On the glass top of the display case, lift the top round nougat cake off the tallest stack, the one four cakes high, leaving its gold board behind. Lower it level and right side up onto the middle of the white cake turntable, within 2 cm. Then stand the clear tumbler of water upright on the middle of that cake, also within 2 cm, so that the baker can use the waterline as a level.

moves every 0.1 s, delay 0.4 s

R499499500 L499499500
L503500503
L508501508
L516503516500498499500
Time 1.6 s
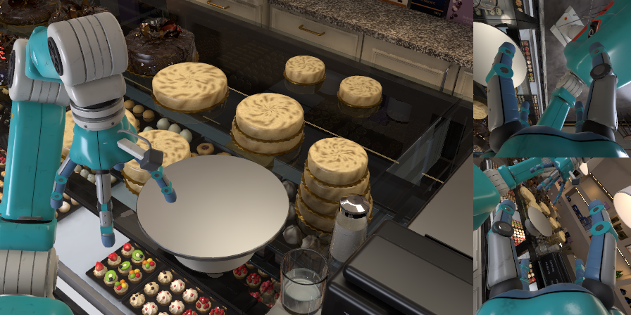C537 R493620319480507598597489521126t500427623i572500623m500572623r428500623e507684246 L460621388501600499509499400126t500573623i573500623m500427623r427500623e426605441

L525506524499496497500
L531508530499492494500
L533508533499489492500
L534509533498487491500
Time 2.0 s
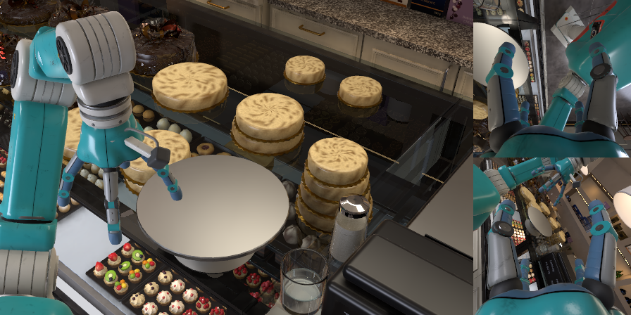C537 R493620319480507598597489521126t500427623i572500623m500572623r428500623e507684246 L462622390501600499509499400126t500573623i573500623m500427623r427500623e427605441

L535509533498486490500
L535509534499486489500
L535509534499486490500
L535509533498486490500e500510510
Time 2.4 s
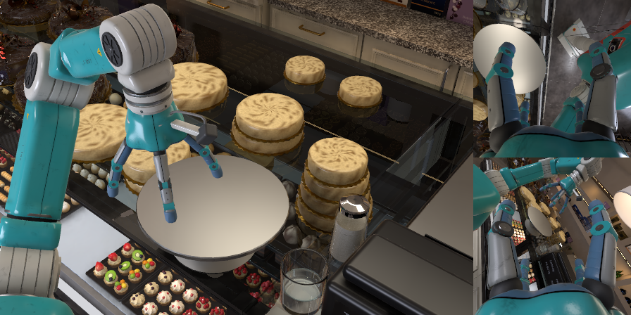C537 R493620319480507598597489521126t500427623i572500623m500572623r428500623e507684246 L477626403510599498522496403126t500573623i573500623m500427623r427500623e429610448

L535509533498486489500
L535508533499486489500
L535509534498486490500
L535509533498486490500
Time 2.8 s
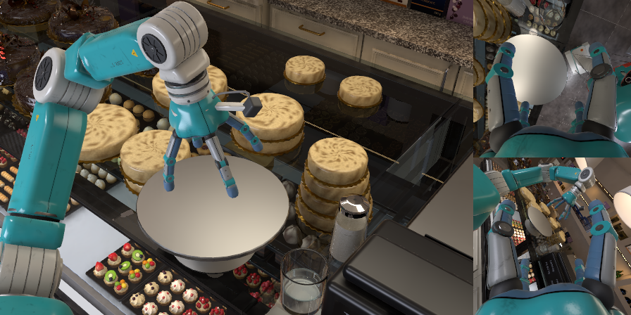C537 R493620319480507598597489521126t500427623i572500623m500572623r428500623e507684246 L493630418525597499541488410126t500573623i573500623m500427623r427500623e430616454

L536509533498486490500
L535509533499486490500e506505503
L535509533499486489500e506504501
L535509532498486489500
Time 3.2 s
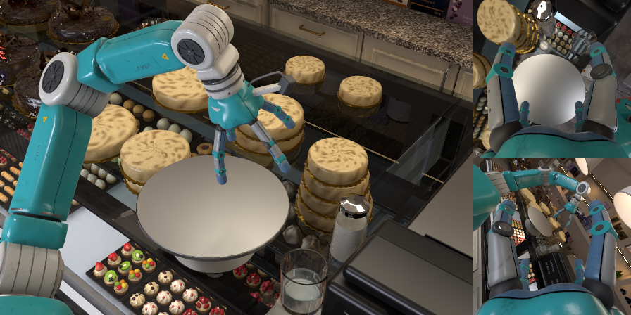C537 R493620319480507598597489521126t500427623i572500623m500572623r428500623e507684246 L510634433540592503557478421126t500573623i573500623m500427623r427500623e432621458

L535509532498486490500
L534508531499489492500
L532508529500492494500
L525506524500495496500
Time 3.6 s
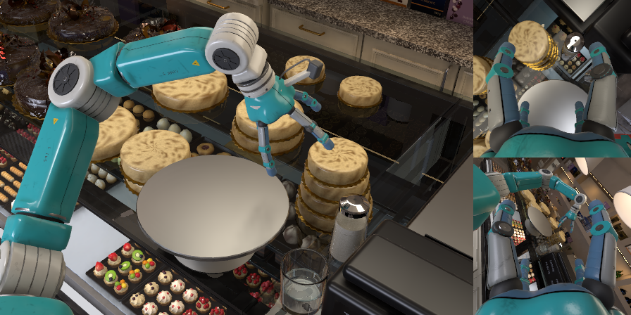C537 R493620319480507598597489521126t500427623i572500623m500572623r428500623e507684246 L526638448552585510568466435126t500573623i573500623m500427623r427500623e435623459

L517504517
L509501509500499499500
L502499503
L499498500
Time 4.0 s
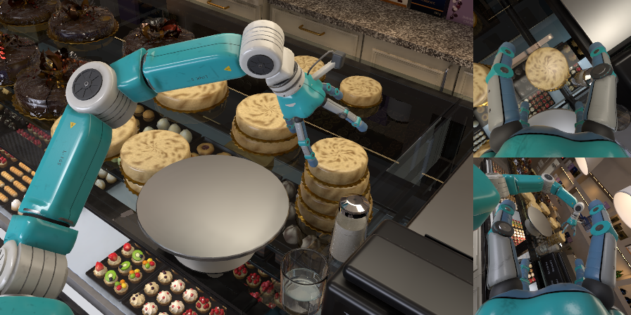C537 R493620319480507598597489521126t500427623i572500623m500572623r428500623e507684246 L542642462558580517574458447126t500573623i573500623m500427623r427500623e442625458

hold
hold
hold
hold
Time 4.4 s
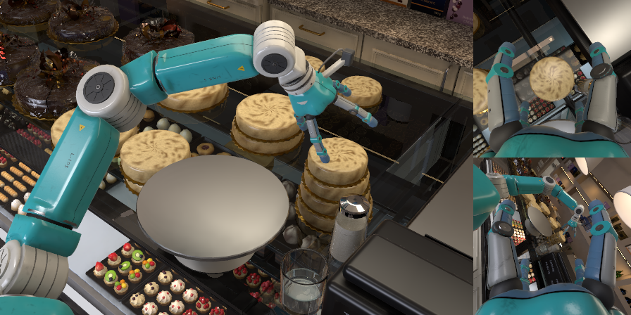C537 R493620319480507598597489521126t500427623i572500623m500572623r428500623e507684246 L545643465559579518574457448126t500573623i573500623m500427623r427500623e446626457

L498497500
hold
hold
hold
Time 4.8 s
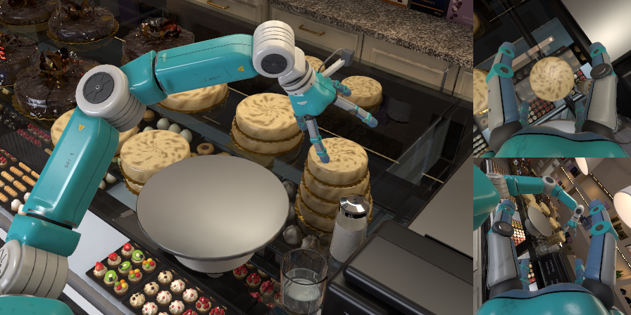C537 R493620319480507598597489521126t500427623i572500623m500572623r428500623e507684246 L545643465559579518574457448126t500573623i573500623m500427623r427500623e446626457

L500502500499500502500
L501506500498500505500
L503509501497500509500
L504510502497500512500
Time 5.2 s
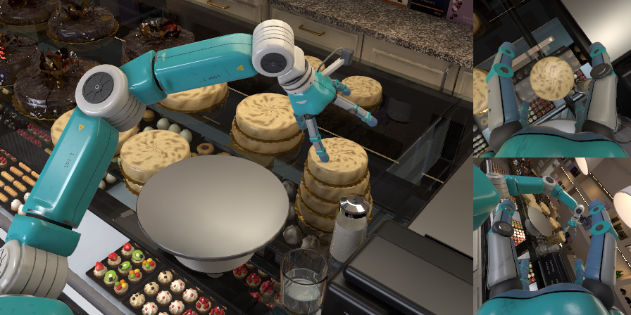C537 R493620319480507598597489521126t500427623i572500623m500572623r428500623e507684246 L545643465559579518574457448126t500573623i573500623m500427623r427500623e446626457

L505512502496500515500
L504513501495500516500
L503512501495500515500
L503510501496500513500
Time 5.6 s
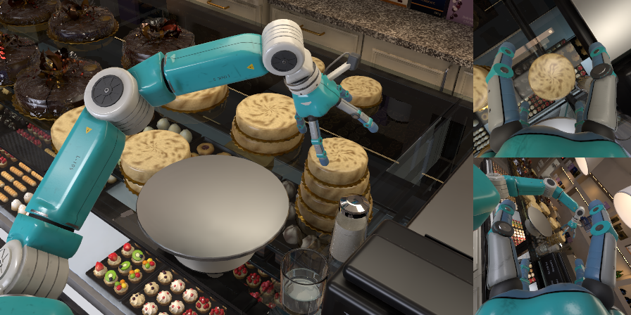C537 R493620319480507598597489521126t500427623i572500623m500572623r428500623e507684246 L546646466551585515578463450126t500573623i573500623m500427623r427500623e450626455

L501513500497500510500
L500520500498500507500
L499521501
L498517502
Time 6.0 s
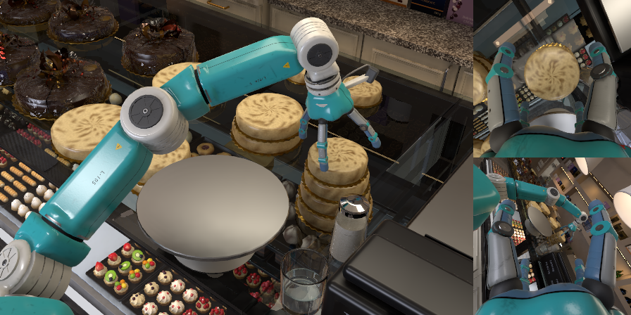C537 R493620319480507598597489521126t500427623i572500623m500572623r428500623e507684246 L548653466530595508585478451126t500573623i573500623m500427623r427500623e466629446

L498510501500500500500
L499504500
hold
hold
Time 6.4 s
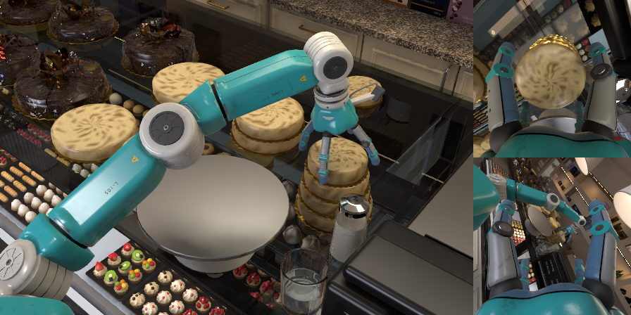C537 R493620319480507598597489521126t500427623i572500623m500572623r428500623e507684246 L549662466521598506586484452126t500573623i573500623m500427623r427500623e473635442

hold
hold
hold
hold
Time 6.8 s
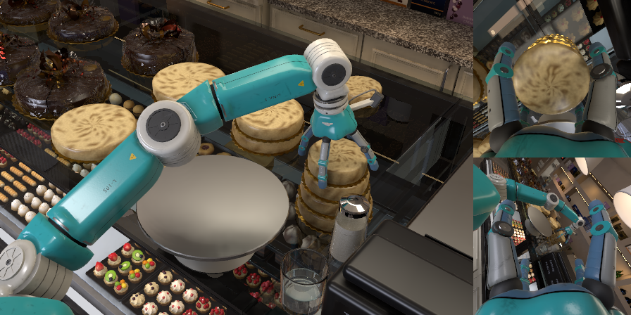C537 R493620319480507598597489521126t500427623i572500623m500572623r428500623e507684246 L549664466521598506586484452126t500573623i573500623m500427623r427500623e471635444

L498498500
hold
hold
L499498500
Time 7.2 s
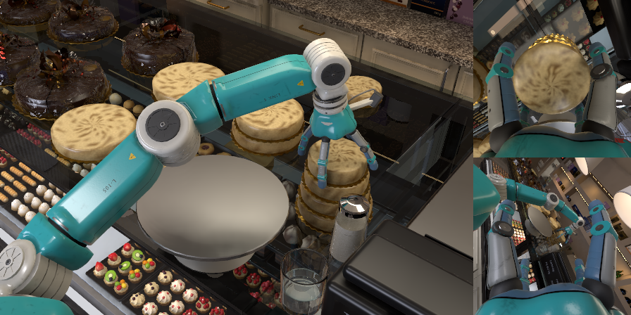C537 R493620319480507598597489521126t500427623i572500623m500572623r428500623e507684246 L549664467521598506586484452126t500573623i573500623m500427623r427500623e471635444

Lt500496500i496500500m500504500r504500500
L500499500t500495500i495500500m500505500r505500500
L500499500t500495500i495500500m500505500r505500500
Lt500496500i496500500m500504500r504500500
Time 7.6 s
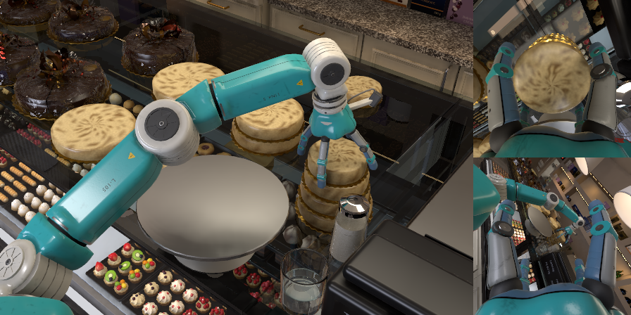C537 R493620319480507598597489521126t500427623i572500623m500572623r428500623e507684246 L548664467521598506586484452126t500573623i573500623m500427623r427500623e471635445

Lt500497500i496500500m500504500r504500500
Lt500497500i496500500m500504500r504500500
Lt500497500i496500500m500504500r504500500
Lt500497500i496500500m500504500r504500500
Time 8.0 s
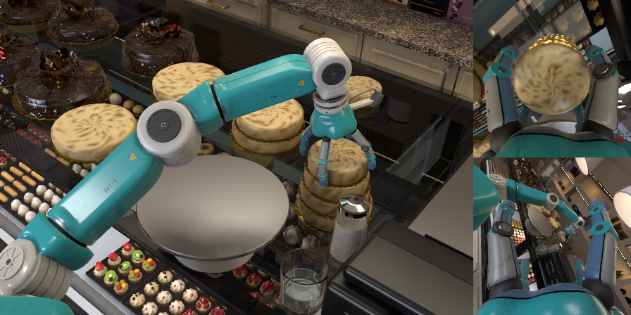C537 R493620319480507598597489521126t500427623i572500623m500572623r428500623e507684246 L549664467521598506586484452121t500567623i567500623m500433623r433500623e472635444

Lt500497500i496500500m500504500r504500500
Lt500497500i501500500m500504500r504500500
Lt500500501i497500500m500502500r502500500
L498493499t500496501i491500501m500508501r508500501
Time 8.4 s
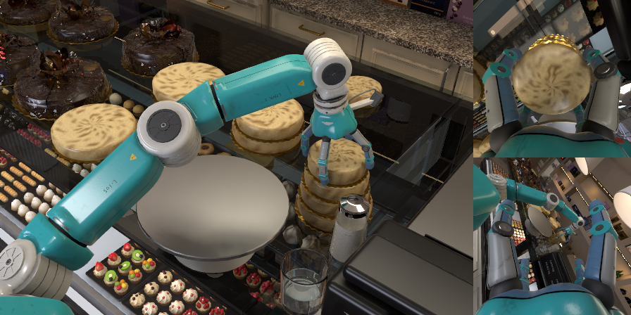C537 R493620319480507598597489521126t500427623i572500623m500572623r428500623e507684246 L549664467521598506586484452112t500563623i563500623m500438623r438500624e472635444

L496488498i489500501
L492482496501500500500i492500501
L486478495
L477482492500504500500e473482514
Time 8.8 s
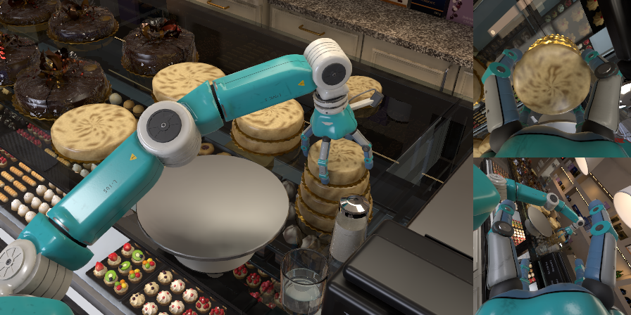C537 R493620319480507598597489521126t500427623i572500623m500572623r428500623e507684246 L549664467521598506586484452110t500562624i562500623m500439623r440500623e472635444

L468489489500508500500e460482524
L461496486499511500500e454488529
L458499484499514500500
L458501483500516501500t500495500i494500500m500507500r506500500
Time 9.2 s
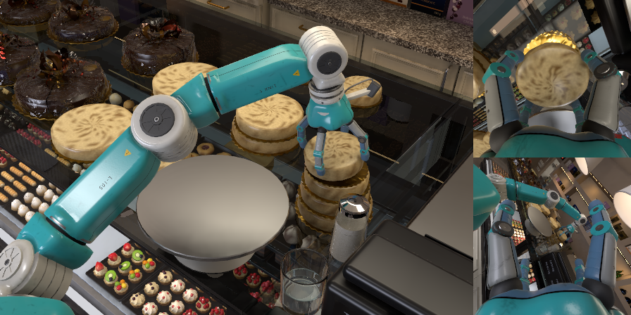C537 R493620319480507598597489521126t500427623i572500623m500572623r428500623e507684246 L545657465521598506586485451107t500561624i560500623m500441624r441500624e470632444

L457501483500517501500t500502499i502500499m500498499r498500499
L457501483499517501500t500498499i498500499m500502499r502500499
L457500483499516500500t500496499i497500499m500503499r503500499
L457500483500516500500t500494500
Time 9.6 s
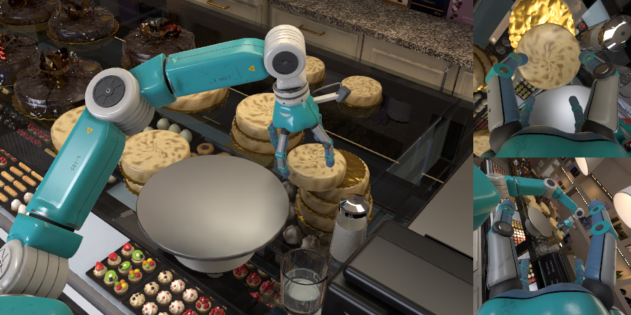C537 R493620319480507598597489521126t500427623i572500623m500572623r428500623e507684246 L528656458522598502575484436098t500558624i554500624m500447624r447500624e450627455

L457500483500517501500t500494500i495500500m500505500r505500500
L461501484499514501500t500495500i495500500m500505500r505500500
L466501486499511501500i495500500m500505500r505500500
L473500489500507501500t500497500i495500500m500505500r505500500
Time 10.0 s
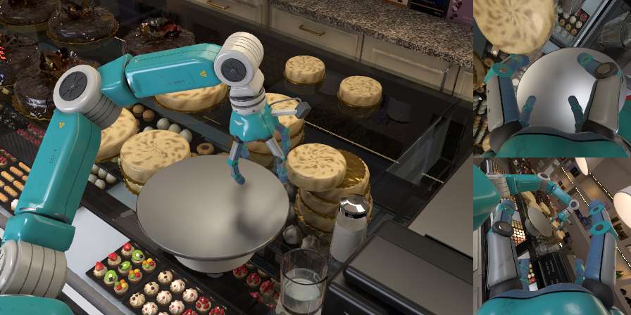C537 R493620319480507598597489521126t500427623i572500623m500572623r428500623e507684246 L510656451522597497557485419091t500554623i551500623m500450623r450500623e434631465

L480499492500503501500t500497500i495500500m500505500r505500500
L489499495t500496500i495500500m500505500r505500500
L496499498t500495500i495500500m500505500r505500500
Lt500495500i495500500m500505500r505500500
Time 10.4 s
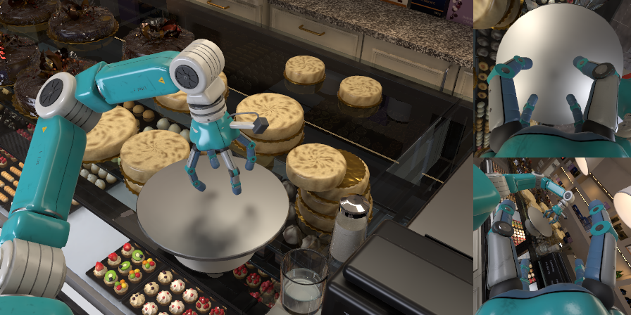C537 R493620319480507598597489521126t500427623i572500623m500572623r428500623e507684246 L493657444521598493540485409081t500549623i546500623m500455623r455500623e423638470

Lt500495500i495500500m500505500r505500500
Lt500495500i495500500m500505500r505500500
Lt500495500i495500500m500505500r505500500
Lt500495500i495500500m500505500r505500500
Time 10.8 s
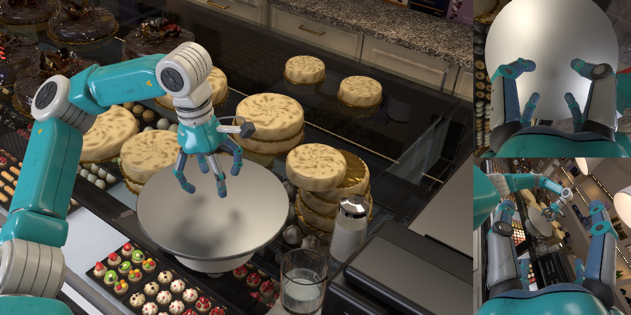C537 R493620319480507598597489521126t500427623i572500623m500572623r428500623e507684246 L489658442520598493539485409070t500544623i540500623m500460623r460500623e420640472

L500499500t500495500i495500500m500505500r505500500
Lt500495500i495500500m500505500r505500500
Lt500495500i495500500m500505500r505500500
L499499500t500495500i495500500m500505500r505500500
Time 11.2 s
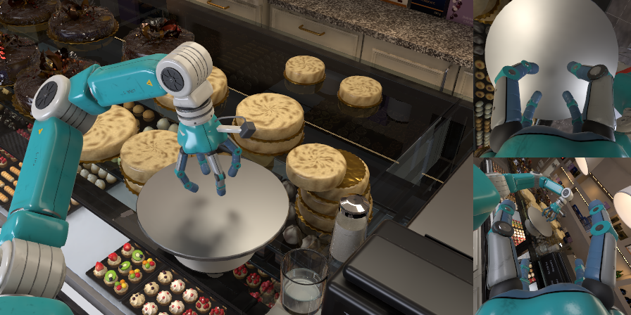C537 R493620319480507598597489521126t500427623i572500623m500572623r428500623e507684246 L489658442520598493539485409059t500538623i535500623m500466623r466500623e420640472

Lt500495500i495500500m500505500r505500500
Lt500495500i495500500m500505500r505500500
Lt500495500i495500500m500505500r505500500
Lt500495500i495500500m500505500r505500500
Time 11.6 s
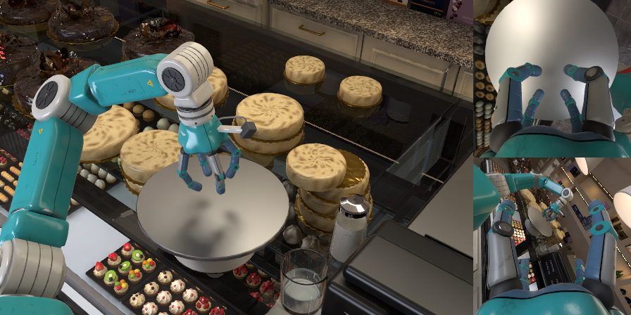C537 R493620319480507598597489521126t500427623i572500623m500572623r428500623e507684246 L490658442520598493539485409047t500532623i529500623m500471623r471500623e421639471

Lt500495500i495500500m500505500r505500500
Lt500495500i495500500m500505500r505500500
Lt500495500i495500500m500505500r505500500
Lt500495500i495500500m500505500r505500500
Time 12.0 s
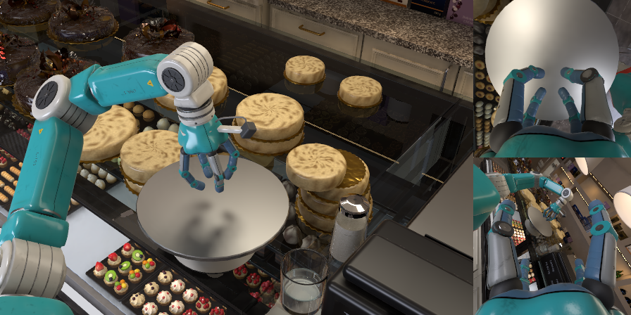C537 R493620319480507598597489521126t500427623i572500623m500572623r428500623e507684246 L490658442520598493539485409036t500526623i524500623m500477623r477500623e421640471

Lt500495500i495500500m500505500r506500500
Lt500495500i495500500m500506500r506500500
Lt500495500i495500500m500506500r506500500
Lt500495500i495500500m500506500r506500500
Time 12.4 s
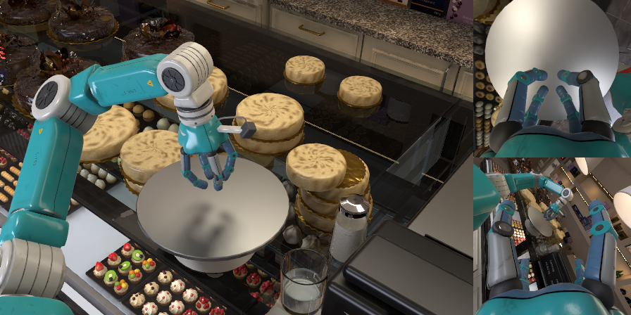C537 R493620319480507598597489521126t500427623i572500623m500572623r428500623e507684246 L490658442520598493539485409024t500520623i518500623m500482623r482500623e421640471

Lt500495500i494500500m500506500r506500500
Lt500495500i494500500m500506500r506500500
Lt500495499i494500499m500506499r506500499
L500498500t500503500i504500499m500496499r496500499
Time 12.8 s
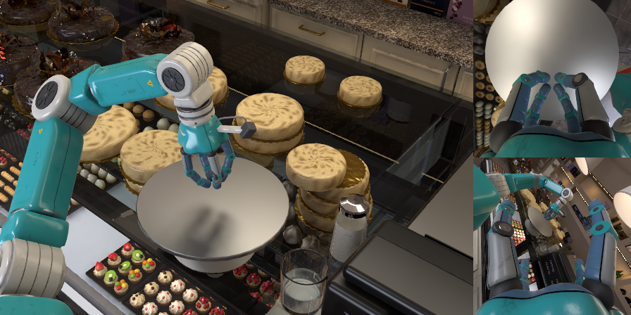C537 R493620319480507598597489521126t500427623i572500623m500572623r428500623e507684246 L490658442520598493539485409012t500514623i513500623m500488624r489500624e421640472

L502491501t500512499i513500499m500487498r486500498
L506483503500500499500t500519500i521500500m500478499r478500499e505488494
L513475505500497497500t500525500i526500500m500473500r473500500
L519470507500492494500t500527500i529500500m500471500r471500500
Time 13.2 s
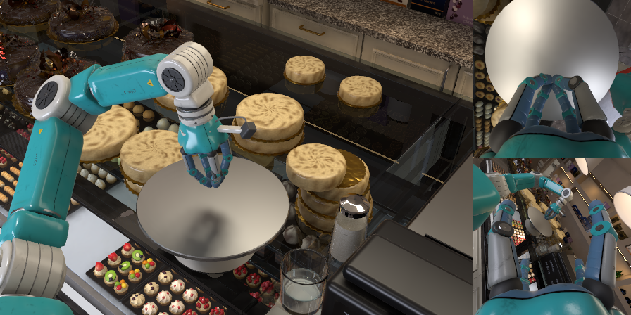C537 R493620319480507598597489521126t500427623i572500623m500572623r428500623e507684246 L490658442520598493539485409003t500509623i508500624m500492625r493500625e421640472

L523474509500488492500t500528500i529500500m500471500r471500500
L526481510500486490500t500528500i529500500m500471500r471500500
L528488511500485489500t500527499i529500499m500471499r471500499
L528492512500485489500t500517500i521500499m500478499r478500499
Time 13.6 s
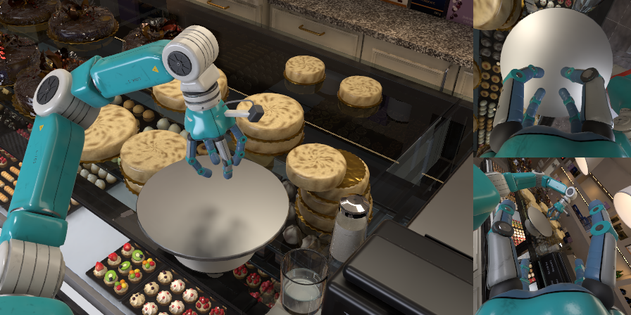C537 R493620319480507598597489521126t500427623i572500623m500572623r428500623e507684246 L494650444523597493541484410048t500531624i530500623m500470623r470500623e423635469

L529496512500485489500
L530499512500485489500t500504500
L531499512500485489500e506496496
L530499511500485489500
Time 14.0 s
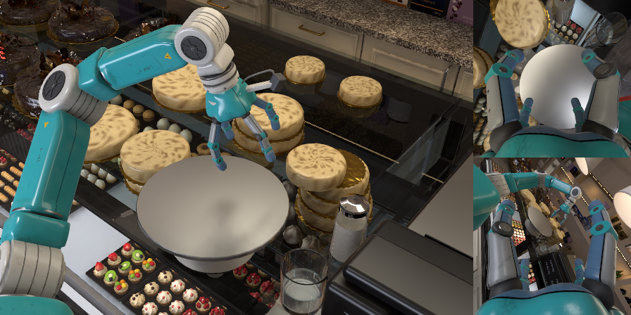C537 R493620319480507598597489521126t500427623i572500623m500572623r428500623e507684246 L507642449538593499557476421117t500566624i565500624m500436624r435500624e427631466

L529499511500485489500
L528500511500487490500
L524500510500491493500
L519499508
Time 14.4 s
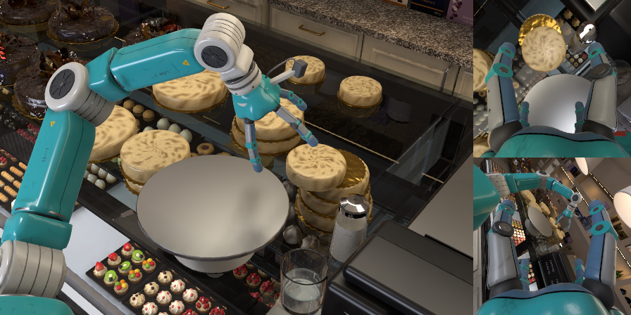C537 R493620319480507598597489521126t500427623i572500623m500572623r428500623e507684246 L521642454551586509569466436126t500572623i572500623m500427623r427500623e431629465

L510499504500499499500
hold
hold
hold
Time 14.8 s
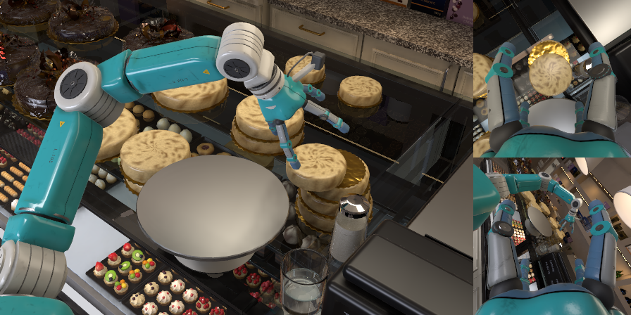C537 R493620319480507598597489521126t500427623i572500623m500572623r428500623e507684246 L533642459558579518574457448126t500573623i572500623m500427623r427500623e435628463

hold
hold
L500502500500499502500
L501506501499499504500
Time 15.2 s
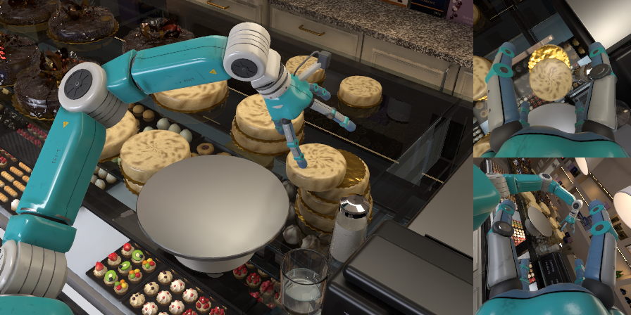C537 R493620319480507598597489521126t500427623i572500623m500572623r428500623e507684246 L535642460559579518574457448126t500573623i572500623m500427623r427500623e438628462

L502508501497500508500
L502509501496500512500
L503510502496500515500
L504511502496500515500
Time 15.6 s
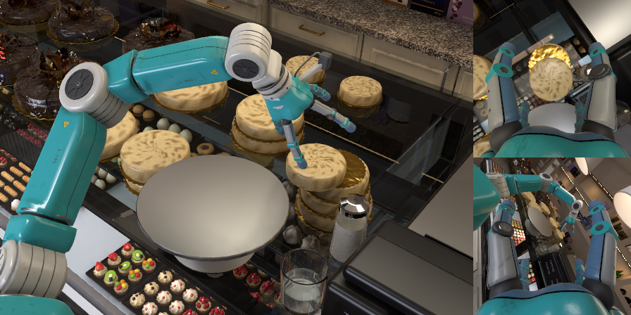C537 R493620319480507598597489521126t500427623i572500623m500572623r428500623e507684246 L535643460557580518575458449126t500573623i572500623m500427623r427500623e438628462

L503511502495500516500
L502511502495500516500
L502512501495500515500
L502513501496499514500
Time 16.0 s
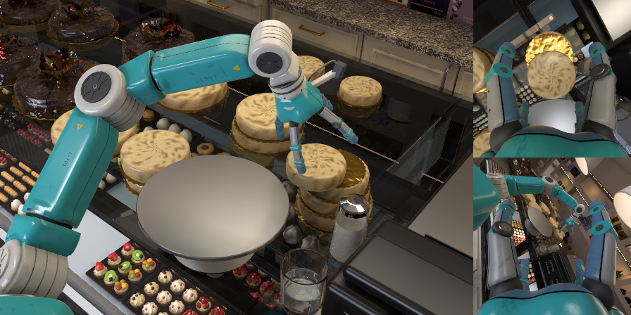C537 R493620319480507598597489521126t500427623i572500623m500572623r428500623e507684246 L536648461541590513582470451126t500573623i572500623m500427623r427500623e445626458

L501517500498499510500
L500521500499500505500
L498519501e496503506
L498514501
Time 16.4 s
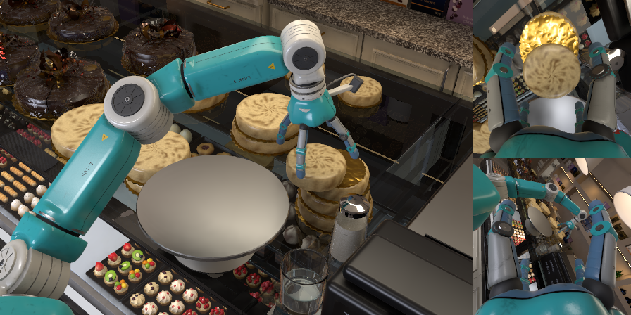C537 R493620319480507598597489521126t500427623i572500623m500572623r428500623e507684246 L537654461519598506587486453126t500573623i572500623m500427623r427500623e459628450

L499506500
L499502499
hold
hold
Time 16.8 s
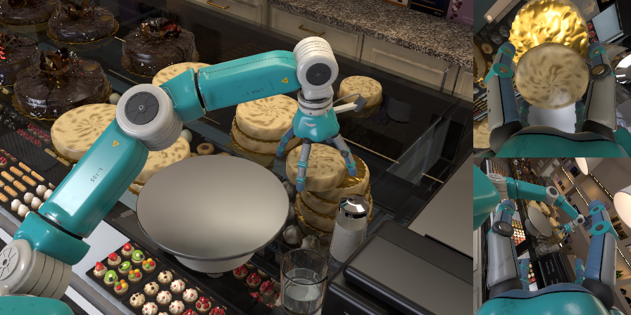C537 R493620319480507598597489521126t500427623i572500623m500572623r428500623e507684246 L538663462511599504588492453126t500573623i572500623m500427623r427500623e463630449

hold
hold
L499498500
hold
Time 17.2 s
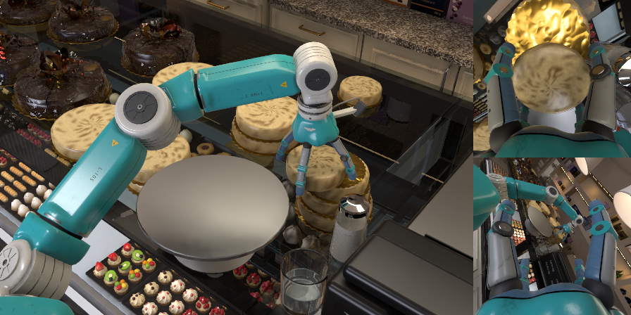C537 R493620319480507598597489521126t500427623i572500623m500572623r428500623e507684246 L538664461512599504588492453126t500573623i572500623m500427623r427500623e462631450

L498498500
L498498500
hold
hold
Lt500495500i495500500m500505500r506500500
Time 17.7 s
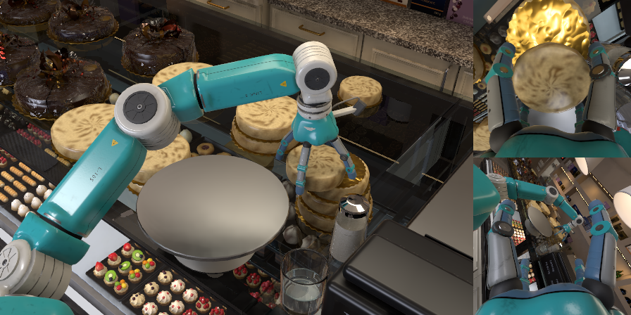C537 R493620319480507598597489521126t500427623i572500623m500572623r428500623e507684246 L538664461512599504588492453126t500573623i572500623m500427623r427500623e462631450

hold
Li495500500m500505500
Lt500497500i496500500m500504500r504500500
Lt500497500i495500500m500505500r505500500
Lt500497500
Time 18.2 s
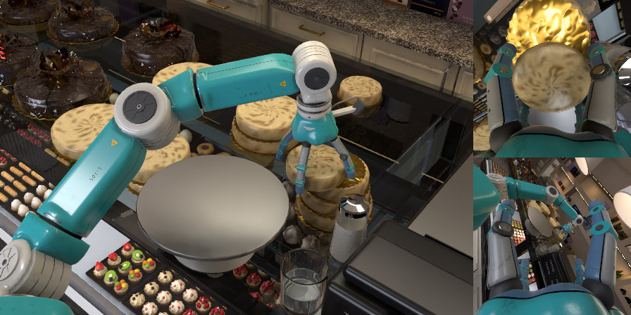C537 R493620319480507598597489521126t500427623i572500623m500572623r428500623e507684246 L537664461512599504588492453126t500570624i570500623m500430623r430500623e462631450

Lt500497500i496500500m500504500r504500500
Lt500497500i501500500m500504500r504500500
Lt500497500m500504500r504500500
Lt500497500m500504500r504500500
Lt500501500i499500500m500501500r501500500
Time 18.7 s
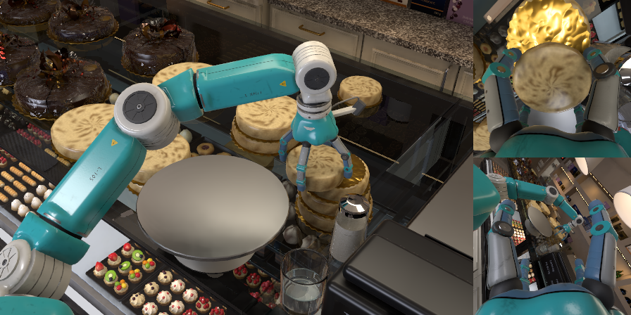C537 R493620319480507598597489521126t500427623i572500623m500572623r428500623e507684246 L537664462512599504588492453113t500564624i563500623m500437623r438500623e462631450

Lt500497500i492500501m500506501r506500501
Lt500494501i488500502m500511501r510500501
Lt500493501m500510501
Lr510500501
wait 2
L498493500
L496487499
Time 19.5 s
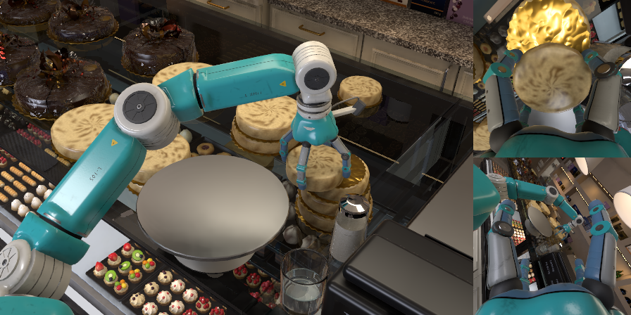C537 R493620319480507598597489521126t500427623i572500623m500572623r428500623e507684246 L537664461512599504588492453107t500561624i561500624m500441623r441500623e462631450

L490480496
L483477493500502500500
L472483489500508500500
L464492487500514500500
L461498487499517500500
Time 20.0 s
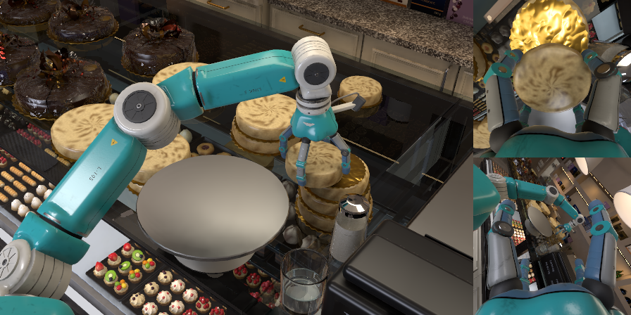C537 R493620319480507598597489521126t500427623i572500623m500572623r428500623e507684246 L537661461512599504588492453107t500561624i561500624m500441623r442500623e462630450

L461500486499518500500
L462501485499518500500
L463500485499518501500
L462500486499518501500e472508514
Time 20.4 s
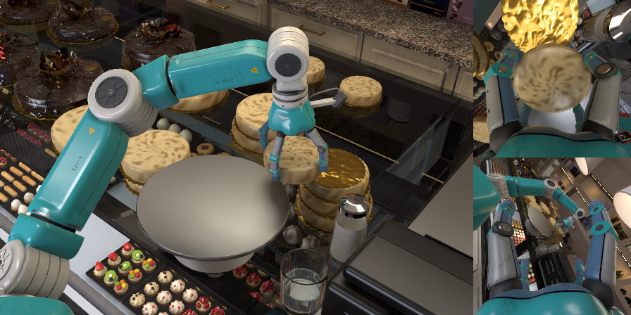C537 R493620319480507598597489521126t500427623i572500623m500572623r428500623e507684246 L524656456512599503580492441107t500561624i561500624m500441623r442500624e451627455

L462501486500518500500e472509513
L464501487500516500500
L467500488499514501500
L475500490499509501500
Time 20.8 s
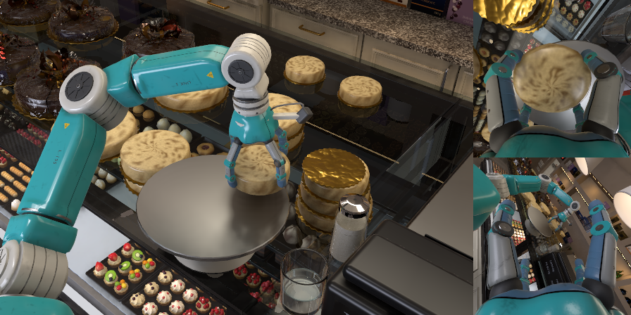C537 R493620319480507598597489521126t500427623i572500623m500572623r428500623e507684246 L508657450512599499561491421106t500561624i561500624m500442624r442500624e437630464

L482499493500504501500i493501501r508501501
L490499496
hold
hold
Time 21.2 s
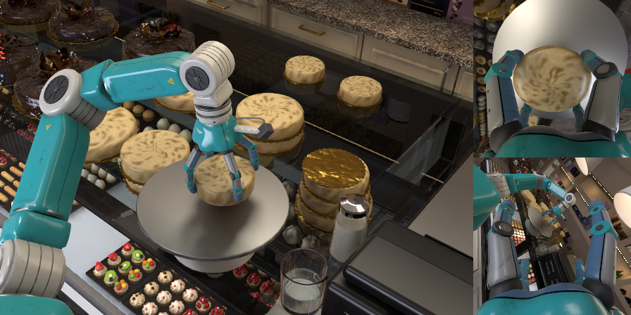C537 R493620319480507598597489521126t500427623i572500623m500572623r428500623e507684246 L493658444512599496541491409105t500560624i560500624m500442624r443500624e426635469

L499498500
L499499500
L498503499
L498508499
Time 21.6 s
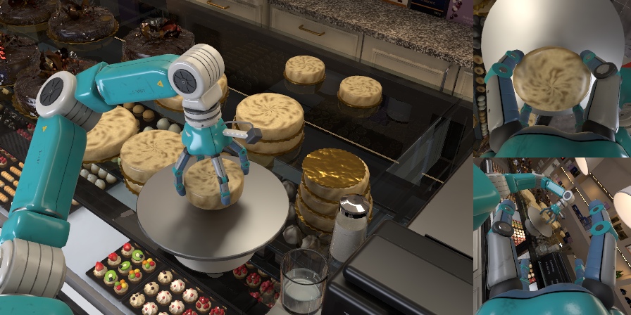C537 R493620319480507598597489521126t500427623i572500623m500572623r428500623e507684246 L490659443511599496539492408104t500560624i560500624m500443624r443500624e423637470

L498511499
L499511499
L499510499
L498507499
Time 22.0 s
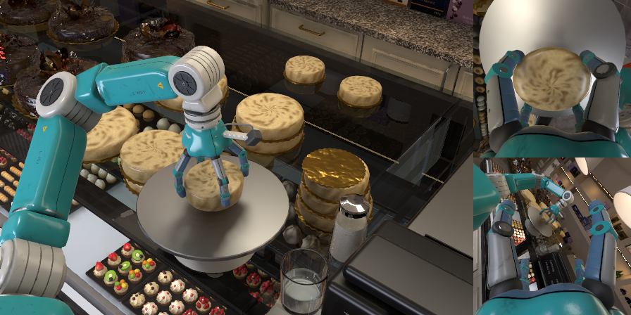C537 R493620319480507598597489521126t500427623i572500623m500572623r428500623e507684246 L489660443511599496539492408103t500559624i559500624m500443624r444500624e423637470

L498503499i494501501m499507501r507501501
Li494501501m499507501r507501501
Li494501501m499507501r506501501
Li494501500r506501500
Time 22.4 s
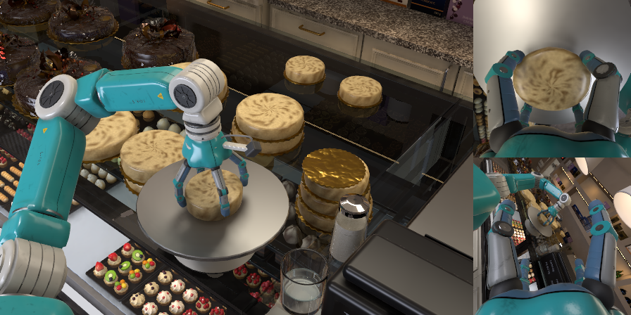C537 R493620319480507598597489521126t500427623i572500623m500572623r428500623e507684246 L489666443511599496539492408102t500559624i559500624m500444624r444500624e422639471

Lt500497500i496501500m499505500r504501500
Lt500499500i499500500m500502500r501500500
L499500500t500501500i501500500m500499500r499500500
Lt500503500i502500500m500498500r498500500
Lt500504500i503500500m500497500r497500500
Lt500504500i504500501m500496501r496500501
Lt500509500i510500500m500489500r490500500
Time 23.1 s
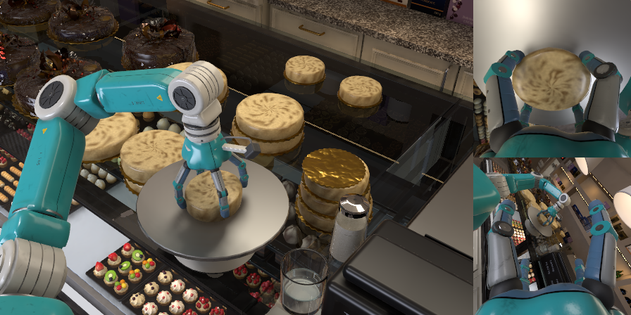C537 R493620319480507598597489521126t500427623i572500623m500572623r428500623e507684246 L489666442511599496539492408102t500559624i560500624m500443624r444500624e422640472

Li508500500r490500500
Lt500505499i503500499r493500499
Lr497500499
hold
Li501500500
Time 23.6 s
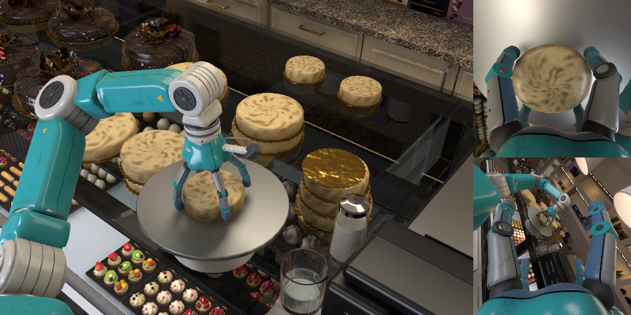C537 R493620319480507598597489521126t500427623i572500623m500572623r428500623e507684246 L489666442511599496539492408120t500568624i569500624m500434624r435500624e422640472

L499497500i501500500
L499490500r499500500
L499481500
L501469498499501499500
L504461495498503497500
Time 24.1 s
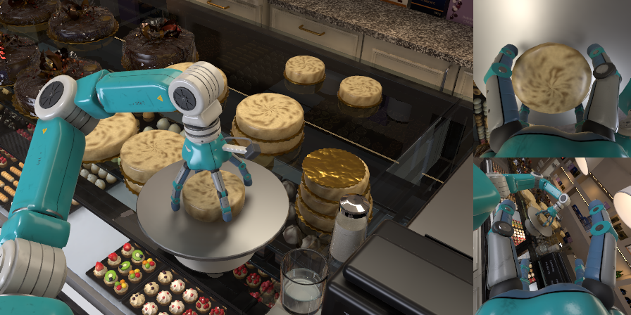C537 R493620319480507598597489521126t500427623i572500623m500572623r428500623e507684246 L489666442511599496539492408126t500570623i570500623m500430624r431500623e422640472

L515464485497506495500e512479487
L526472475496509493500
L534485468495511491500
L537496466494511491500
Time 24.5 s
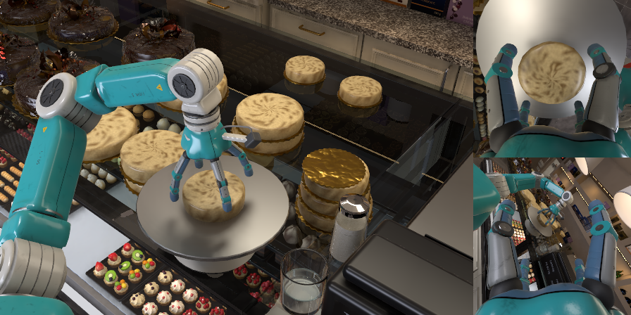C537 R493620319480507598597489521126t500427623i572500623m500572623r428500623e507684246 L489658442511599495539491408126t500571623i570500623m500430624r429500623e424637470

L538501466494511491500
L537502466495511491500
L534505468495510492500
L530509471495508493500e518497490
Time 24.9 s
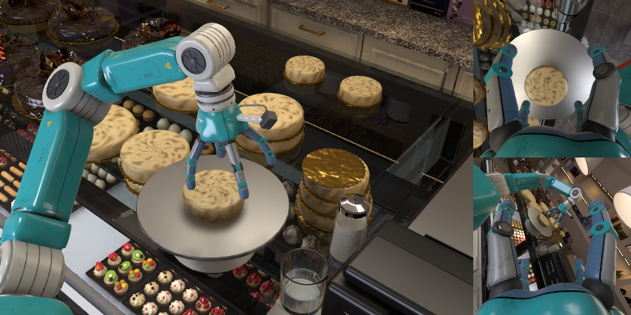C537 R493620319480507598597489521126t500427623i572500623m500572623r428500623e507684246 L500647432520597487526482405126t500571623i570500623m500430624r429500623e431629464

L522511479497505495500
L513509487
L505505493499501499500
hold
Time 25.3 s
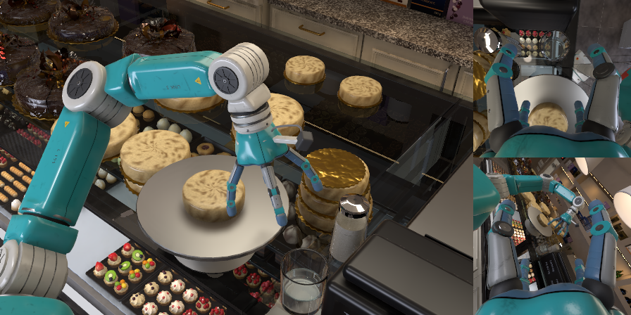C537 R493620319480507598597489521126t500427623i572500623m500572623r428500623e507684246 L517648417529593476507473404126t500571623i570500623m500430624r429500623e441626459

hold
hold
L501505498t500494501i495500500m500504500r505500500
L503512495
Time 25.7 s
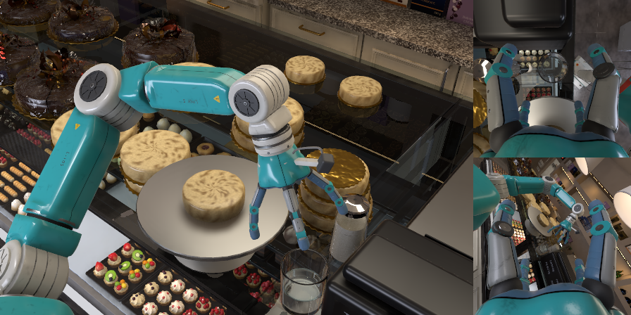C537 R493620319480507598597489521126t500427623i572500623m500572623r428500623e507684246 L524652410531591471501470405126t500571623i570500623m500430624r429500623e446626457

L506522493501500500500t500495500
L507529491501499499500t500497500i496500500m500503500r504500500
L506534491m500503500
L505536493t500499501i495500501m500504501r505500501e506506502
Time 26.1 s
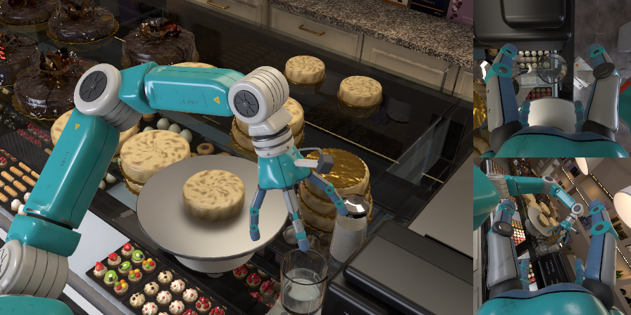C537 R493620319480507598597489521126t500427623i572500623m500572623r428500623e507684246 L524653410532590471501469405125t500570623i569500624m500431624r431500624e446626457

L502531496t500486502i478500502m500522502r522500502e504504502
L500525498t500497501i494500501m500505501r506500501
L499518500t500487500i481500500m500519500r519500500
L499514500t500507498i512500498m500489497r488500498
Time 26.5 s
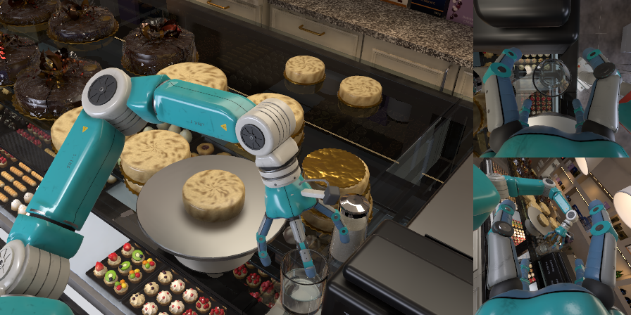C537 R493620319480507598597489521126t500427623i572500623m500572623r428500623e507684246 L528666406532591472502470405114t500564624i563500624m500436624r437500624e449629458

L499507500i512500498r488500498
Lm500485497r485500498
Lm500494499r493500498
Lr498500499
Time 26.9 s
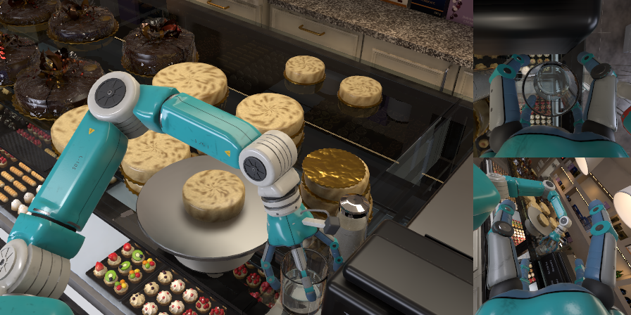C537 R493620319480507598597489521126t500427623i572500623m500572623r428500623e507684246 L529678405532590472502470405095t500556625i551500625m500448625r449500625e450631459

hold
Lt500492500i497500500m500505500r504500500
Lt500493500i496500500m500506500r505500500
Lt500495500i496500500r505500500
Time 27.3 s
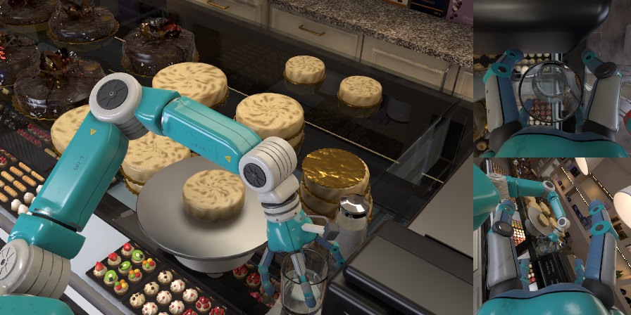C537 R493620319480507598597489521126t500427623i572500623m500572623r428500623e507684246 L529680405532590472502470405112t500562623i561500624m500437623r438500623e450631459

Li496500500m500506500r505500500
Li496500500m500506500r506500500
Li495500500m500506500r506500500
Lt500498500i495500500m500506500r506500500
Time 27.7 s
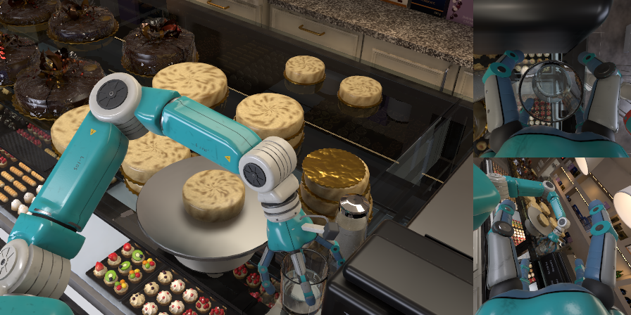C537 R493620319480507598597489521126t500427623i572500623m500572623r428500623e507684246 L529680405532590472502470405101t500556623i559500623m500442623r442500623e450631459

Lt500497500i495500500m500506500r506500500
Lt500496500i495500500m500506500r506500500
Lt500496500i495500500m500506500r505500500
Lt500496500i495500500m500500501r505500500
Lt500496500i495500500r501500500
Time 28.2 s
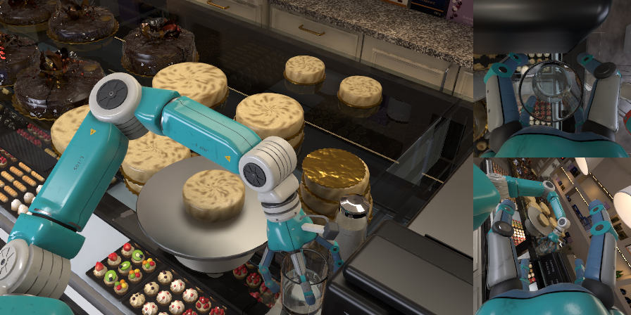C537 R493620319480507598597489521126t500427623i572500623m500572623r428500623e507684246 L529680405532590472502470405093t500555623i553500623m500449623r449500623e450631459

Lt500496500i495500500
Lt500497500i495500500
Lt500496500i495500500m500499500
Lt500496500i495500500
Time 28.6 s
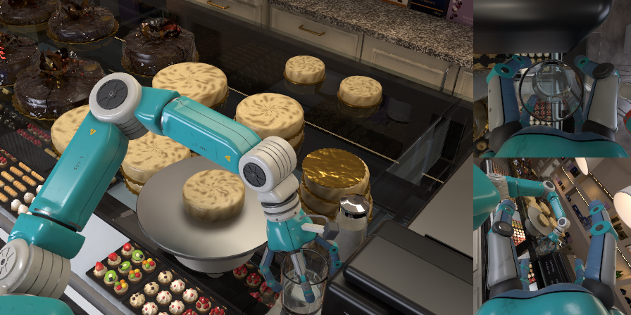C537 R493620319480507598597489521126t500427623i572500623m500572623r428500623e507684246 L529680405532590472502470405086t500550623i548500623m500451623r453500623e450631459

Lt500496500i500500499
Lt500499500
Lt500492499i487500498m500513499r514500499
Lt500483497i473500494m500527496r528500495
Lt500476494i464500488m500537491r537500490
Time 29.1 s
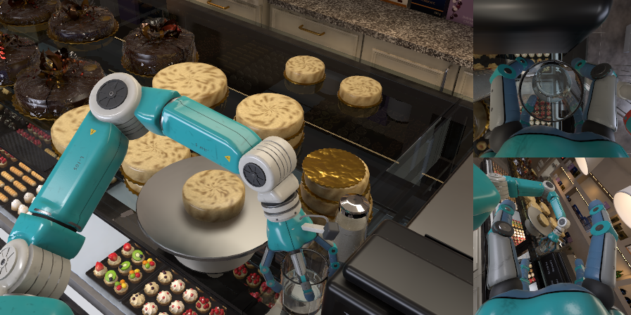C537 R493620319480507598597489521126t500427623i572500623m500572623r428500623e507684246 L529680405532590472502470405082t500545623i543500623m500449624r452500623e450631459

Lt500479494i465500488r536500489
Lm500536491
Lt500482495
Lr536499489
L499498500i465499487r536499489
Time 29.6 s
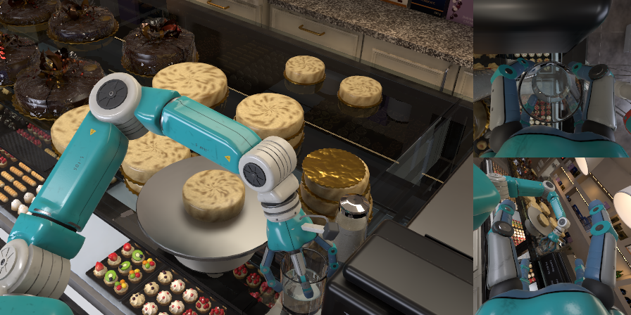C537 R493620319480507598597489521126t500427623i572500623m500572623r428500623e507684246 L529680405532591472502470405074t500539622i540500623m500452623r455500623e450631459

L499493500i465499487r536499489
L499487500i465499487r536499489
L498477501t500483496i465498488r536498489
L496469501i466498488r536498489
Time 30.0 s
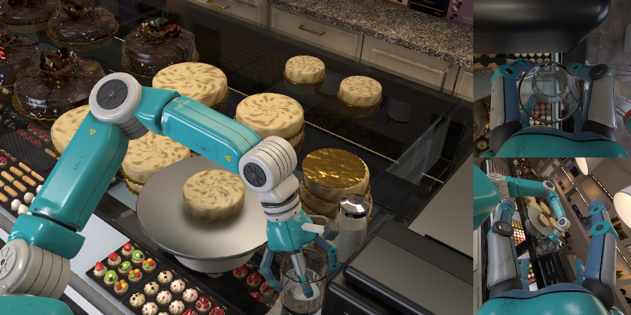C537 R493620319480507598597489521126t500427623i572500623m500572623r428500623e507684246 L529680405532591473502470404073t500538622i540500623m500452623r455500623e450631459

L496460501i466498488r536498489
L496455502i466498488r536498489
L496452502500499500500i466498488r536498489e497486490
L495453503501498500500i466497488r536497489e497484488
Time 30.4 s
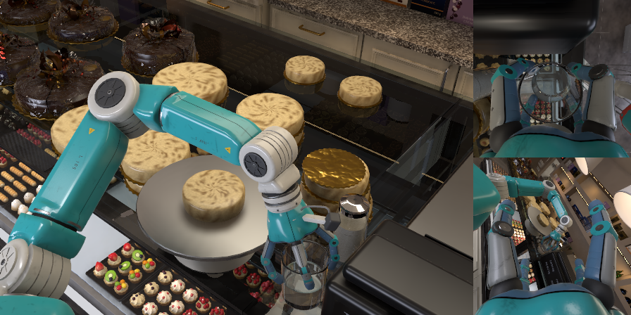C537 R493620319480507598597489521126t500427623i572500623m500572623r428500623e507684246 L529674406532591472502470405073t500538622i540500623m500452623r455500623e450630459

L492452505501495500500i466497488r536497489e496485489
L488455509500491501500i466497488r536497489e493487492
L480464516500489501500i466497488r536497489
L472474524501489501500i466497488r536496489
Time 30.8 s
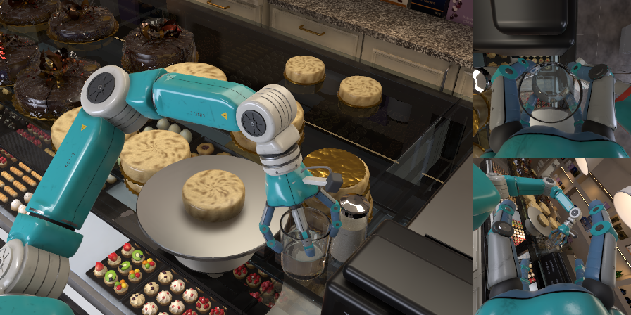C537 R493620319480507598597489521126t500427623i572500623m500572623r428500623e507684246 L527655407532590472503470405073t500538622i540500623m500452623r455500623e449626456

L467485529501490501500i466496488r536496489
L465493531501490501500i466496488r536496489
L465497531501489501500i466496488r536496489
L465498530500489501500i466496488r536496489
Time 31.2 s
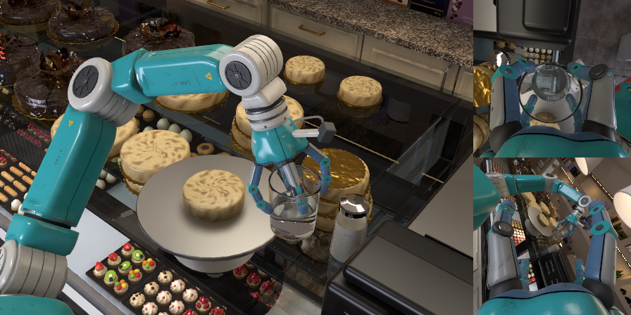C537 R493620319480507598597489521126t500427623i572500623m500572623r428500623e507684246 L521639412535591477516471406073t500538622i540500623m500452623r455500623e445621453

L466499530500490501500i466496488r536495489
L466500530501490501500i466495488m500536490r536495489
L470503526501492501500i466495488r536495489
L475506521500494501500i466495488r536495489
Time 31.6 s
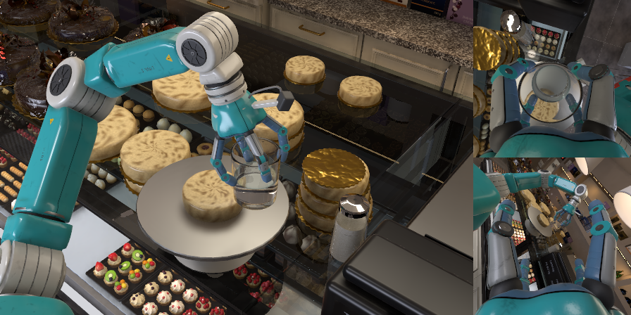C537 R493620319480507598597489521126t500427623i572500623m500572623r428500623e507684246 L506637426536592484531472409073t500538622i540500623m500452623r455500623e433624461

L482506514t500484496i466495488r536495489
L489505509501499500500i466495488m500537490r536495489
L494502505i466495488r536495489
L497499501i466495488r536495489
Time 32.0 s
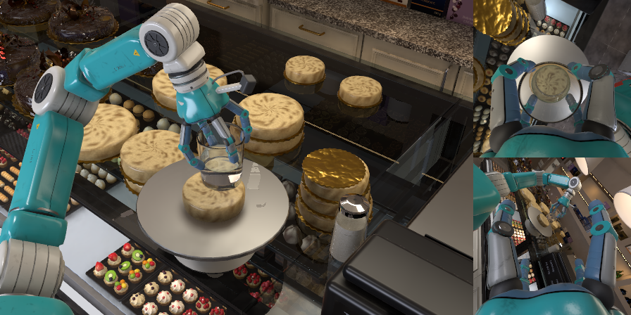C537 R493620319480507598597489521126t500427623i572500623m500572623r428500623e507684246 L493639439537592489543472414073t500538622i540500623m500452623r455500623e423633468

Li466495488r535495489
Li466495488r535495489
Li465495488r535494489
Li465494488r535494489
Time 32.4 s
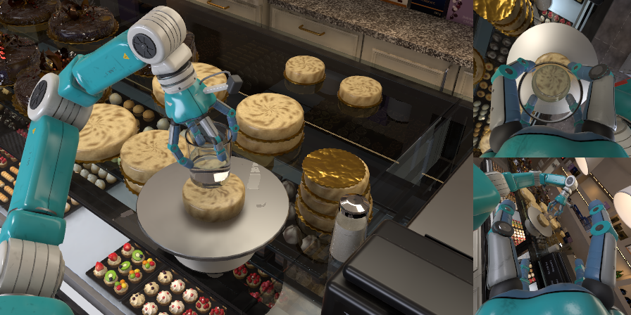C537 R493620319480507598597489521126t500427623i572500623m500572623r428500623e507684246 L489641443538592490545473415073t500538622i540500623m500452623r455500623e418638471

Li466494487m501538489r535494488
L499498499i466494487r535494488
Lt500485497i466494488r535494489
Li466494488r535494489
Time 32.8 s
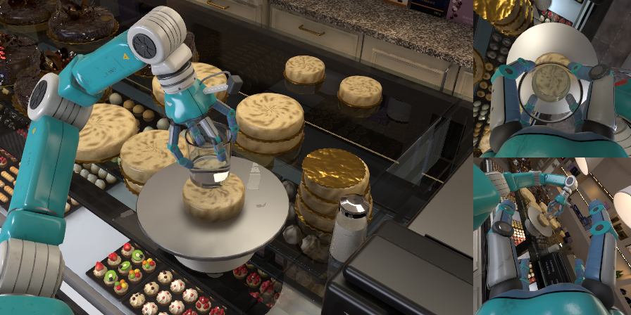C537 R493620319480507598597489521126t500427623i572500623m500572623r428500623e507684246 L489641443537592491545473415073t500538622i540500623m500452623r455500623e418638471

Li466494488r535494489
Li466494488r535494489
L499500499i466494488r535494489
L500504499i466494488r535494489
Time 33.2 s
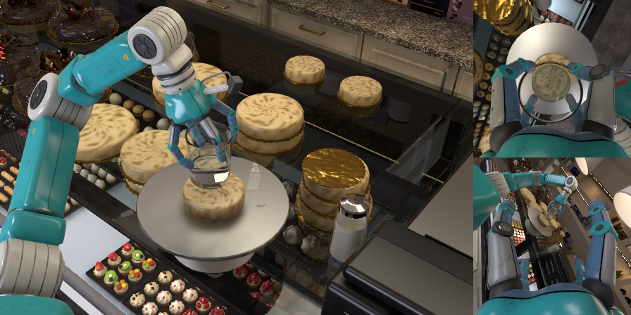C537 R493620319480507598597489521126t500427623i572500623m500572623r428500623e507684246 L489641442537592490545473415073t500538622i540500623m500452623r455500623e419638471

L501507498i465494488r535494489
L502508498t500485497i465494488r535493489
L502507498i465494488r535493489
L501505498i466493488r535493489
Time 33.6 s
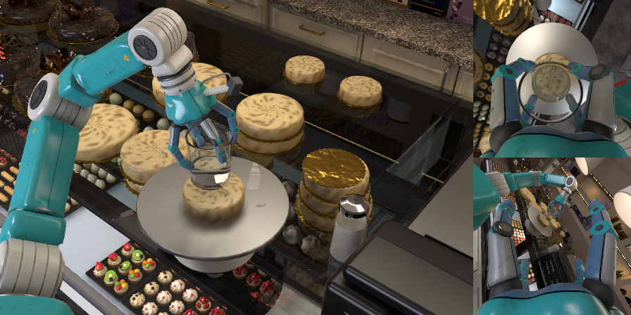C537 R493620319480507598597489521126t500427623i572500623m500572623r428500623e507684246 L489642442537592491545473415073t500538622i540500623m500452623r455500623e419638471

L500502499i466493487m501539488r535493488
L499500499i465493487m501539488r535493488
Lt500486497i466493487r535493488
Li466493487m501537489r535493488
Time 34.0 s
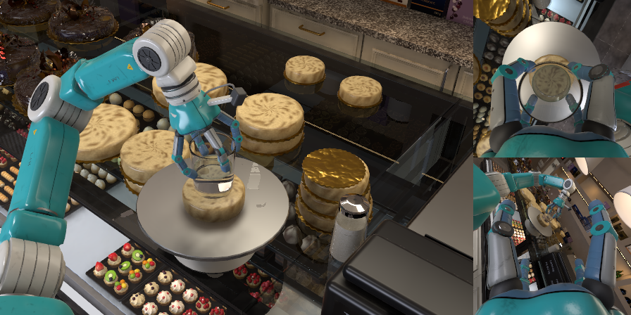C537 R493620319480507598597489521126t500427623i572500623m500572623r428500623e507684246 L491646441537592491545473415073t500539622i540500623m500452623r455500623e418640472

Li466493487m501537489r535493488
Li466493487r535493488
L499499500t500493499i482497496m500520497r519497497
Lt500501500i499500500m500501500r500500501
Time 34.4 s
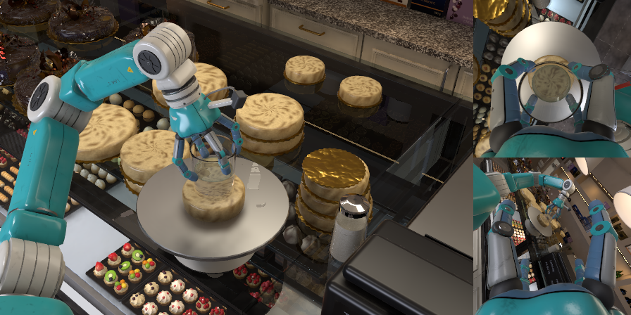C537 R493620319480507598597489521126t500427623i572500623m500572623r428500623e507684246 L491647441538592491545473415073t500539622i540500623m500452623r455500623e418640472

Lt500501500i501500500m500499500r499500500
Lt500502500i502500500m500498500r498500500
Lt500503500i503500500m500497500r497500500
Lt500510500i509500500m500493500r493500500
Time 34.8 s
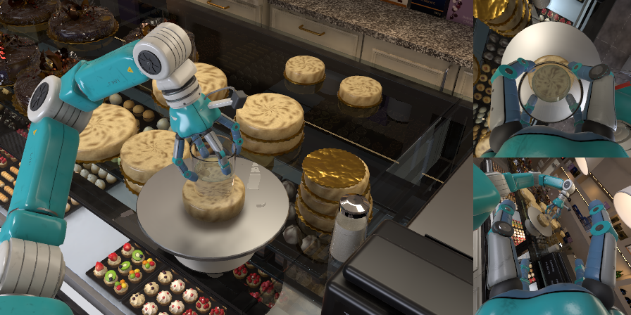C537 R493620319480507598597489521126t500427623i572500623m500572623r428500623e507684246 L491647441538592491545473415074t500539622i541500623m500452623r455500623e418640472

Lt500519500i517500500m500485500r485500500
Lt500521501i520500501m500483500r483500500
Li514500500m500490499r489500499
Lt500506500m500498499
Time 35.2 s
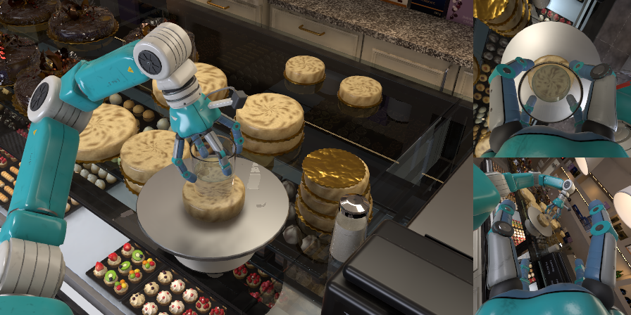C537 R493620319480507598597489521126t500427623i572500623m500572623r428500623e507684246 L491647441537592491545473415081t500543622i544500623m500448623r452500623e418640472

Lm500503500r499500500
Li501500500m500502500
hold
hold
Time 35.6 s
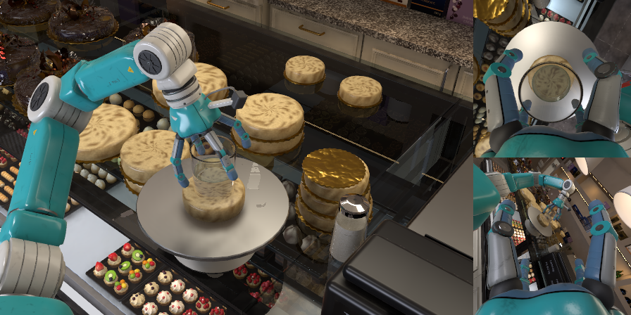C537 R493620319480507598597489521126t500427623i572500623m500572623r428500623e507684246 L491647441537592491545473415118t500564623i563500623m500433623r436500623e418640472

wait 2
L499495500
L498488500
L496479500
L494470501
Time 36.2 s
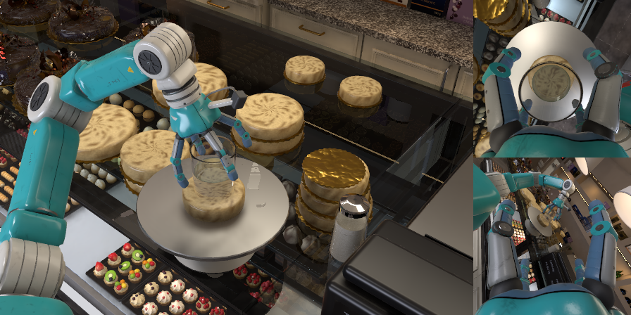C537 R493620319480507598597489521126t500427623i572500623m500572623r428500623e507684246 L491647441537592491545473415116t500564623i565500623m500435623r435500623e418640472

L489467502498500496500
L484470504497500489500
L479475506496499485500
L476478507495499484500
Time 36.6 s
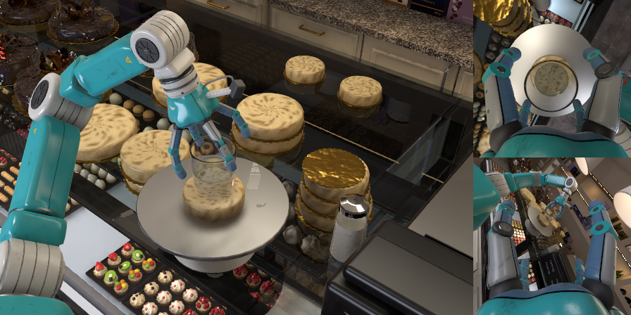C537 R493620319480507598597489521126t500427623i572500623m500572623r428500623e507684246 L490641441537592491545473415116t500564623i565500623m500435623r435500623e419638471

L477480506496500485500
L480482505497500486500
L483485504497500489500
L486488503498500494500
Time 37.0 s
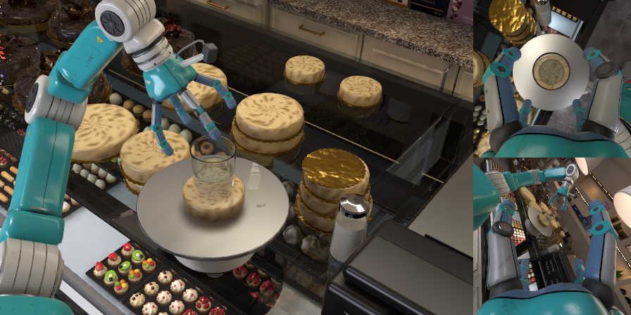C537 R493620319480507598597489521126t500427623i572500623m500572623r428500623e507684246 L483629443552584486540462417116t500564623i565500623m500435623r435500623e416639471

L490491502499500497500
hold
hold
hold
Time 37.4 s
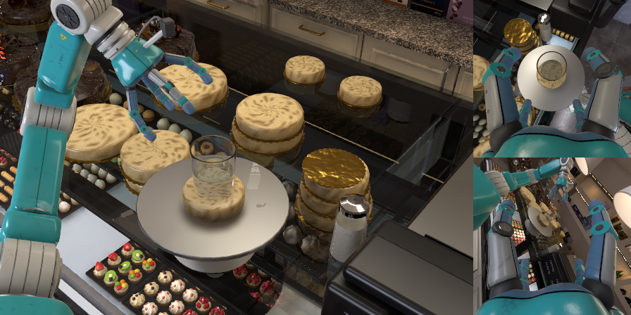C537 R493620319480507598597489521126t500427623i572500623m500572623r428500623e507684246 L475621445567572482532451419116t500564623i565500623m500435623r435500623e410646474

hold
hold
hold
hold
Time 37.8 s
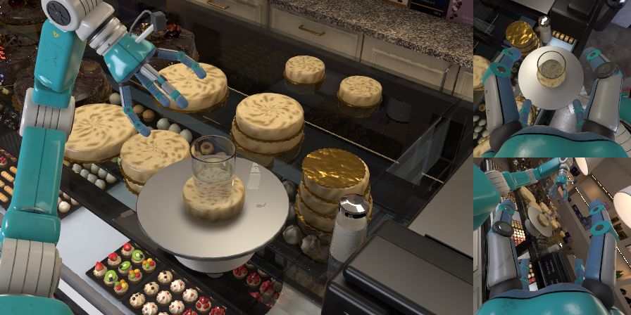C537 R493620319480507598597489521126t500427623i572500623m500572623r428500623e507684246 L474620446568571482531450419116t500564623i565500623m500435623r435500623e410646474

hold
hold
hold
hold
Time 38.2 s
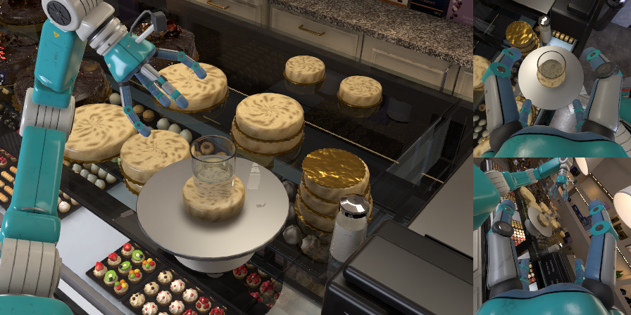C537 R493620319480507598597489521126t500427623i572500623m500572623r428500623e507684246 L474620446568571482531450419116t500564623i565500623m500435623r435500623e410646474

hold
hold
hold
hold
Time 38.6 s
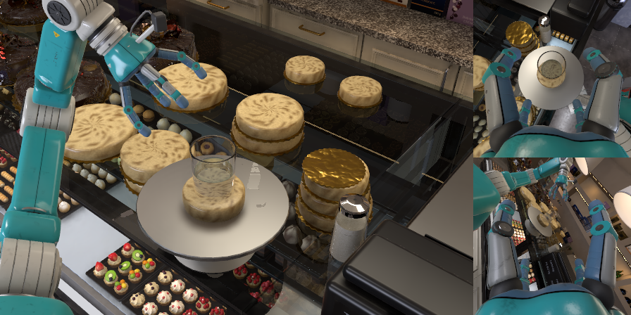C537 R493620319480507598597489521126t500427623i572500623m500572623r428500623e507684246 L474620446568571482531450419116t500564623i565500623m500435623r435500623e410646474

done
